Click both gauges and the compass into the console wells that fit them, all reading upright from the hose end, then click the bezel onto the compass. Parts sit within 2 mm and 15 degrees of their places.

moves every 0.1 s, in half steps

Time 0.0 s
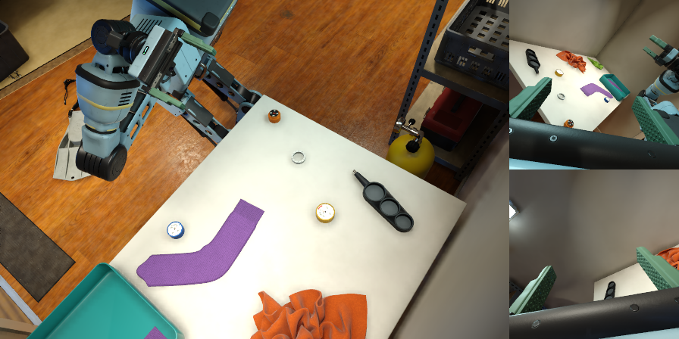C561 R452640375584507446447533422110e376697369 L511675490491509401410458505110e522738579

hold
R498494501 L500492500e501488509
R497478502e506482499 L498478501e502466522
R496462500499500498500e510468497 L498462501499500498500e501446530
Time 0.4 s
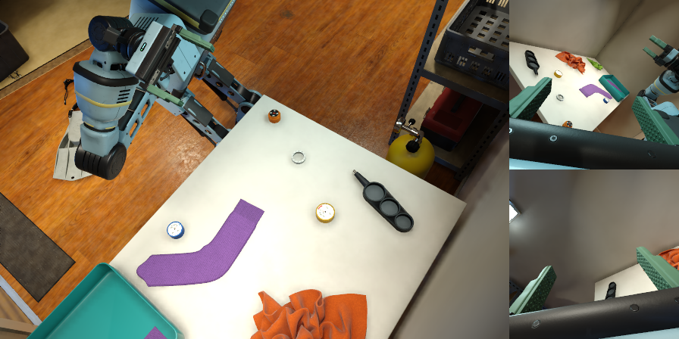C561 R452638375584507446447533422110e377695369 L510672490491509401409458505110e522734582

R497456499e508462498 L498458501e499442529
R502464499e506464499 L500464500e493448527
R503480498501500502500e508478498 L502482499501500502500e493464523
R503496498e508494498 L504496500e496484516
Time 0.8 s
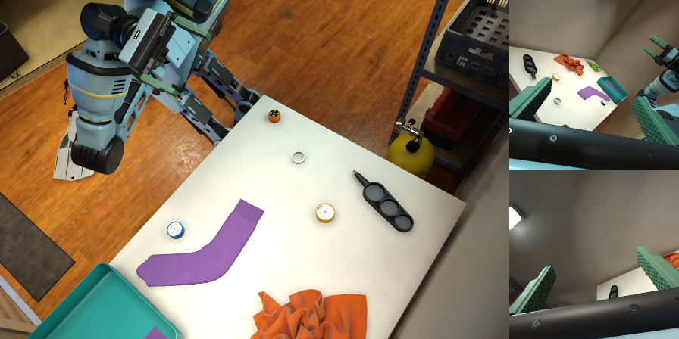C561 R452630375584507446447533422110e378688369 L510665490491509401409458505110e521723587

hold
hold
R500498500
hold
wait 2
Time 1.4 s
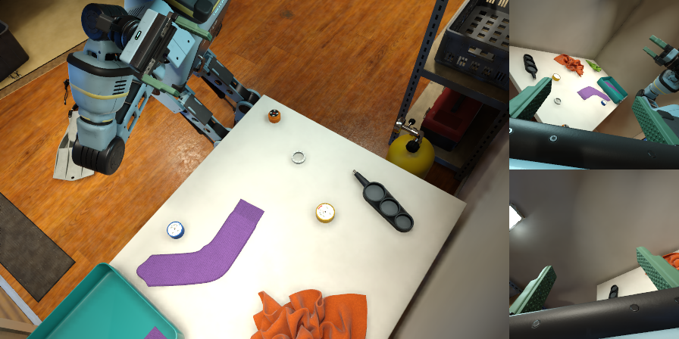C561 R452630375584507446447533422110e379689369 L511665490491509401409458505110e521723588

R503500501499500503500
R505502501498500504500
R508502502498500504500
R509504504497500507500
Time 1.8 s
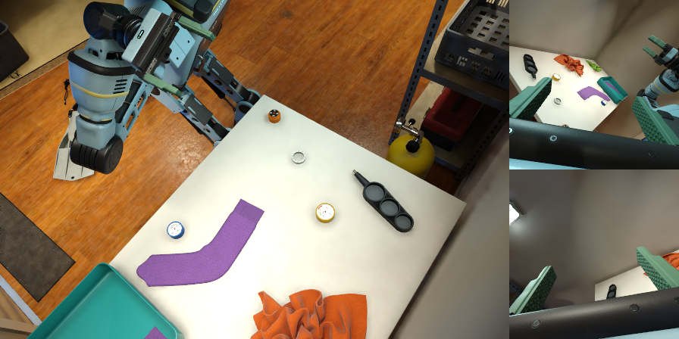C561 R454630375584508446447531421110e378687369 L511665490491509401409458505110e521723588

R511504503496500509500e502484499
R513506502494500510500e504484500
R513506502494500510500e498482501
R514508501496502512500e491480501
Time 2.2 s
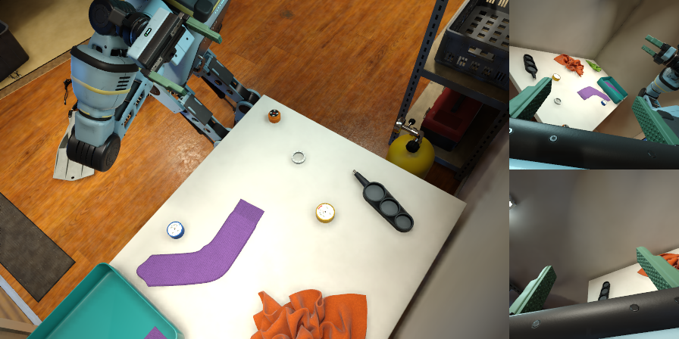C561 R457632376583513446444523420110e378684369 L511665490491509401409458505110e521723588

R514510501494502513500e491478505
R513512499494502513500e490480503
R513514495493504516500e491478505
R511514491494504517500
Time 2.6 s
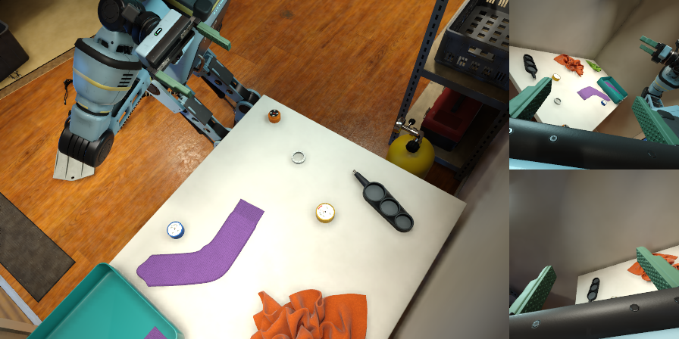C561 R460635375580519443440512421110e376679370 L511665490491509401409458505110e521723588

R508516490494506517500
R506522487494506517500e484474508
R500524481495508519500e478478511
R495524475496510521500e475476513
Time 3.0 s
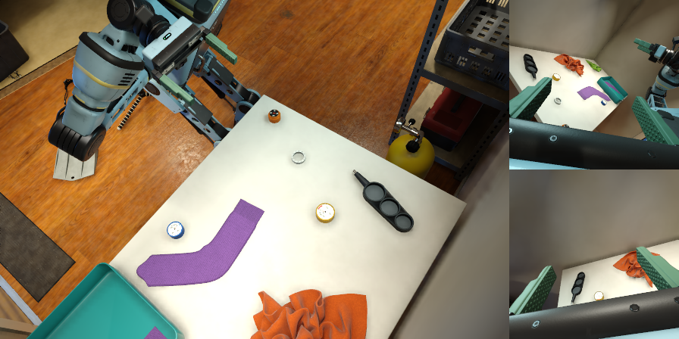C561 R461639372573528438435500424110e372674371 L511665490491509401409458505110e521723588

R493528472498510520500e473480514
R489532469498510520500e470484516
R481532465500512519500e469484518
R476536463502514520500e467484519
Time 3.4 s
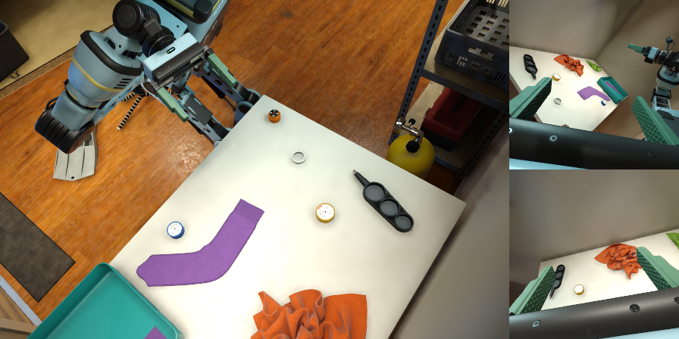C561 R458646365563537432430490430110e366670375 L511665490491509401409458505110e521723588

R469540460502514520500e464490522
R463542457504514519500e462496523
R457546456506516518500e465498523
R453550456508516516500e465504523
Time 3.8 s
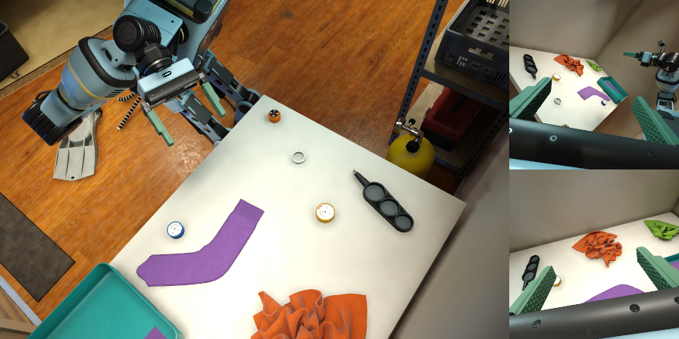C561 R450656355549547427424481437110e358668380 L511665490491509401409458505110e521723588

R448552456509516515500e463508524
R445556458512516516500e467512522
R441560460515516514500e465518523
R440564466516516511500e464520526
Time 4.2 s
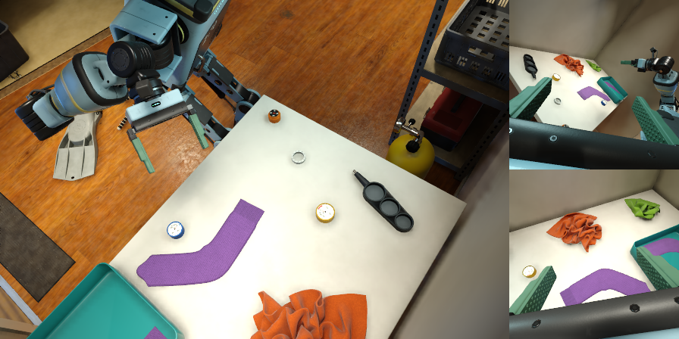C561 R437669346535559427419479445110e350671385 L511665490491509401409458505110e521723588

R440566470516514511500e469520526
R441570475518514510500e469524526
R441574479519514508500e473528525
R444574484520512507500e472536524
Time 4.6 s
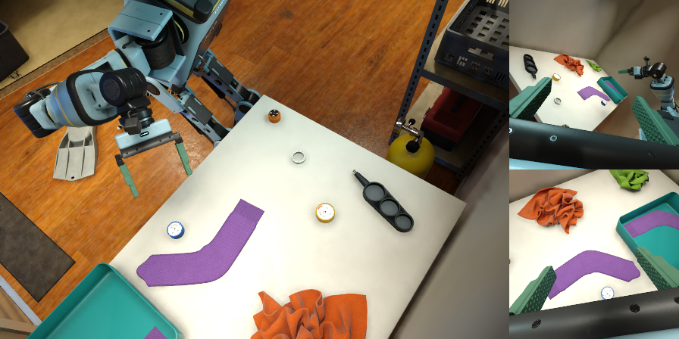C561 R424684341523570433416480450110e343677391 L511665490491509401409458505110e521723588

R447576490519510505500e475538524
R452578494521508504500e478536525
R458576500521506504500e483536522
R464574505520506502500e486538520
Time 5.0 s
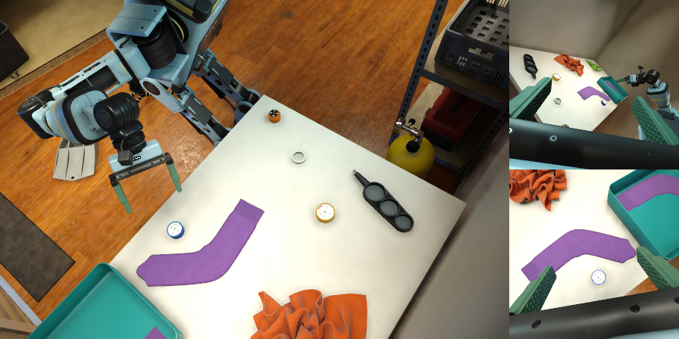C561 R414701340517580443413485453110e338685397 L511665490491509401409458505110e521723588

R467572508519506500500e486534523
R472572512519506500500e486534520
R478566513519504500500e493532516
R483560515516502500500e495528515
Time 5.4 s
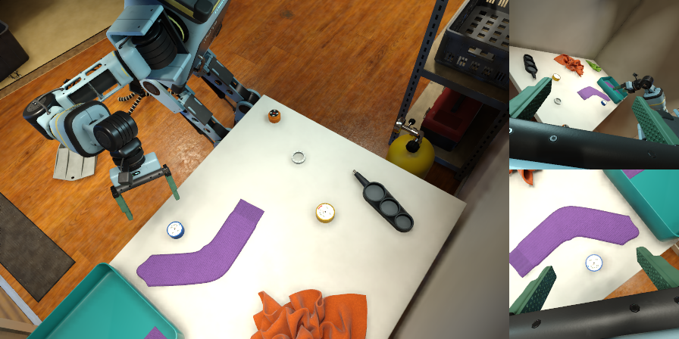C561 R408716342515588454412491454110e335692401 L511665490491509401409458505110e521723588

R486558515516502500500e493530516 Le500500500
R489550516515500498500e498526513
R493544516512500497500e498524513
R495540515511500498500e501522509
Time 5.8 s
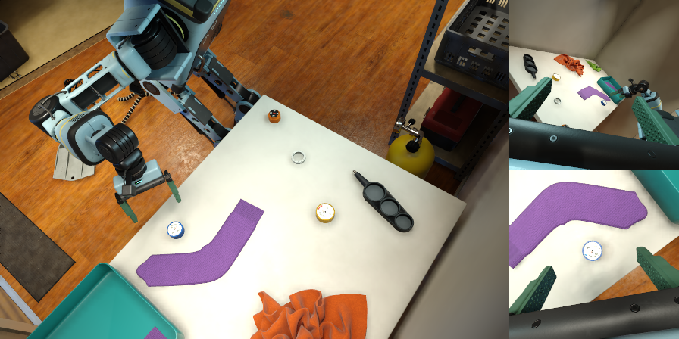C561 R406727346516592463411497454110e334699404 L511665490491509401409458505110e521723588

R498530513509500499500e500520507
R497524511507500500500e498516508
R498518508504500500500
R500512504
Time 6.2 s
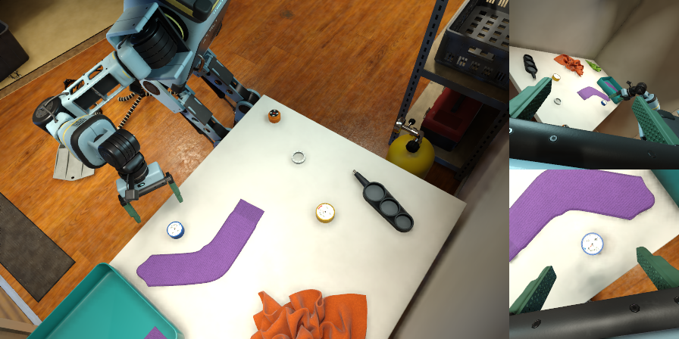C561 R406732348516593468411499454110e334702406 L511665490491509401409458505110e521723588

R501506502502500499500
hold
hold
R501502497500502500460
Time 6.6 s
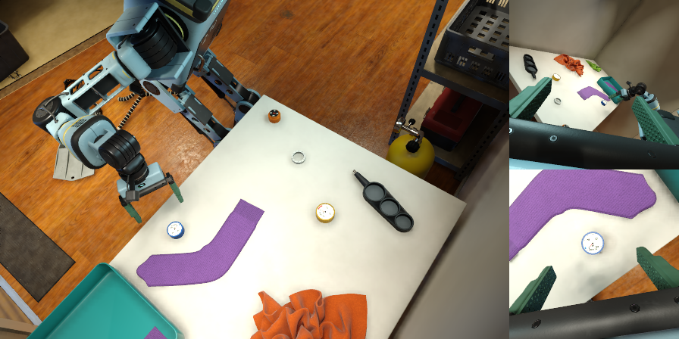C561 R406733348517593468411500454110e334702406 L511665490491509401409458505110e521723588

R508524486500506500460
R517548474500508500460e514504480
R519570470500510500472e517508478
R518578471500512500500e517506478
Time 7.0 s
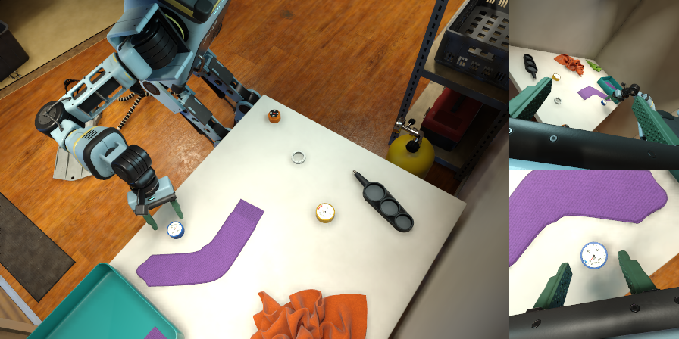C561 R409745342514593467408500460064e336703403 L511665490491509401409458505110e521723588

R510564482e512504486
R504546495e505506497
R501524502e501504502
Re499504503
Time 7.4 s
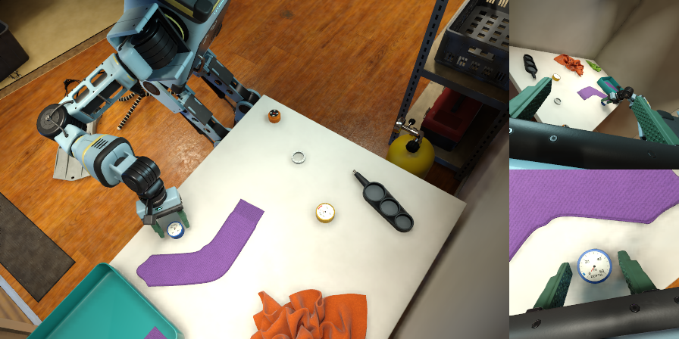C561 R410753341514593467408500462064e338704401 L511665490491509401409458505110e521723588

hold
hold
R500500500500500500460
R500500500500500500460
R500500500500500500460
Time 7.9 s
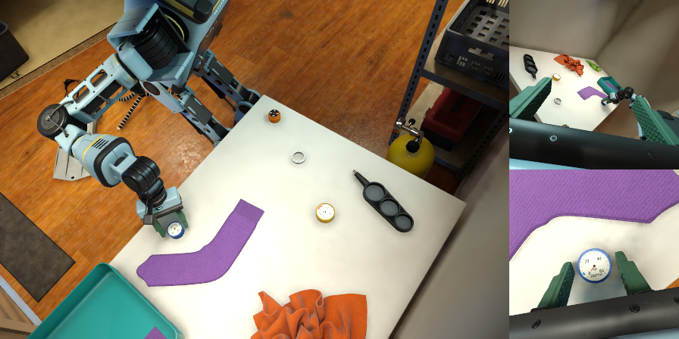C561 R410753341514593467408500462050e338704401 L511665490491509401409458505110e521723588

R500500500500500500460
R500500500500500500490
R500500500500500500490
R500496500500500500490
R500478500
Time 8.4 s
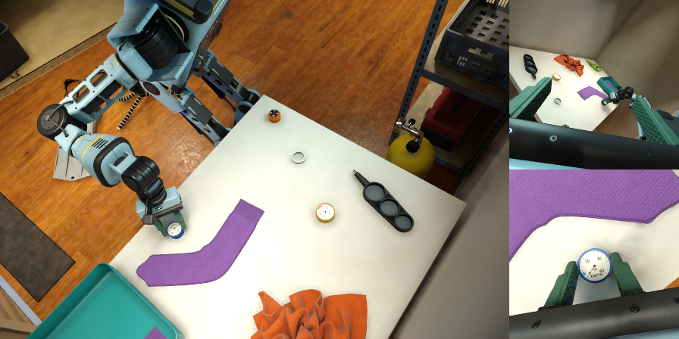C561 R410752341514593467408500462045e337704401 L511665490491509401409458505110e521723588

R507456500
R538438505500502500500e523486465
R573434512501504502500e542486442 L500500500
R601450517501504502500e562476424
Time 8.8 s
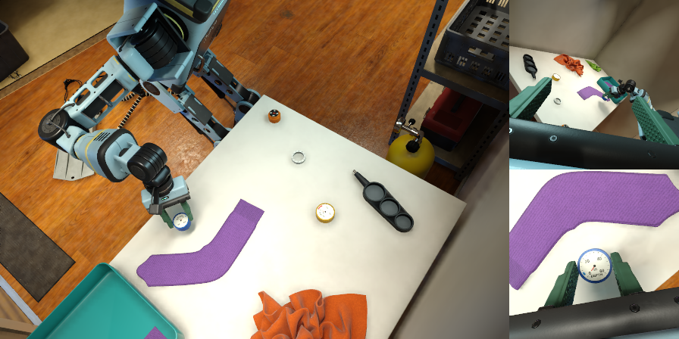C561 R421739343513593467407500464045e342701395 L510664490491509401409458505110e521723588

R614472518500506500500e575462418
R617486521500508500500e589458419
R617490521500510500500e595452425
R619492520500512500500
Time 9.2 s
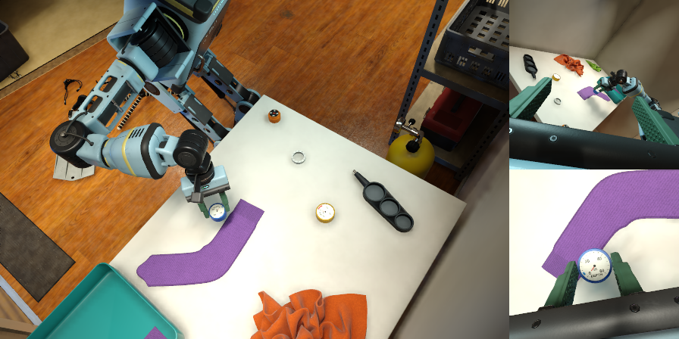C561 R447737348510594466405500470045e361692377 L511665490491509401409458505110e521723588

R618494522500510500500
R620492521500510500500
R620492521500510500500
R620492521499510498500e626450481
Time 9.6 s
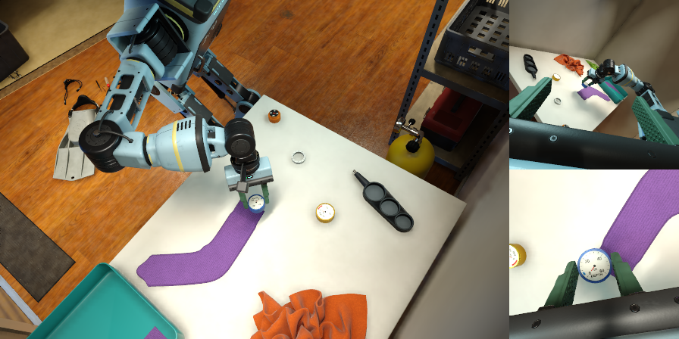C561 R473736353507594466403499478045e388680366 L511665489491509401409458505110e521723588

R617492521499510498500
R617490521499510498500
R618492522500510500500
R620492521500510500500e627476525
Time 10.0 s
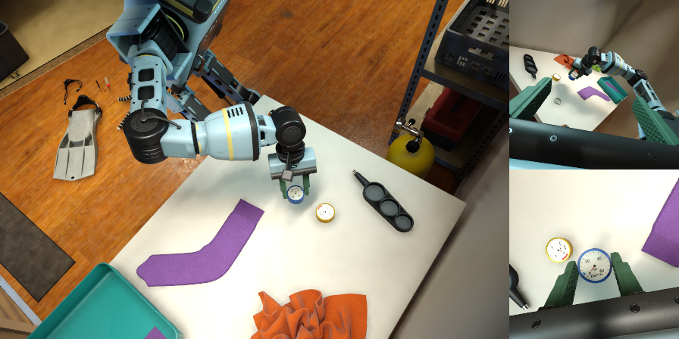C561 R499734358504594465401499486045e417672367 L511665489491509401409458505110e521723588

R617494521499510498500e625482535
R615492520499508498500
R605494519499506498500
R581494515
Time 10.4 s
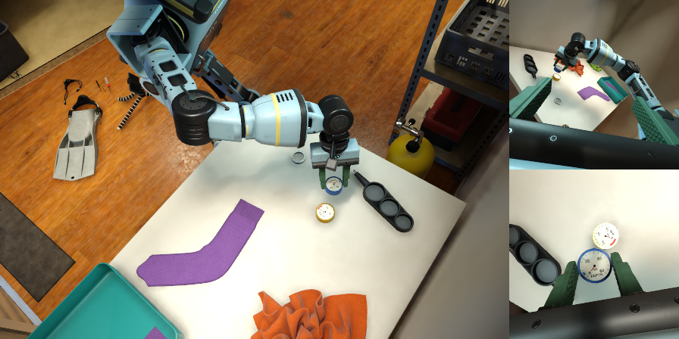C561 R523733362503593465400500492045e442670376 L511665490491509401409458505110e521723588

R556496508499502498500
R527496502
R507498500
hold
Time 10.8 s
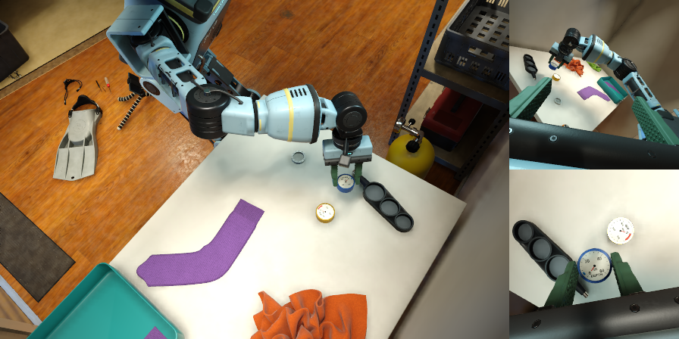C561 R528733363503593464400500492045e450671380 L511665490491509401409458505110e521723588

hold
R500500500
hold
B500499501
B499497502
B499494505
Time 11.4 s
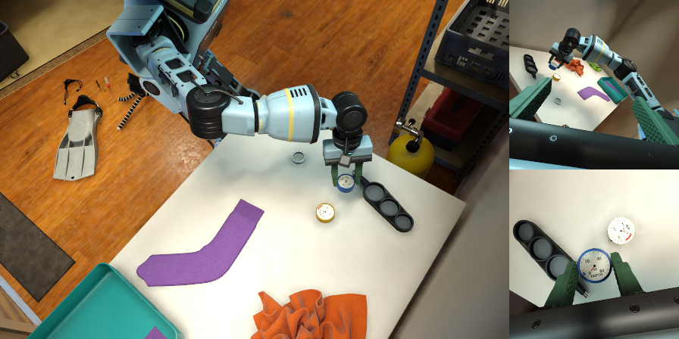C561 R528733363503593464400500492045e450671380 L511665490491509401409458505110e521723588

B498490508
B498486511
B497483513
B497480516
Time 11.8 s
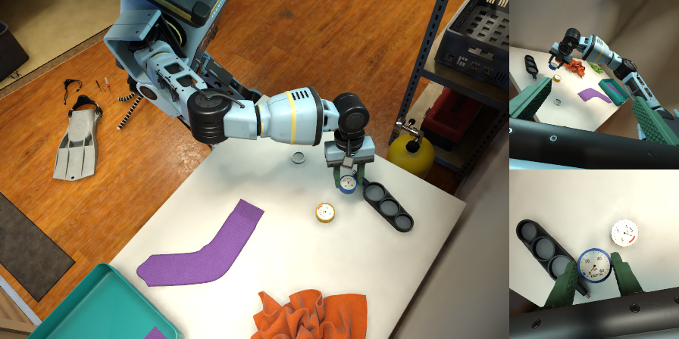C561 R530733362504593464401500489045e451671376 L508665488494509401409458502110e515723587

B496477518
B496475520
B496472522
B495470524
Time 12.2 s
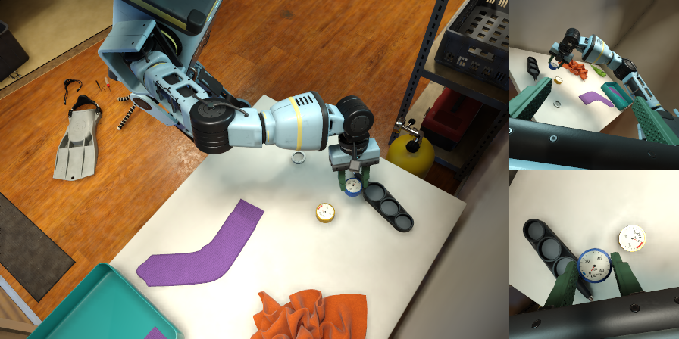C561 R533733360506593465401500483045e453671369 L504665484500509400409458496110e505723583

B495468526
B495466528
B495465528
B494463529
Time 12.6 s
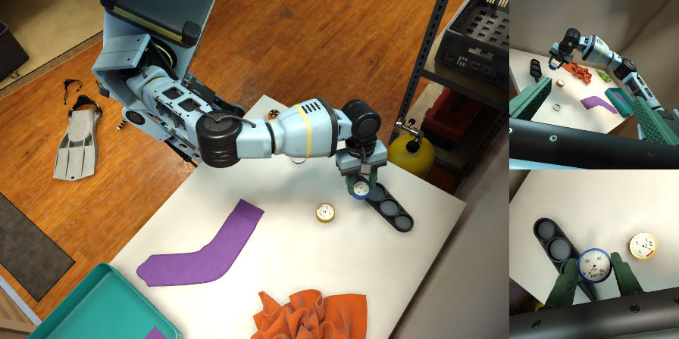C561 R538733358509593465403500475045e458671360 L498665479508509401410458489110e491723578

B494462530
B494461531
B494461531
B494461531
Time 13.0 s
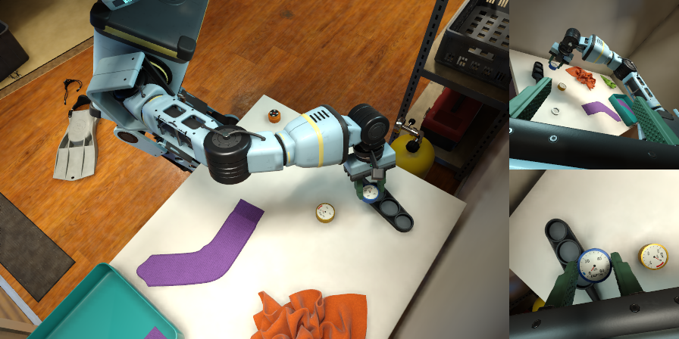C561 R543733355512593466406500466045e463671350 L492665472518509402411458480110e476723570

B495462531
B495463530
B494463530
B494464529
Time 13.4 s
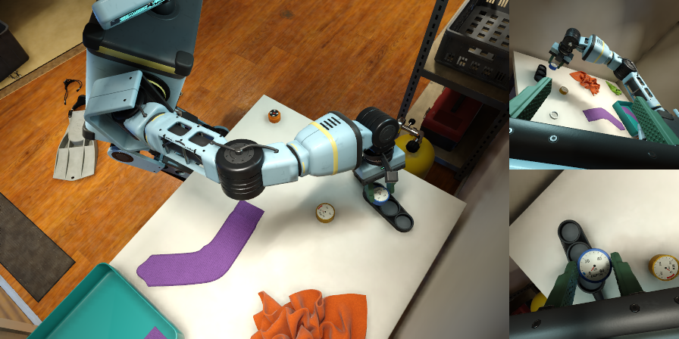C561 R549733353515593468410500457045e470671341 L488665465527509404414458472110e462723561

B495465528
B495467526
B495470524
B496472522
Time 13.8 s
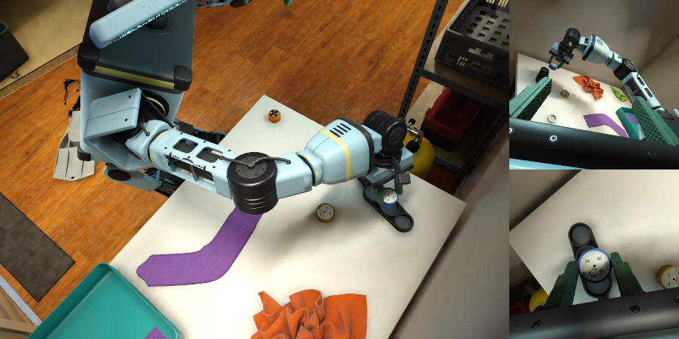C561 R554733352518593469413500450045e476671334 L484665459534509407416458465110e451723552

B496474520
B496477518
B497480516
B497484514
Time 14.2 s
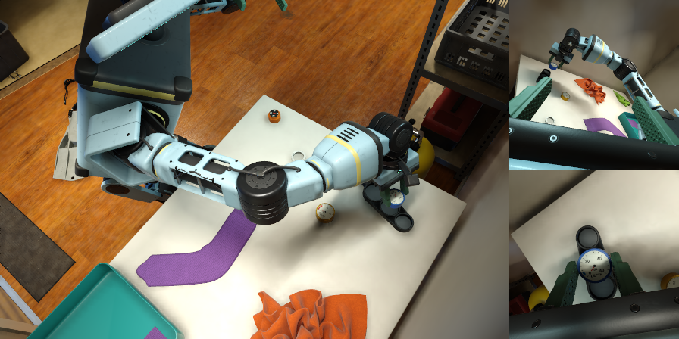C561 R558733351520593470416500445045e481671328 L481665454540509409418458460110e443723546

B498487511
B498490508
B499493505
B499496503
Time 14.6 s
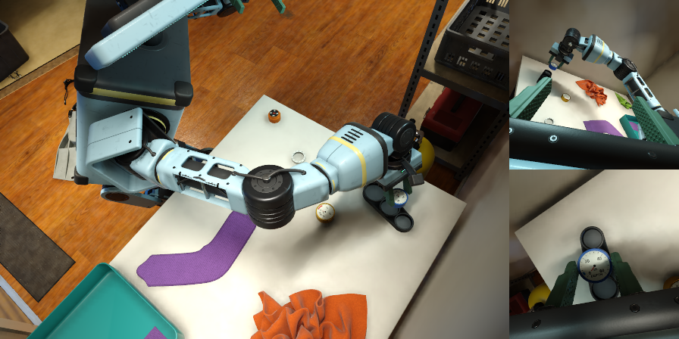C561 R559733352521593471418500443045e483671326 L480665452542509410419458458110e440723542

hold
hold
hold
hold
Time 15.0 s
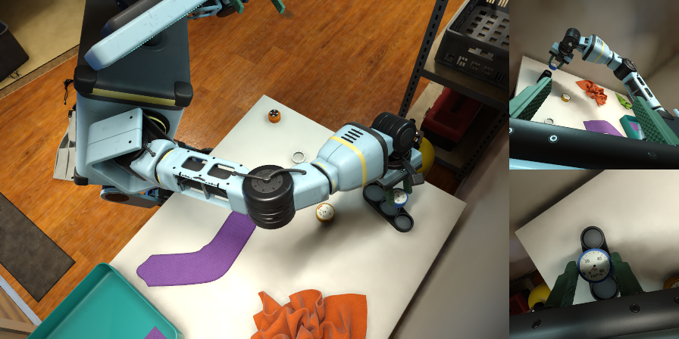C561 R559733352521593471418500443045e483671326 L480665452542509410420458458110e440723542

R500504500
R499524505
R497544511
R498550508
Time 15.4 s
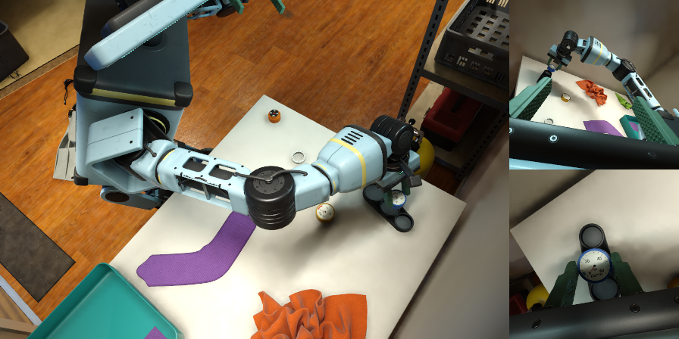C561 R559738353521593471418500443045e484673327 L480665452542509410420458458110e439723542

R499544503
R498526501
hold
hold
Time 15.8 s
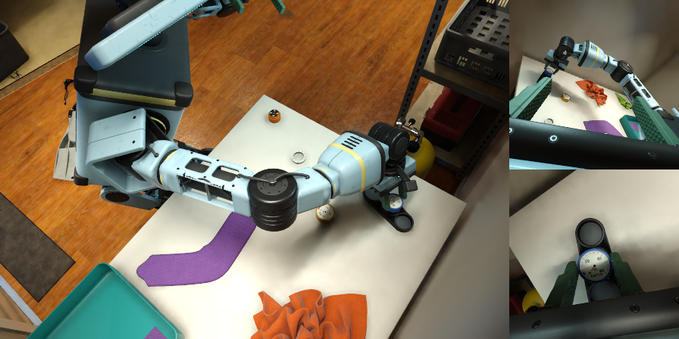C561 R559744353521593471418500443045e484676327 L480665452542509410420458458110e440723542

hold
R500500500
R500504500500498500500
R499508503500496500500
R498510504
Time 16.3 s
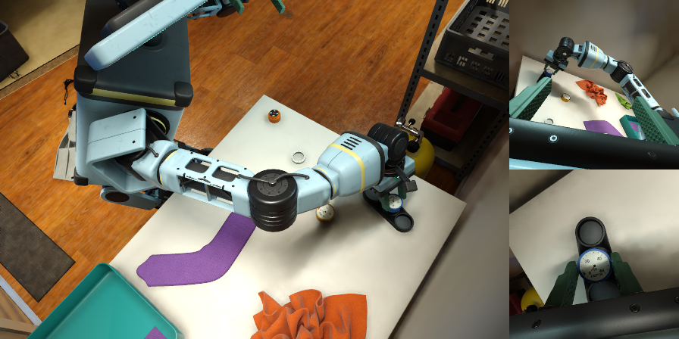C561 R559745354521593471419500441045e484676327 L480665452542509410420458458110e439723542

R497510502500498500500
R498512501
R500512500
R500510500
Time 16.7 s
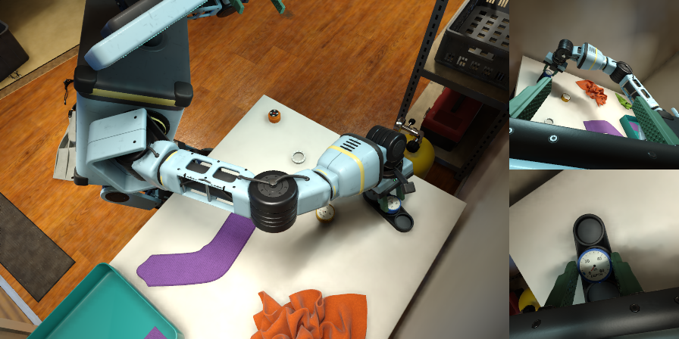C561 R558748354521593471419500441045e484677327 L480665452542509410420458458110e439723542

R500510500
R500510500
R500510500
R500510500
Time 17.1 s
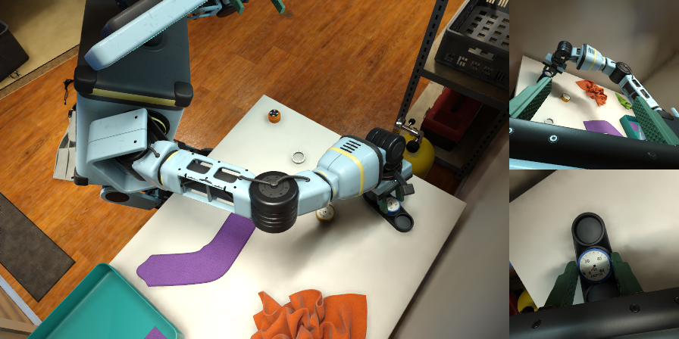C561 R558750354521593471419500441045e485678327 L480665452542509410420458458110e440723542

R500512500
R500512500
R500512500
R500510500
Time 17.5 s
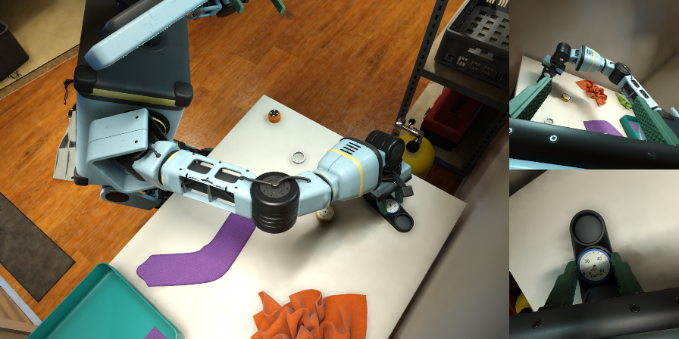C561 R558752354521593471419500441045e485680327 L480665452542509410420458458110e440723542

R500510500
R500514500
R500520500
R500524500
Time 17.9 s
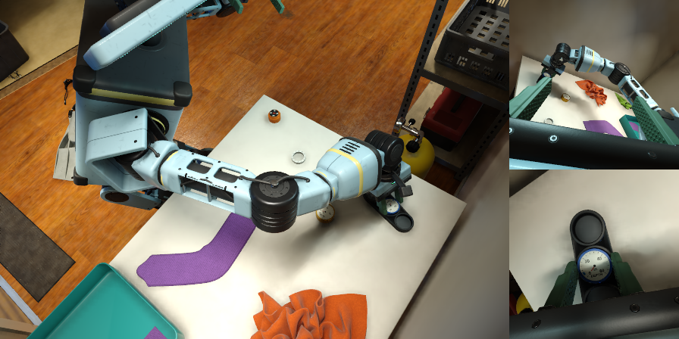C561 R558752354522593471419501441045e485680328 L480665452542509410419458458110e439723542

R500528500
R500532500
R502502499500500500500
R502502499501500502500
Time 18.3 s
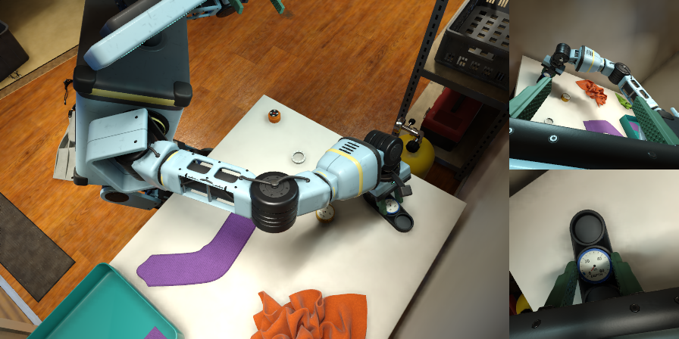C561 R558753354522593471419501441045e485680328 L480665452542509410420458458110e439723542

hold
hold
hold
hold
R500502500499500503512
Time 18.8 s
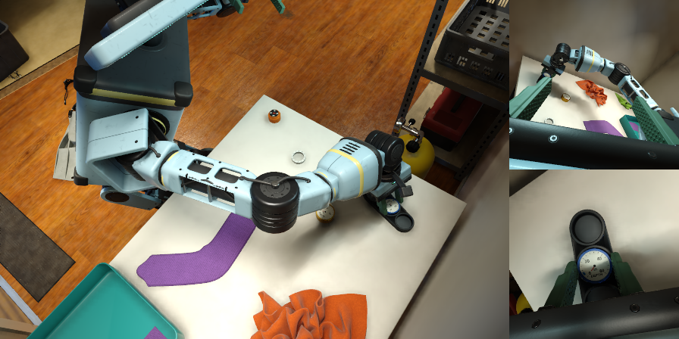C561 R559753354522593471419501441045e485680328 L480665452542509410420458458110e440723542

hold
R500502500
hold
R498496501
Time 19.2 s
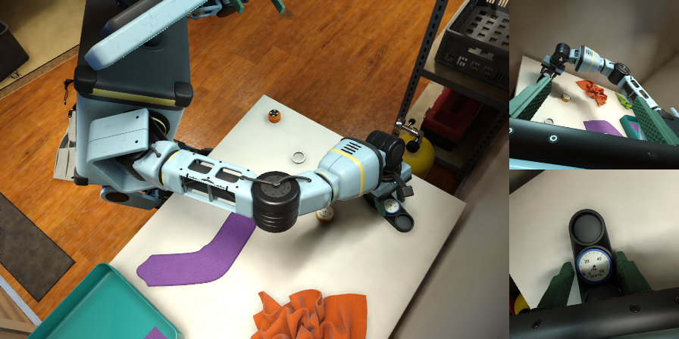C561 R558753354521593471419500441057e485680328 L480665452542509410420458458110e440723542

R496472505
R488448512500498500500
R462444537501492502500
R431456564502484503500
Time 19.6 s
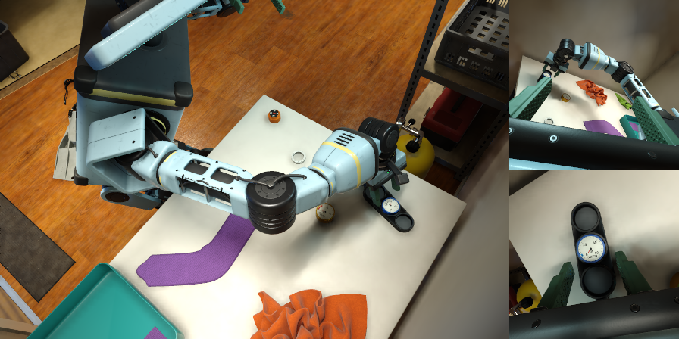C561 R552743360522594473422500437057e484676326 L480665452542509410419458458110e440723542

R417472580502474503500
R411484586503466505500e490476487
R411492588503460505500
R411494588503456505500
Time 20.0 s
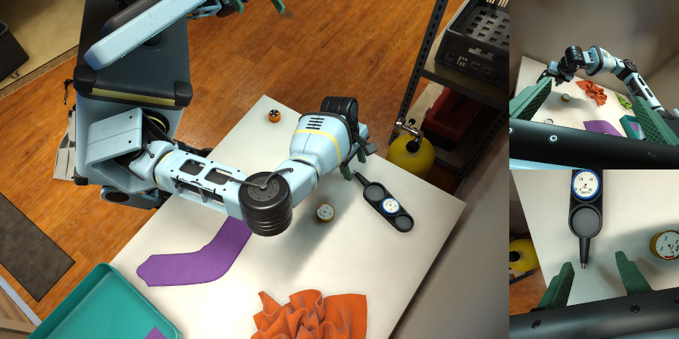C561 R533739378525595481441499419057e482671323 L480665452542509410419458458110e439723542

R411494588503452505500
R411492588504452502500
R409494589503452501500e509488523
R410494591503452501500e513482534
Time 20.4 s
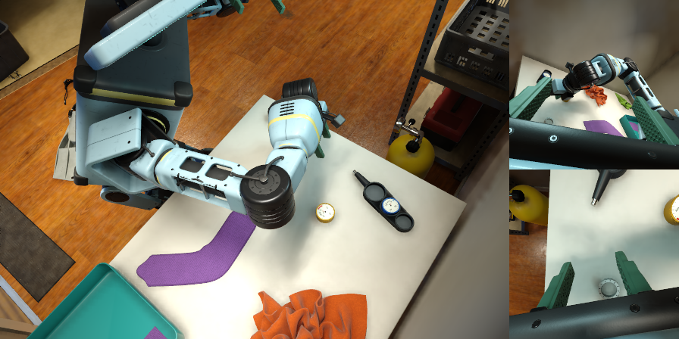C561 R513738397529595493474501403057e483669326 L480665452542509410419458458110e439723542

R410492591502452499500
R411492588501452497500
R411492588500454496500
R412492587500456496500
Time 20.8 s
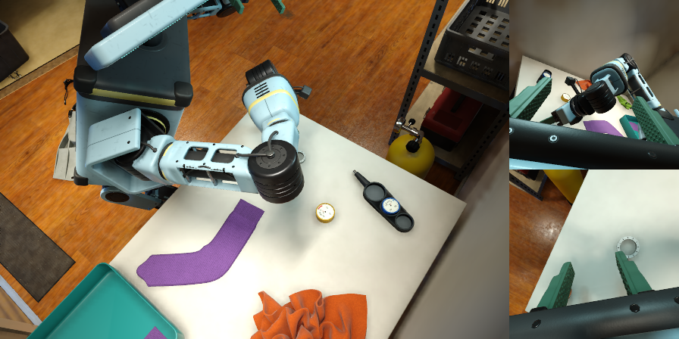C561 R496736414532595503505501400057e487666338 L480665452542509410420458458110e439723542

R413494585500462493500e517486587
R417494580500468493500e512480593
R432494566501478497500
R449496547500488500500
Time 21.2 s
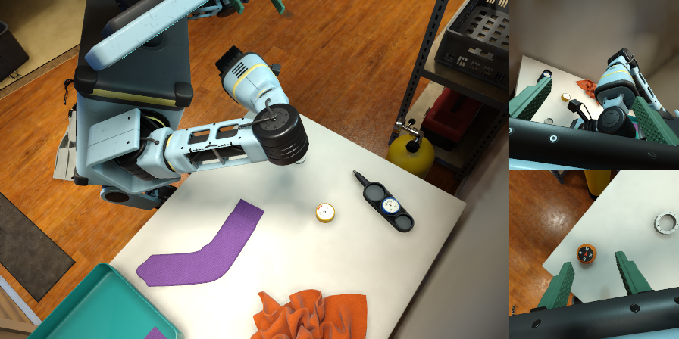C561 R478734431535593511529500404057e490663357 L480665452542509410420458458110e440723542

R473496525500494500500
hold
hold
hold
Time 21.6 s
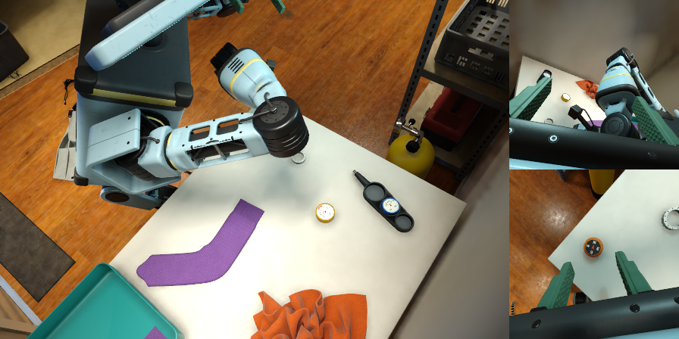C561 R474734434535593512532500405057e490663361 L480665452542509410420458458110e440723542

R500500500
R501504502500502500500
R513524506500512500500
R525548511501524497500
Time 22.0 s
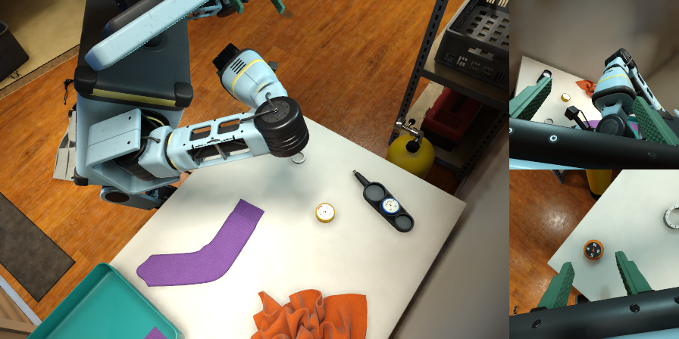C561 R476738435535593509526500403057e490664362 L480665452542509410420458458110e440723542

R526568512501526497500
R522576510501522497500
R515566505e503538521
R505544501500504500500
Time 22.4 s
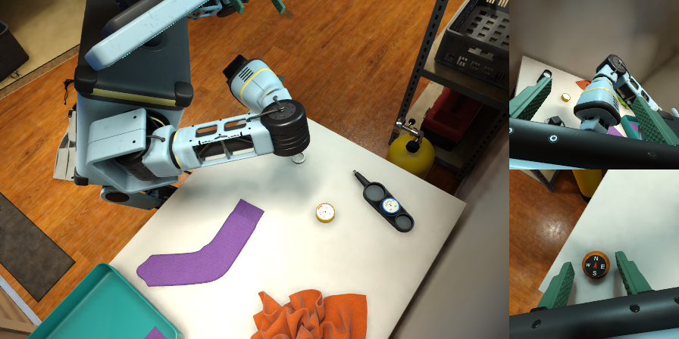C561 R480752437538593505513500401057e492674368 L480665452542509410420458458110e440723542

R500522500
hold
R500500500
hold
R500500500500500500460
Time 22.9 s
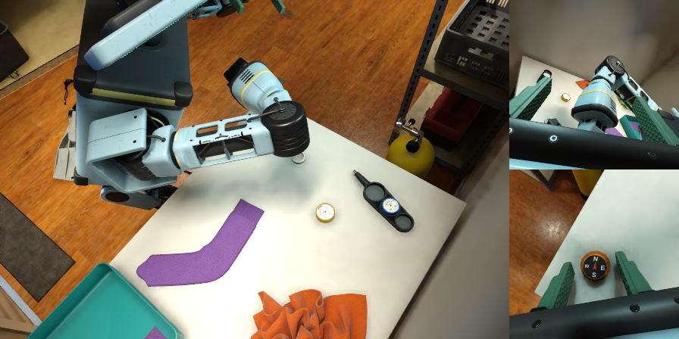C561 R480754437537593505513500401057e492676369 L480665452542509410420458458110e439723542

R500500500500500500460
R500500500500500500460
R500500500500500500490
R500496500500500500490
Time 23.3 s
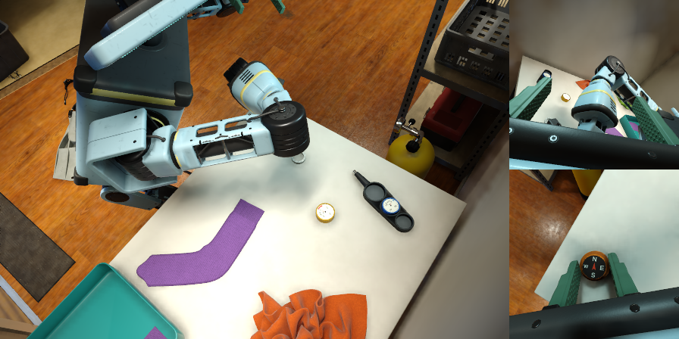C561 R480754437537593505513500401038e492676369 L480665452542509410420458458110e439723542

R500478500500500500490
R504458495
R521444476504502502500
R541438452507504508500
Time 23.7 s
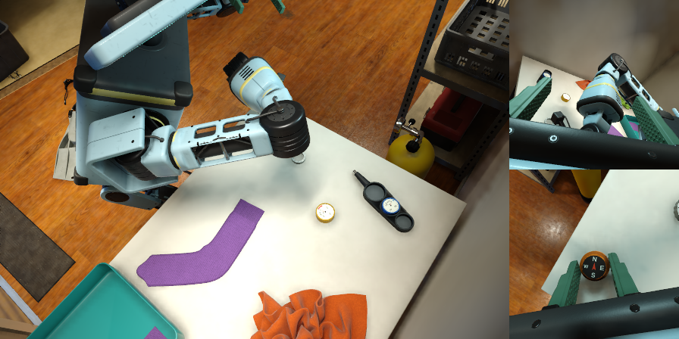C561 R481748436537593505513501401039e491671364 L480665452542509410419458458110e439723542

R560454434511508510500e489474388
R570474423513512511500
R573490419512516509500
R578494416511520507500
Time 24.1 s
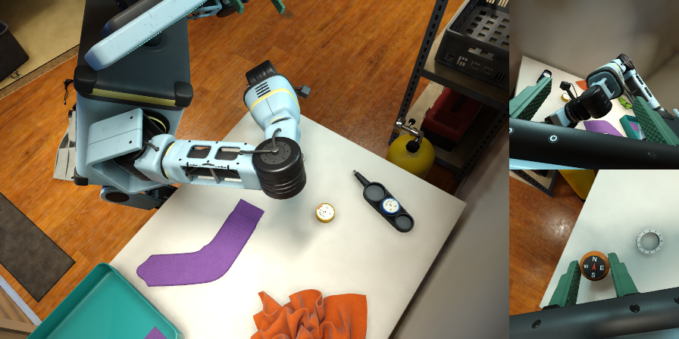C561 R497739419530595511503510401038e488669338 L480665452542509410420458458110e439723542

R578498416510522506500e466510408
R578498416508522502500e464504421
R579496413503522498500
R579496413501524497500
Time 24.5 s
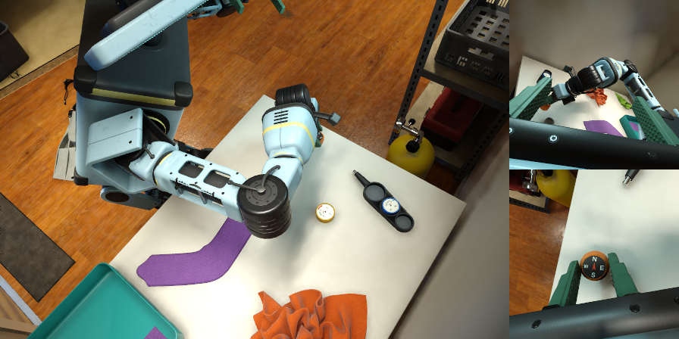C561 R512738403530595512488516402038e480671320 L480665452542509410420458458110e439723542

R579498413501524497500
R579496413500524496500
R579496413500524496500e482498474
R579496413498526497500
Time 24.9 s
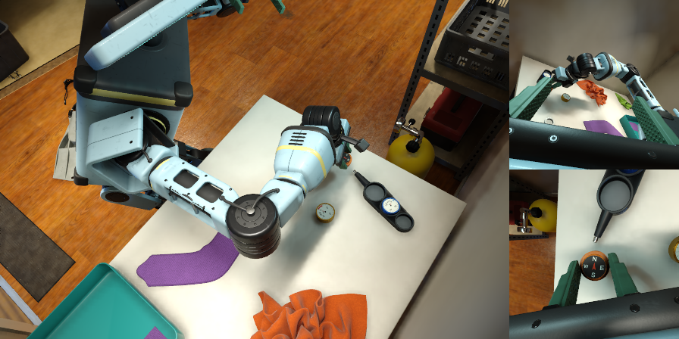C561 R530738384534594506471517406038e475673312 L480665452542509410420458458110e440723542

R578496412493526497500
R576496413489526497500
R577498410484524500500
R576502413483522503500
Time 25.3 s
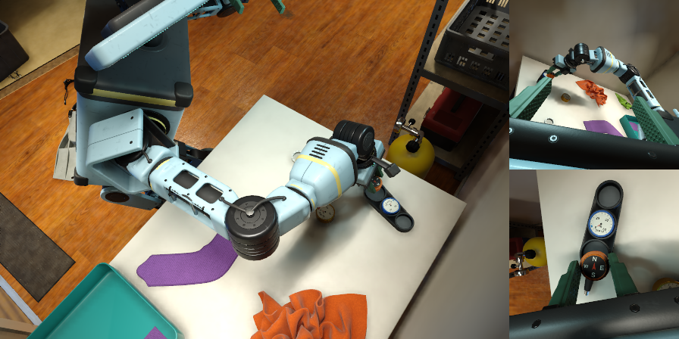C561 R549737362535593492452510413038e476674313 L480665452542509410420458458110e440723542

R570510418485518502500e523504531
R562518428487514501500e525506534
R543528451491510501500
R522534478496504500500
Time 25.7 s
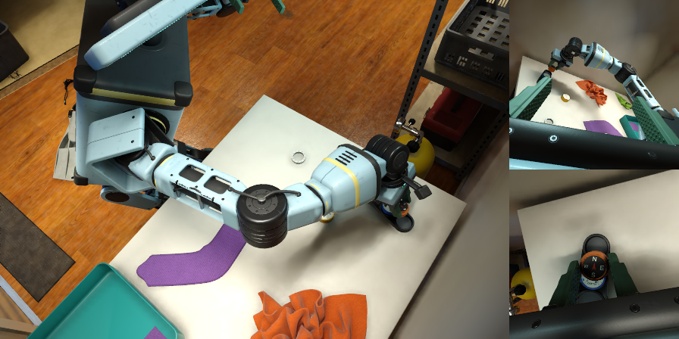C561 R563741347531593480442502419038e480675319 L480665452542509410419458458110e439723542

R508524493
R502506499
hold
hold
R501502502
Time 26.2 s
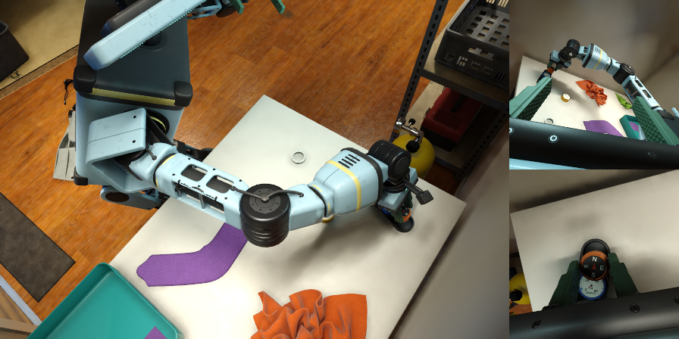C561 R564744346531593479442501419038e481677320 L480665452542509410420458458110e439723542

R503504498
R507504496
R507504496498500501500
R507506496
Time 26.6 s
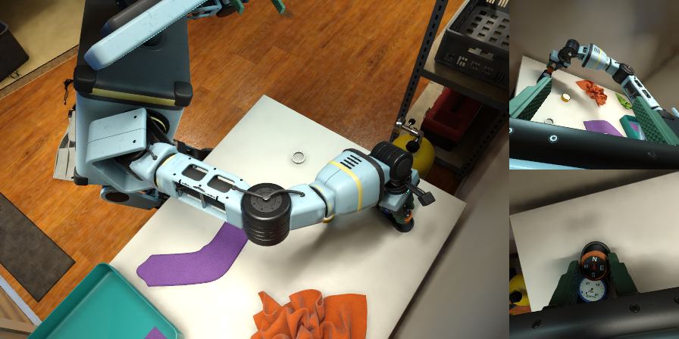C561 R565745345531593478442500419038e481678321 L480665452542509410420458458110e439723542

R506508494
R506508494
R507508496
R505508497
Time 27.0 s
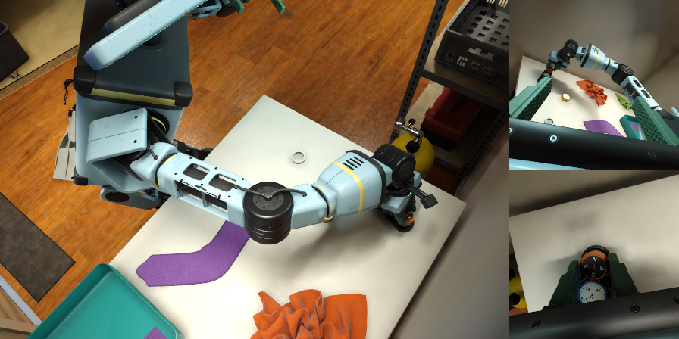C561 R566747344531593478442500419038e482679322 L480665452542509410420458458110e439723542

R502510499
R500510500
R500510500
R500510500
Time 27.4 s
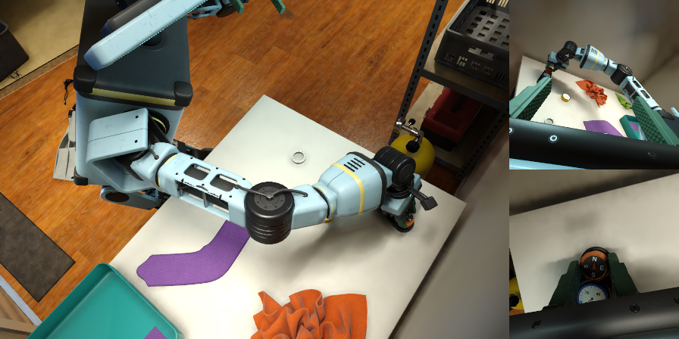C561 R566749344531593478442500419038e482680322 L480665452542509410420458458110e439723542

R500512500
R500512500
R500512500
R500512500
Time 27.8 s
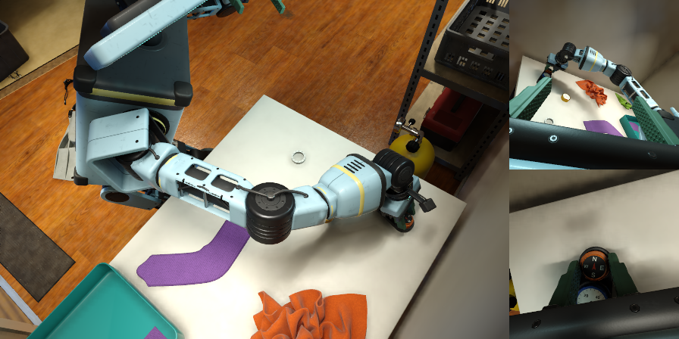C561 R566752344531593478442500419038e482681322 L480665452542509410420458458110e439723542

R500510500
R500510500
R500514500501500502500
R500520500
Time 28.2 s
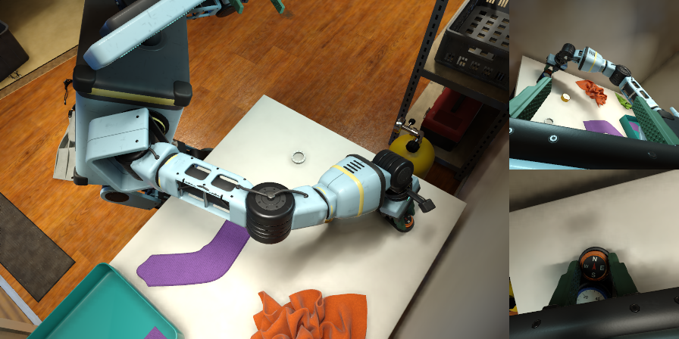C561 R566752344531592478442500419038e482682323 L480665452542509410419458458110e439723542

R500524500
R500528500
R499534498
R504502500500500500500
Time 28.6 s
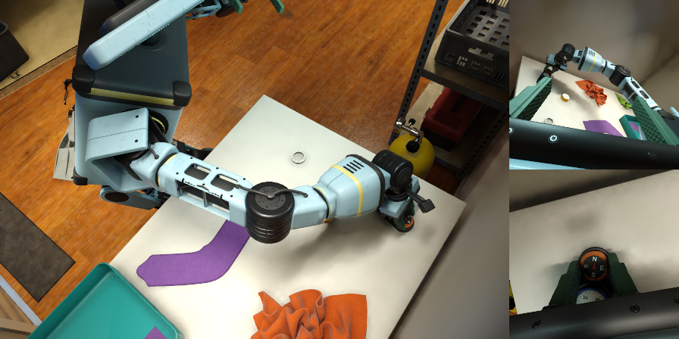C561 R566753344531592477441500419038e482682323 L480665452542509410419458458110e439723542

R502502499501500502500
hold
hold
hold
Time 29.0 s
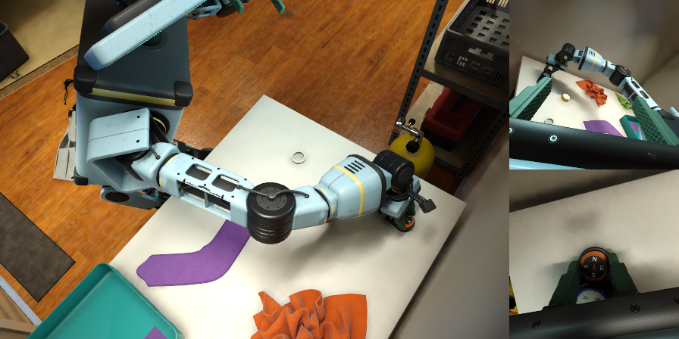C561 R567753344531592478442500419038e483682323 L480665452542509410420458458110e439723542

hold
R497502499501500502513
hold
hold
hold
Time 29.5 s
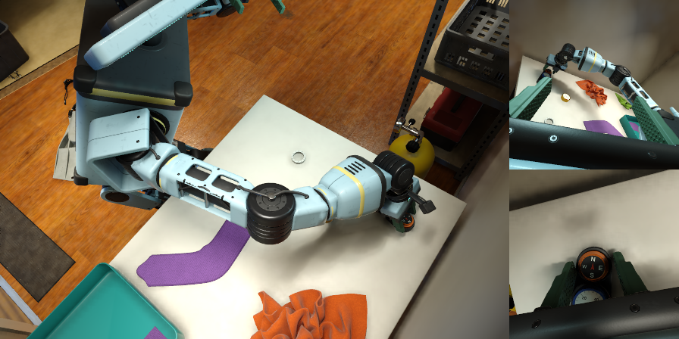C561 R566753344530593478442500419051e482682322 L480665452542509410420458458110e439723542

R500498500
R497478499
R491452501500498500507
R460444503500484504500
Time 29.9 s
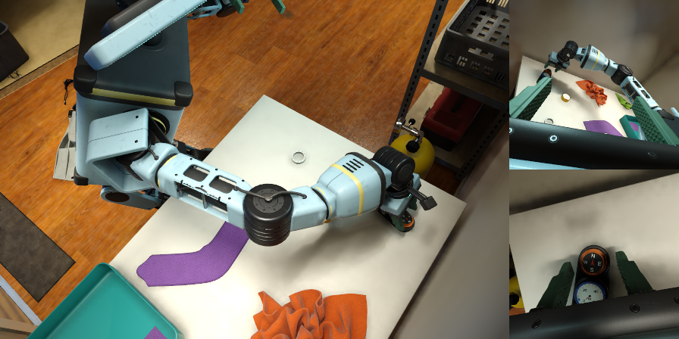C561 R566748344530593478442500419058e481680321 L480665452542509410420458458110e439723542

R421454505502466508506
R396466506502448508500
R387478509502432508506e422486412
R383486511504422507500
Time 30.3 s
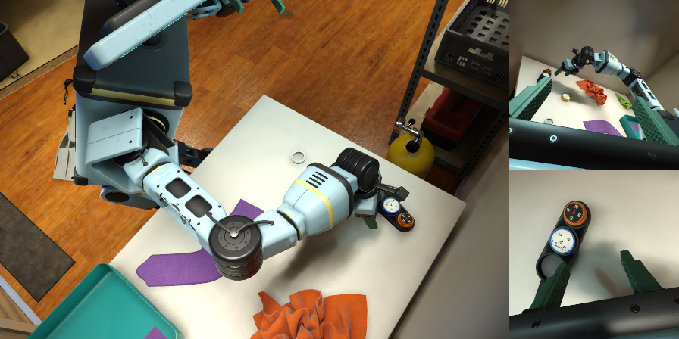C561 R542739345531595493483499401070e467675303 L480665452542509410419458458110e439723542

R382490512505420504500
R381490511504420500500
R385488510504422495500
R401490510504436495500
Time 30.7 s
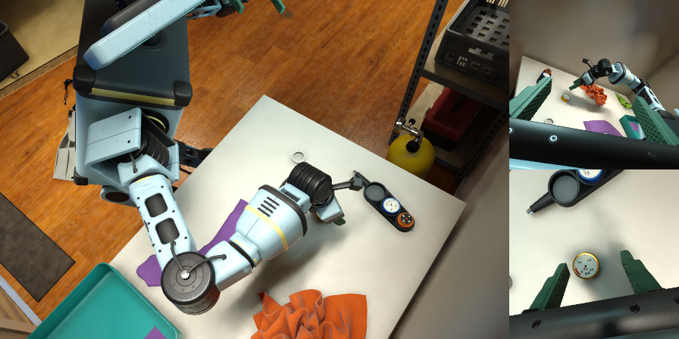C561 R517736347531594514540501408070e446678287 L480665452542509410419458458110e439723542

R425494507502456496500
R454498504501476497500
R482500501502490499500
hold
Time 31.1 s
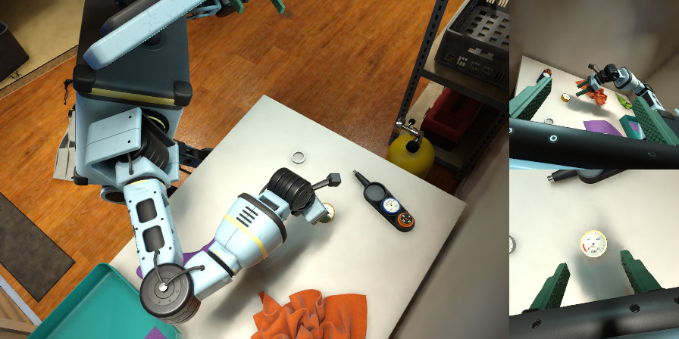C561 R509736348530593520554501416070e437681283 L480665452542509410419458458110e439723542

hold
R512522509498506501500
R525546518498512501500
R531564521500512500500
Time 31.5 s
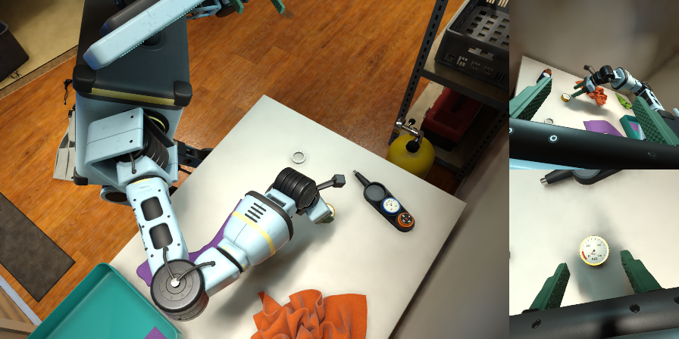C561 R512742351530594518549501413070e441681285 L480665452542509410420458458110e439723542

R527570519499512498500e545502520
R515560510
R505540501
R500522500
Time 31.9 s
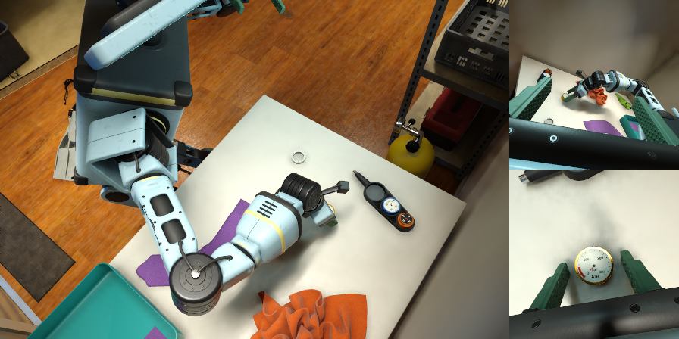C561 R515754353531594516546500411070e447682288 L480665452542509410420458458110e439723542

hold
R500500500
hold
R499500498500500500460
R500500500500500500460
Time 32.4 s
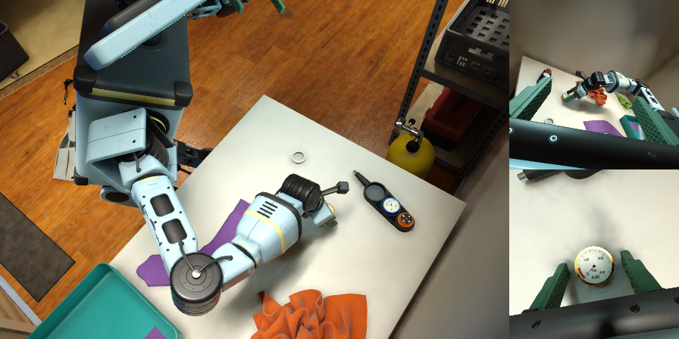C561 R515754353532593516546500411069e447682288 L480665452542509410420458458110e439723542

R500500500500500500460
R500500500500500500460
R500500500500500500490
R500500500500500500490
R500496500500502500490
R500478500
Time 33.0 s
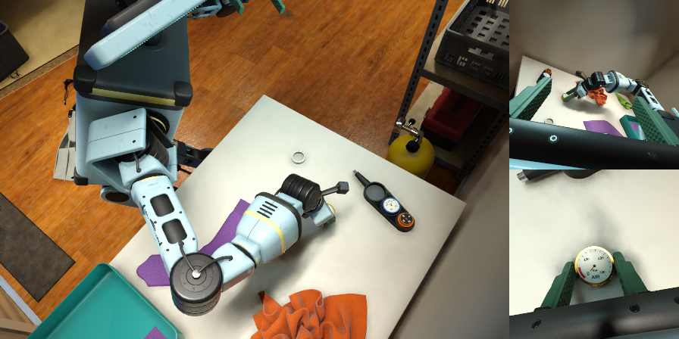C561 R515754353532594516545500411051e447682288 L480665452542509410420458458110e439723542

R505456501498506501500
R524442509494528506500
R548438518492550507500
R571452525500570504500e578466553
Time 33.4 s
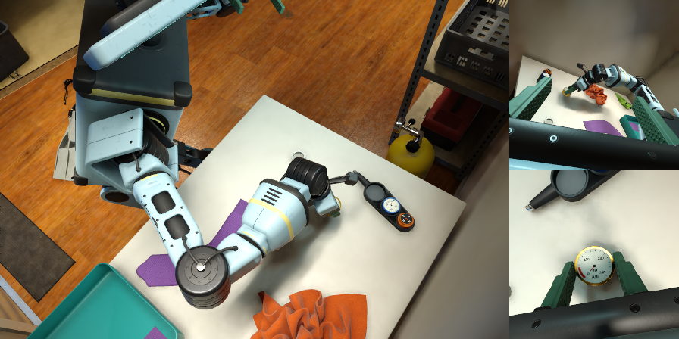C561 R520743354531595506526498403051e454678292 L480665452542509410420458458110e439723542

R585470533510584501500
R590486534513590499500
R589498535512588497500
R582508532502586496500e575494590
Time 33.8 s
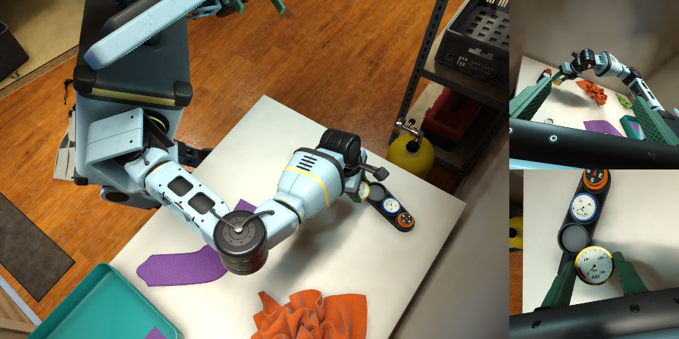C561 R539739362531595494462506408051e472675308 L480665452542509410420458458110e439723542

R568516524490578499500
R544528516487556501500
R520534507489530502500
R506522499
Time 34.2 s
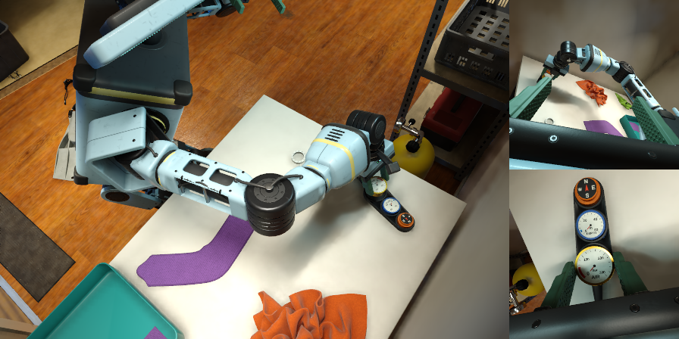C561 R550745366524594475427500432051e483676325 L480665452542509410420458458110e439723542

R502506499499502498500
R499500498
hold
R500500500
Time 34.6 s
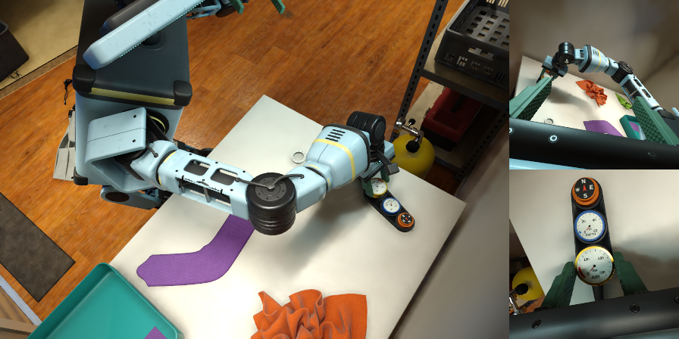C561 R550745365524593474426500433051e484677325 L480665452542509410420458458110e439723542

R501504502498500501500
R502508503
R502510503
R502510503
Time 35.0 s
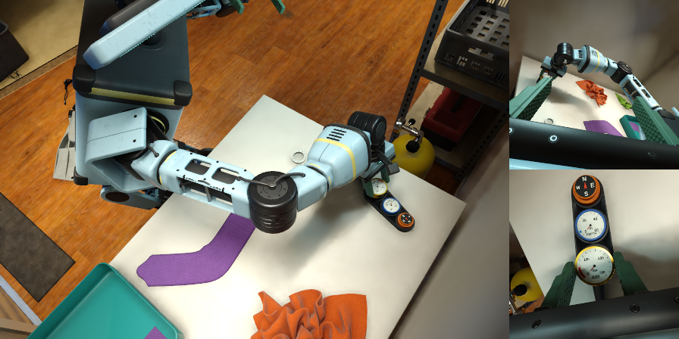C561 R550747366524593473426499433051e484678327 L480665452542509410420458458110e439723542

R501510502
R501510502
R500510500
R500510500
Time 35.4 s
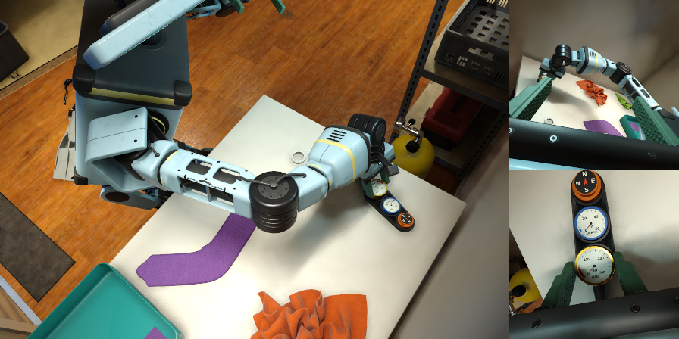C561 R551749366524593473426499433051e485679327 L480665452542509410420458458110e439723542

R500510500
R500510500
R500512500
R500516500
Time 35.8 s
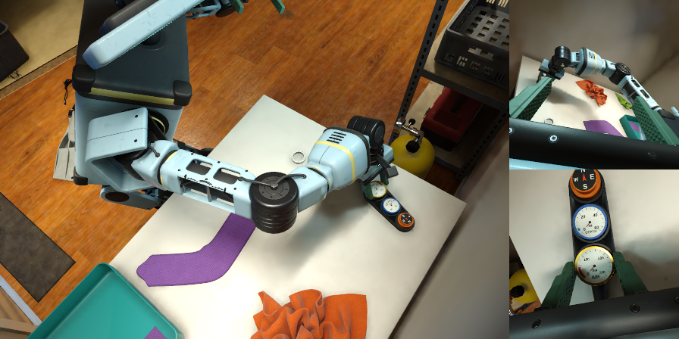C561 R550752366524593473426500433051e485680327 L480665452542509410420458458110e439723542

R500510500
R500510500
R502514499
R502520499
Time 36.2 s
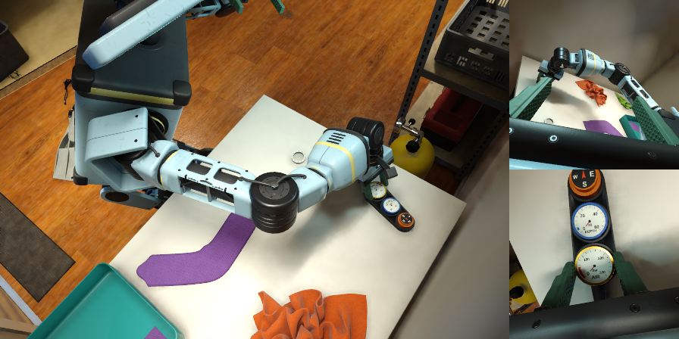C561 R550753366524593473426500433051e485681328 L480665452542509410419458458110e439723542

R502524499
R502528499
R504502500500500500500
R502500499501500502500
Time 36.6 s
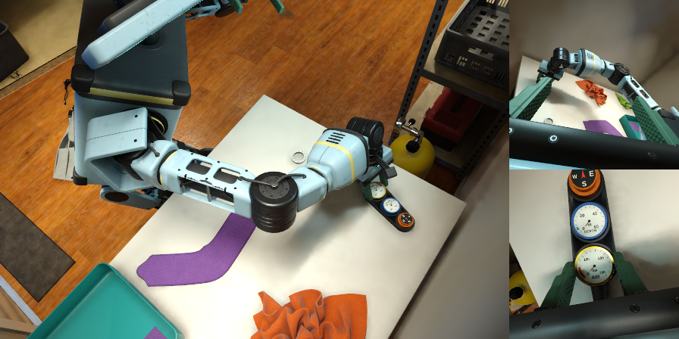C561 R550753366524593473426499433051e485681328 L480665452542509410419458458110e439723542

hold
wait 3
R500502500500500500512
R499502498
hold
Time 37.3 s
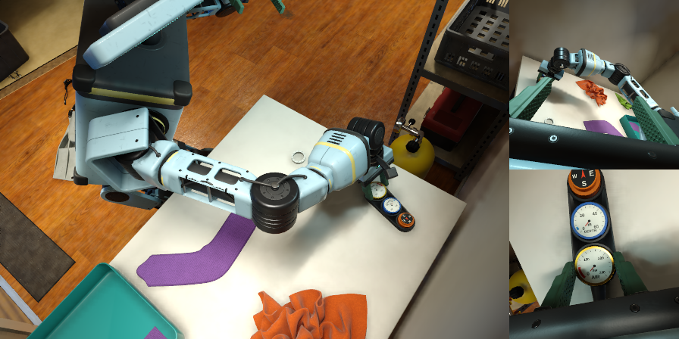C561 R551753366524593473426500433051e485681327 L480665452542509410419458458110e439723542

hold
hold
hold
hold
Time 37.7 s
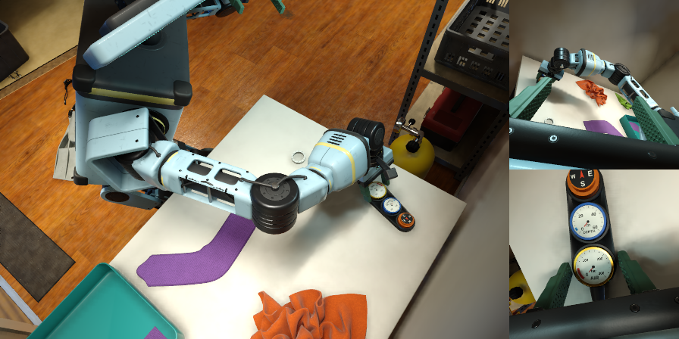C561 R550753366524593473426500433063e485681327 L480665452542509410420458458110e439723542

hold
R501498502
R498480501
R495456503500498500500
R466448518501490502500
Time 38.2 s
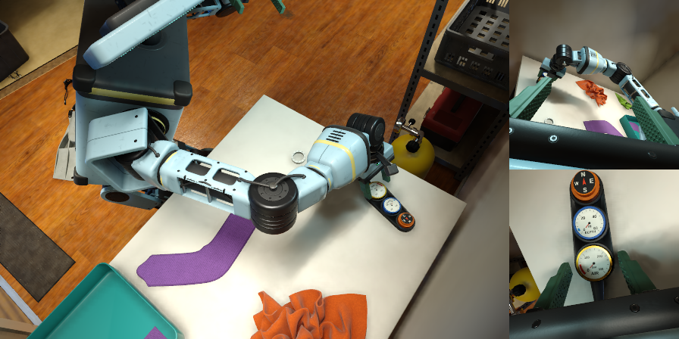C561 R549747367524593474427500432063e484679326 L480665452542509410420458458110e439723542

R431456537502480503500
R411470546502468503500
R404484550503456505500e478484464
R404494553503448505500e482484474
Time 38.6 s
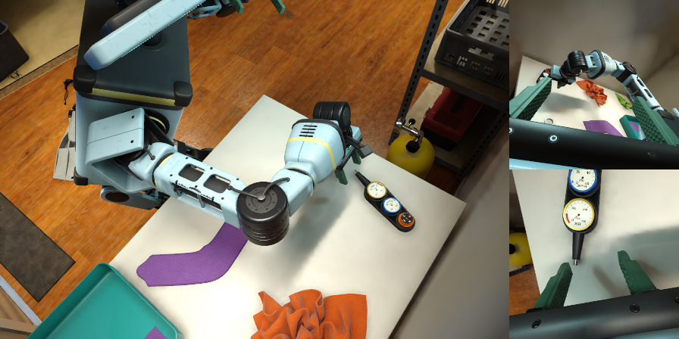C561 R530741377528595483448499414063e480674319 L480665452542509410420458458110e439723542

R402496554502444503500
R400496555503444501500
R399500553502446499500
R404496553501448497500
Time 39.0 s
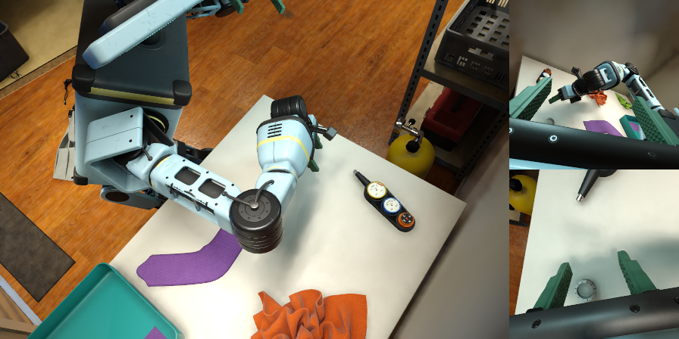C561 R510740387532595495483501402063e477673315 L480665452542509410419458458110e438723542

R410496552498450497500e506492510
R423498543498462497500e510490513
R441498530501474497500e508496516
R465498516
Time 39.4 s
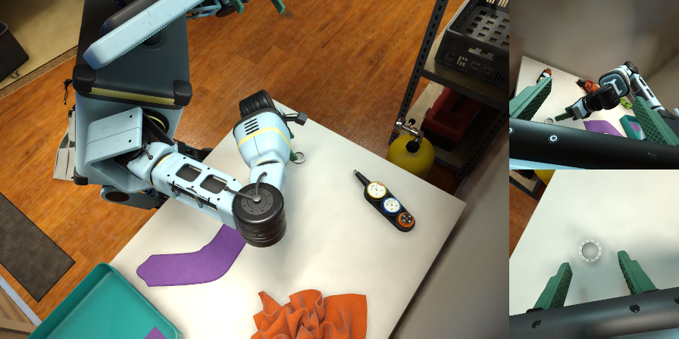C561 R492739396535593505513500401063e479672318 L480665452542509410420458458110e439723542

R488500507500496500500
R498502501
hold
hold
hold
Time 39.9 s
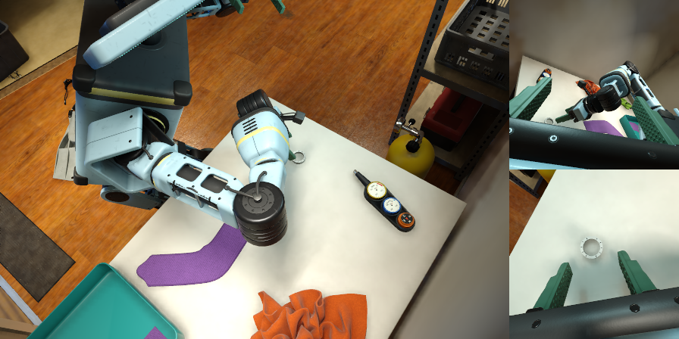C561 R492739397535593505514500401063e479672318 L480665452542509410420458458110e439723542

R512520504500520500500
R524544509500540500500
R529560510500546500500
R526566508500542500500e524536544
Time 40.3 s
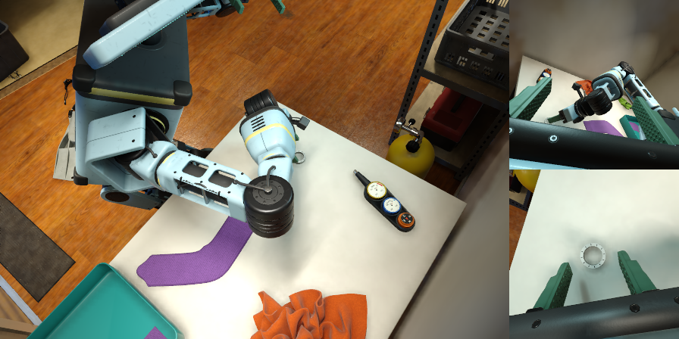C561 R496747398535594497490500400063e483677325 L480665452542509410420458458110e439723542

R514556503499526498500
R504538502
R500520500500502500500
hold
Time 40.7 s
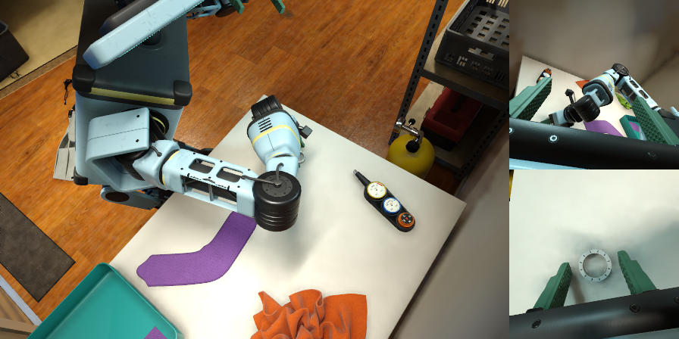C561 R498756399535593492479500402063e485682329 L480665452542509410420458458110e439723542

hold
hold
R500500500500500500460
R500500500500500500460
R500500500500500500460
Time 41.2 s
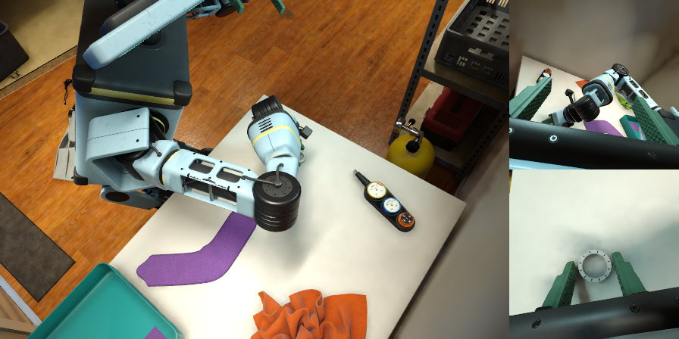C561 R498756399535593492478500402044e485682329 L480665452542509410420458458110e439723542

R500500500500500500460
R500500500500500500490
R500500500500500500490
R500488500500500500490
R500468500
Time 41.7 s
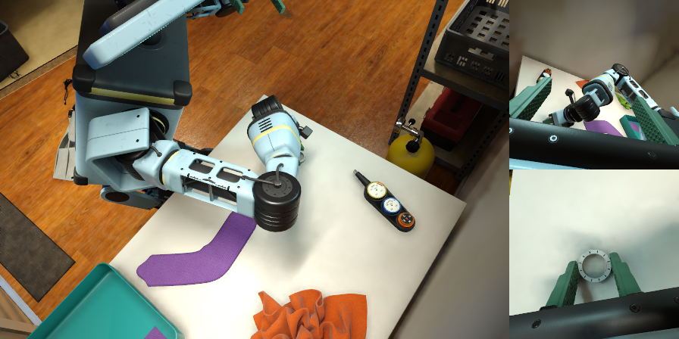C561 R498756399535593492478500402043e485682329 L480665452542509410420458458110e439723542

R514448489505500501500
R540434469511502503500e470462446
R562442451515504505500e458466430
R580462438519506505500
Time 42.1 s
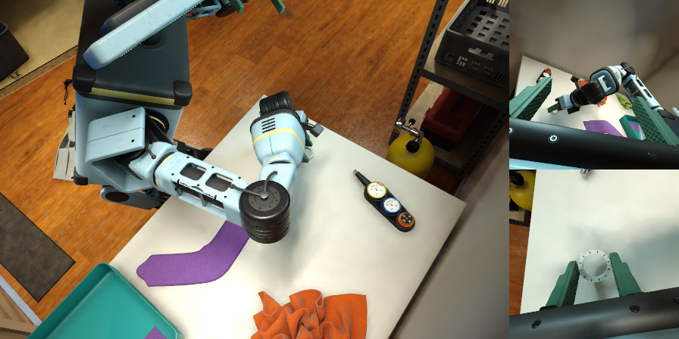C561 R506743393533595498477506403043e480675318 L480665452542509410419458458110e439723542

R590478432519508500500
R592488428512512497500
R592492428507512496500
R594492427501514495500
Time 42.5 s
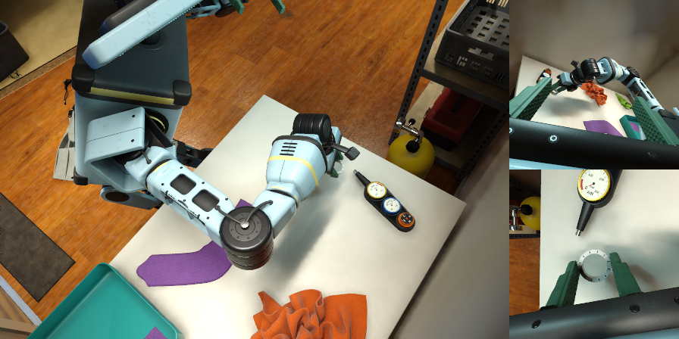C561 R526740378533594505470515406043e472677307 L480665452542509410420458458110e438723542

R593492426499514494500e494496494
R595492425497514495500
R592492424493516497500
R591496422488516500500
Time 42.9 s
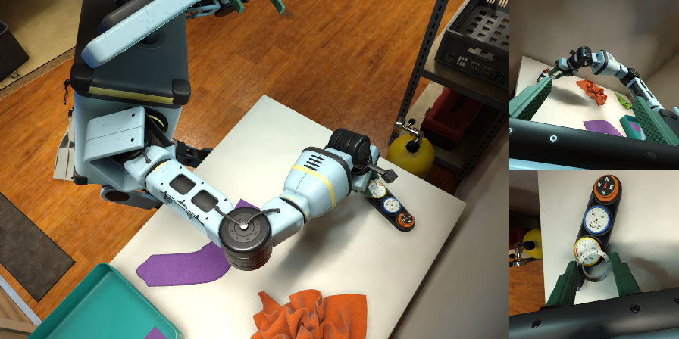C561 R547738361536593499460514410043e472676308 L480665452542509410420458458110e438723542

R589500426483516503500
R582508430482514506500
R565520445484510505500
R539532467490506503500
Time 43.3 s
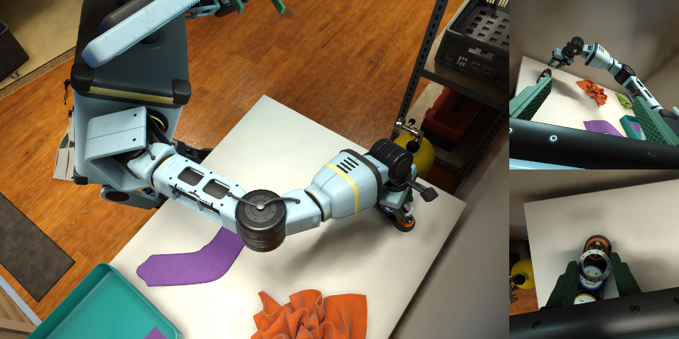C561 R565740346531594485450502413043e479678318 L480665452542509410420458458110e438722542

R516530488494502501500
R505514497
hold
hold
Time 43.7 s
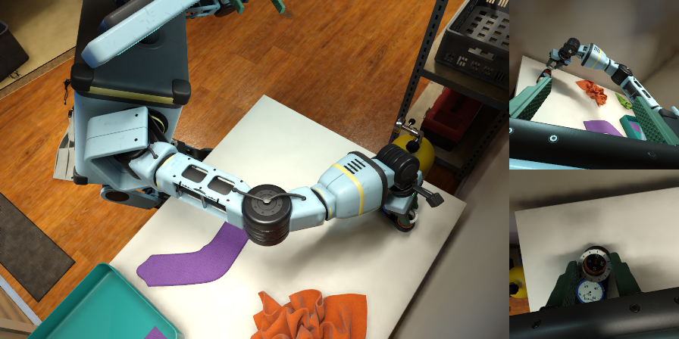C561 R567744344531593482450500414043e481680321 L480665452542509410420458458110e438722542

hold
R500504500
R500508500
R502510499
R503510501
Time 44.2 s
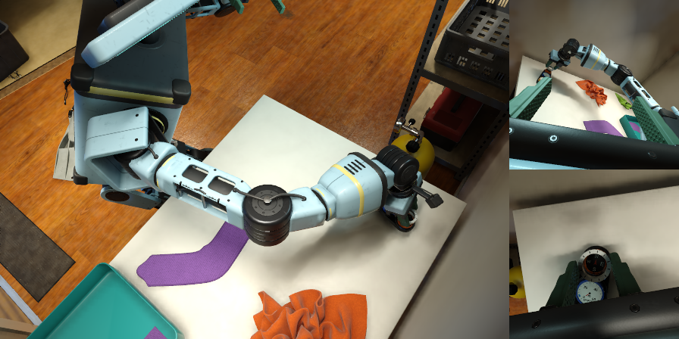C561 R567746344531593482450500414043e481681321 L480665452542509410420458458110e438723542

R501510502
R500512500
R500512500
R500512500
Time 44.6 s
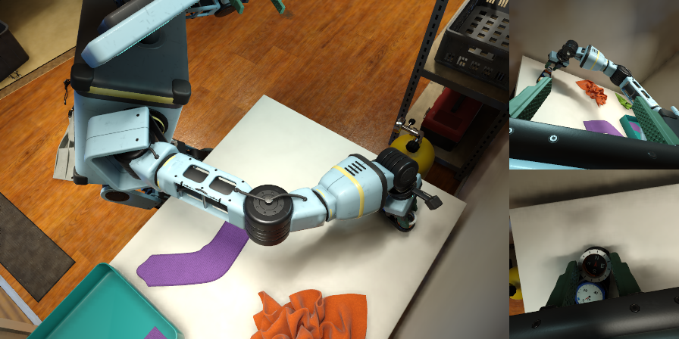C561 R567748344531593482450500414043e481682321 L480665452542509410420458458110e438723542

R500510500
R500510500
R500514500
R500512500
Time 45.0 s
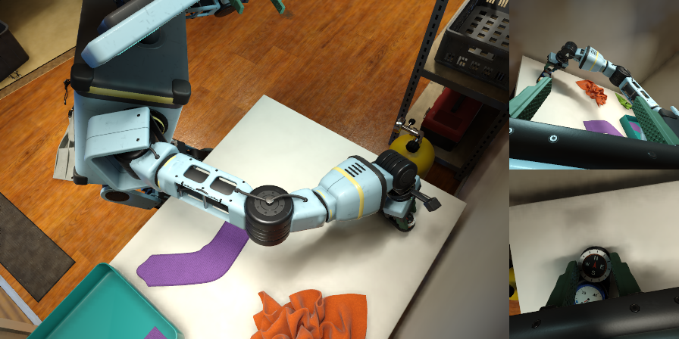C561 R567750344531593482450500414043e482683322 L480665452542509410420458458110e438723542

R500514500
R500518500
R500522500
R500528500
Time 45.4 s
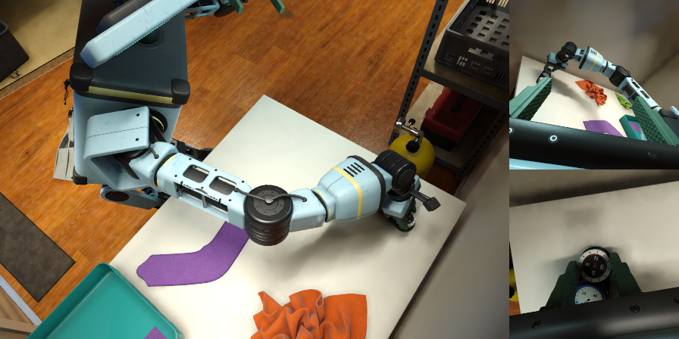C561 R567750344532593482450500414043e482683322 L480665452542509410419458458110e438723542

R500532500e505506504
R500536500
R502502499501500502500 Le497498499
Re497502499
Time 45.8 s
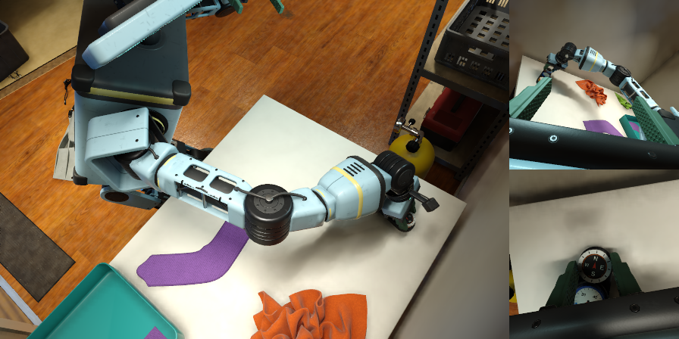C561 R567751344531593481449500414043e482682322 L480665452542509410420458458110e438723542

hold
hold
hold
hold
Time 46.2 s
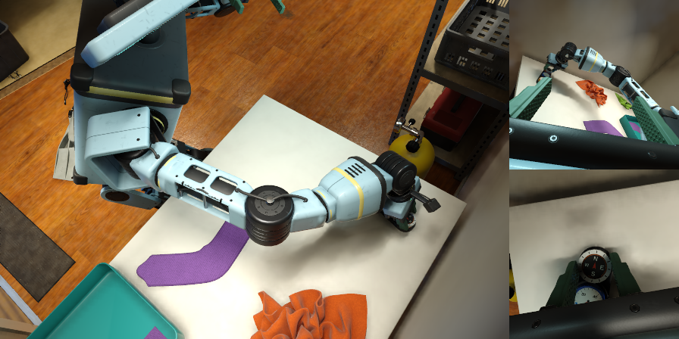C561 R567751344531593482449500414043e482683322 L480665452542509410420458458110e438723542

hold
R498498501501500502513
hold
hold
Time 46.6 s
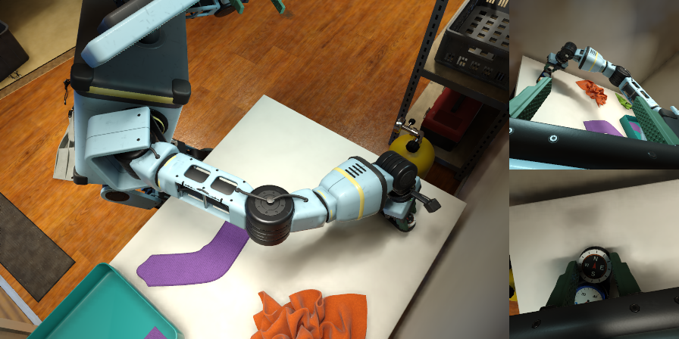C561 R567751344530594482449500414043e482683322 L480665452542509410420458458110e438722542

hold
hold
hold
hold
hold
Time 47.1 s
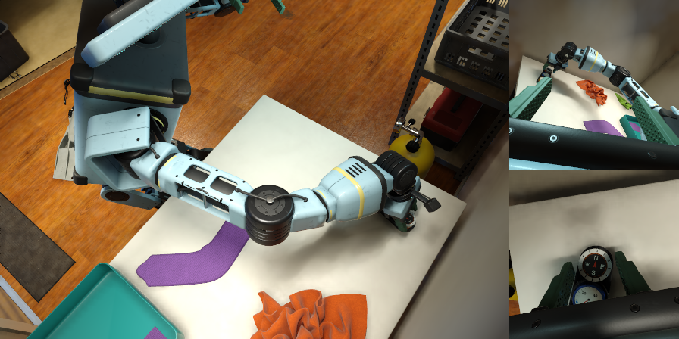C561 R567751344530594482449500414056e482683322 L480665452542509410420458458110e438722542

R497484499500500500503
R496456500
R481428504505498497510
R454412509514496492500
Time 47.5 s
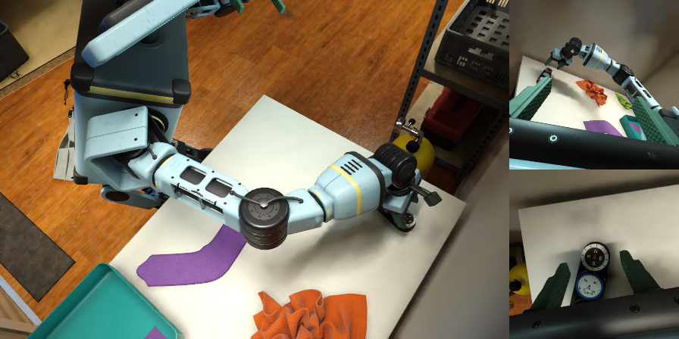C561 R564740345532593485450503413069e480679318 L480665452542509410420458458110e438723542

R441414510518496491500
R445434510518498491500
R463460508513498495500
hold
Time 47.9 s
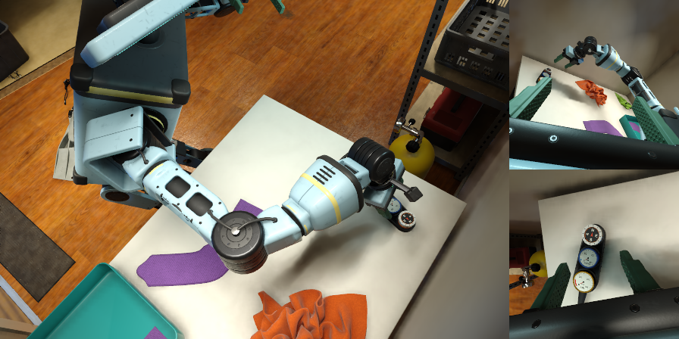C561 R554727347538592496452516413069e469675305 L480665452542509410419458458110e438723542

hold
R500502500
hold
hold
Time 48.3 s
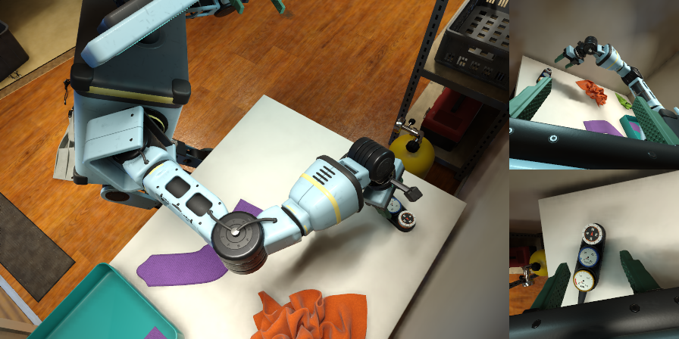C561 R554727347538593496452516413069e469675305 L480665452542509410420458458110e438723542

hold
hold
hold
hold
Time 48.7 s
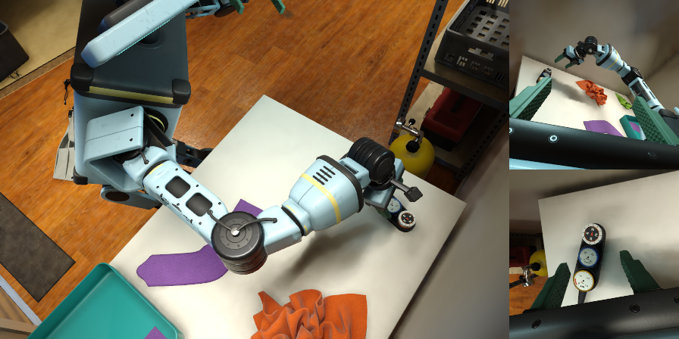C561 R554727347538593496452516413069e469675305 L480665452542509410420458458110e438723542

done
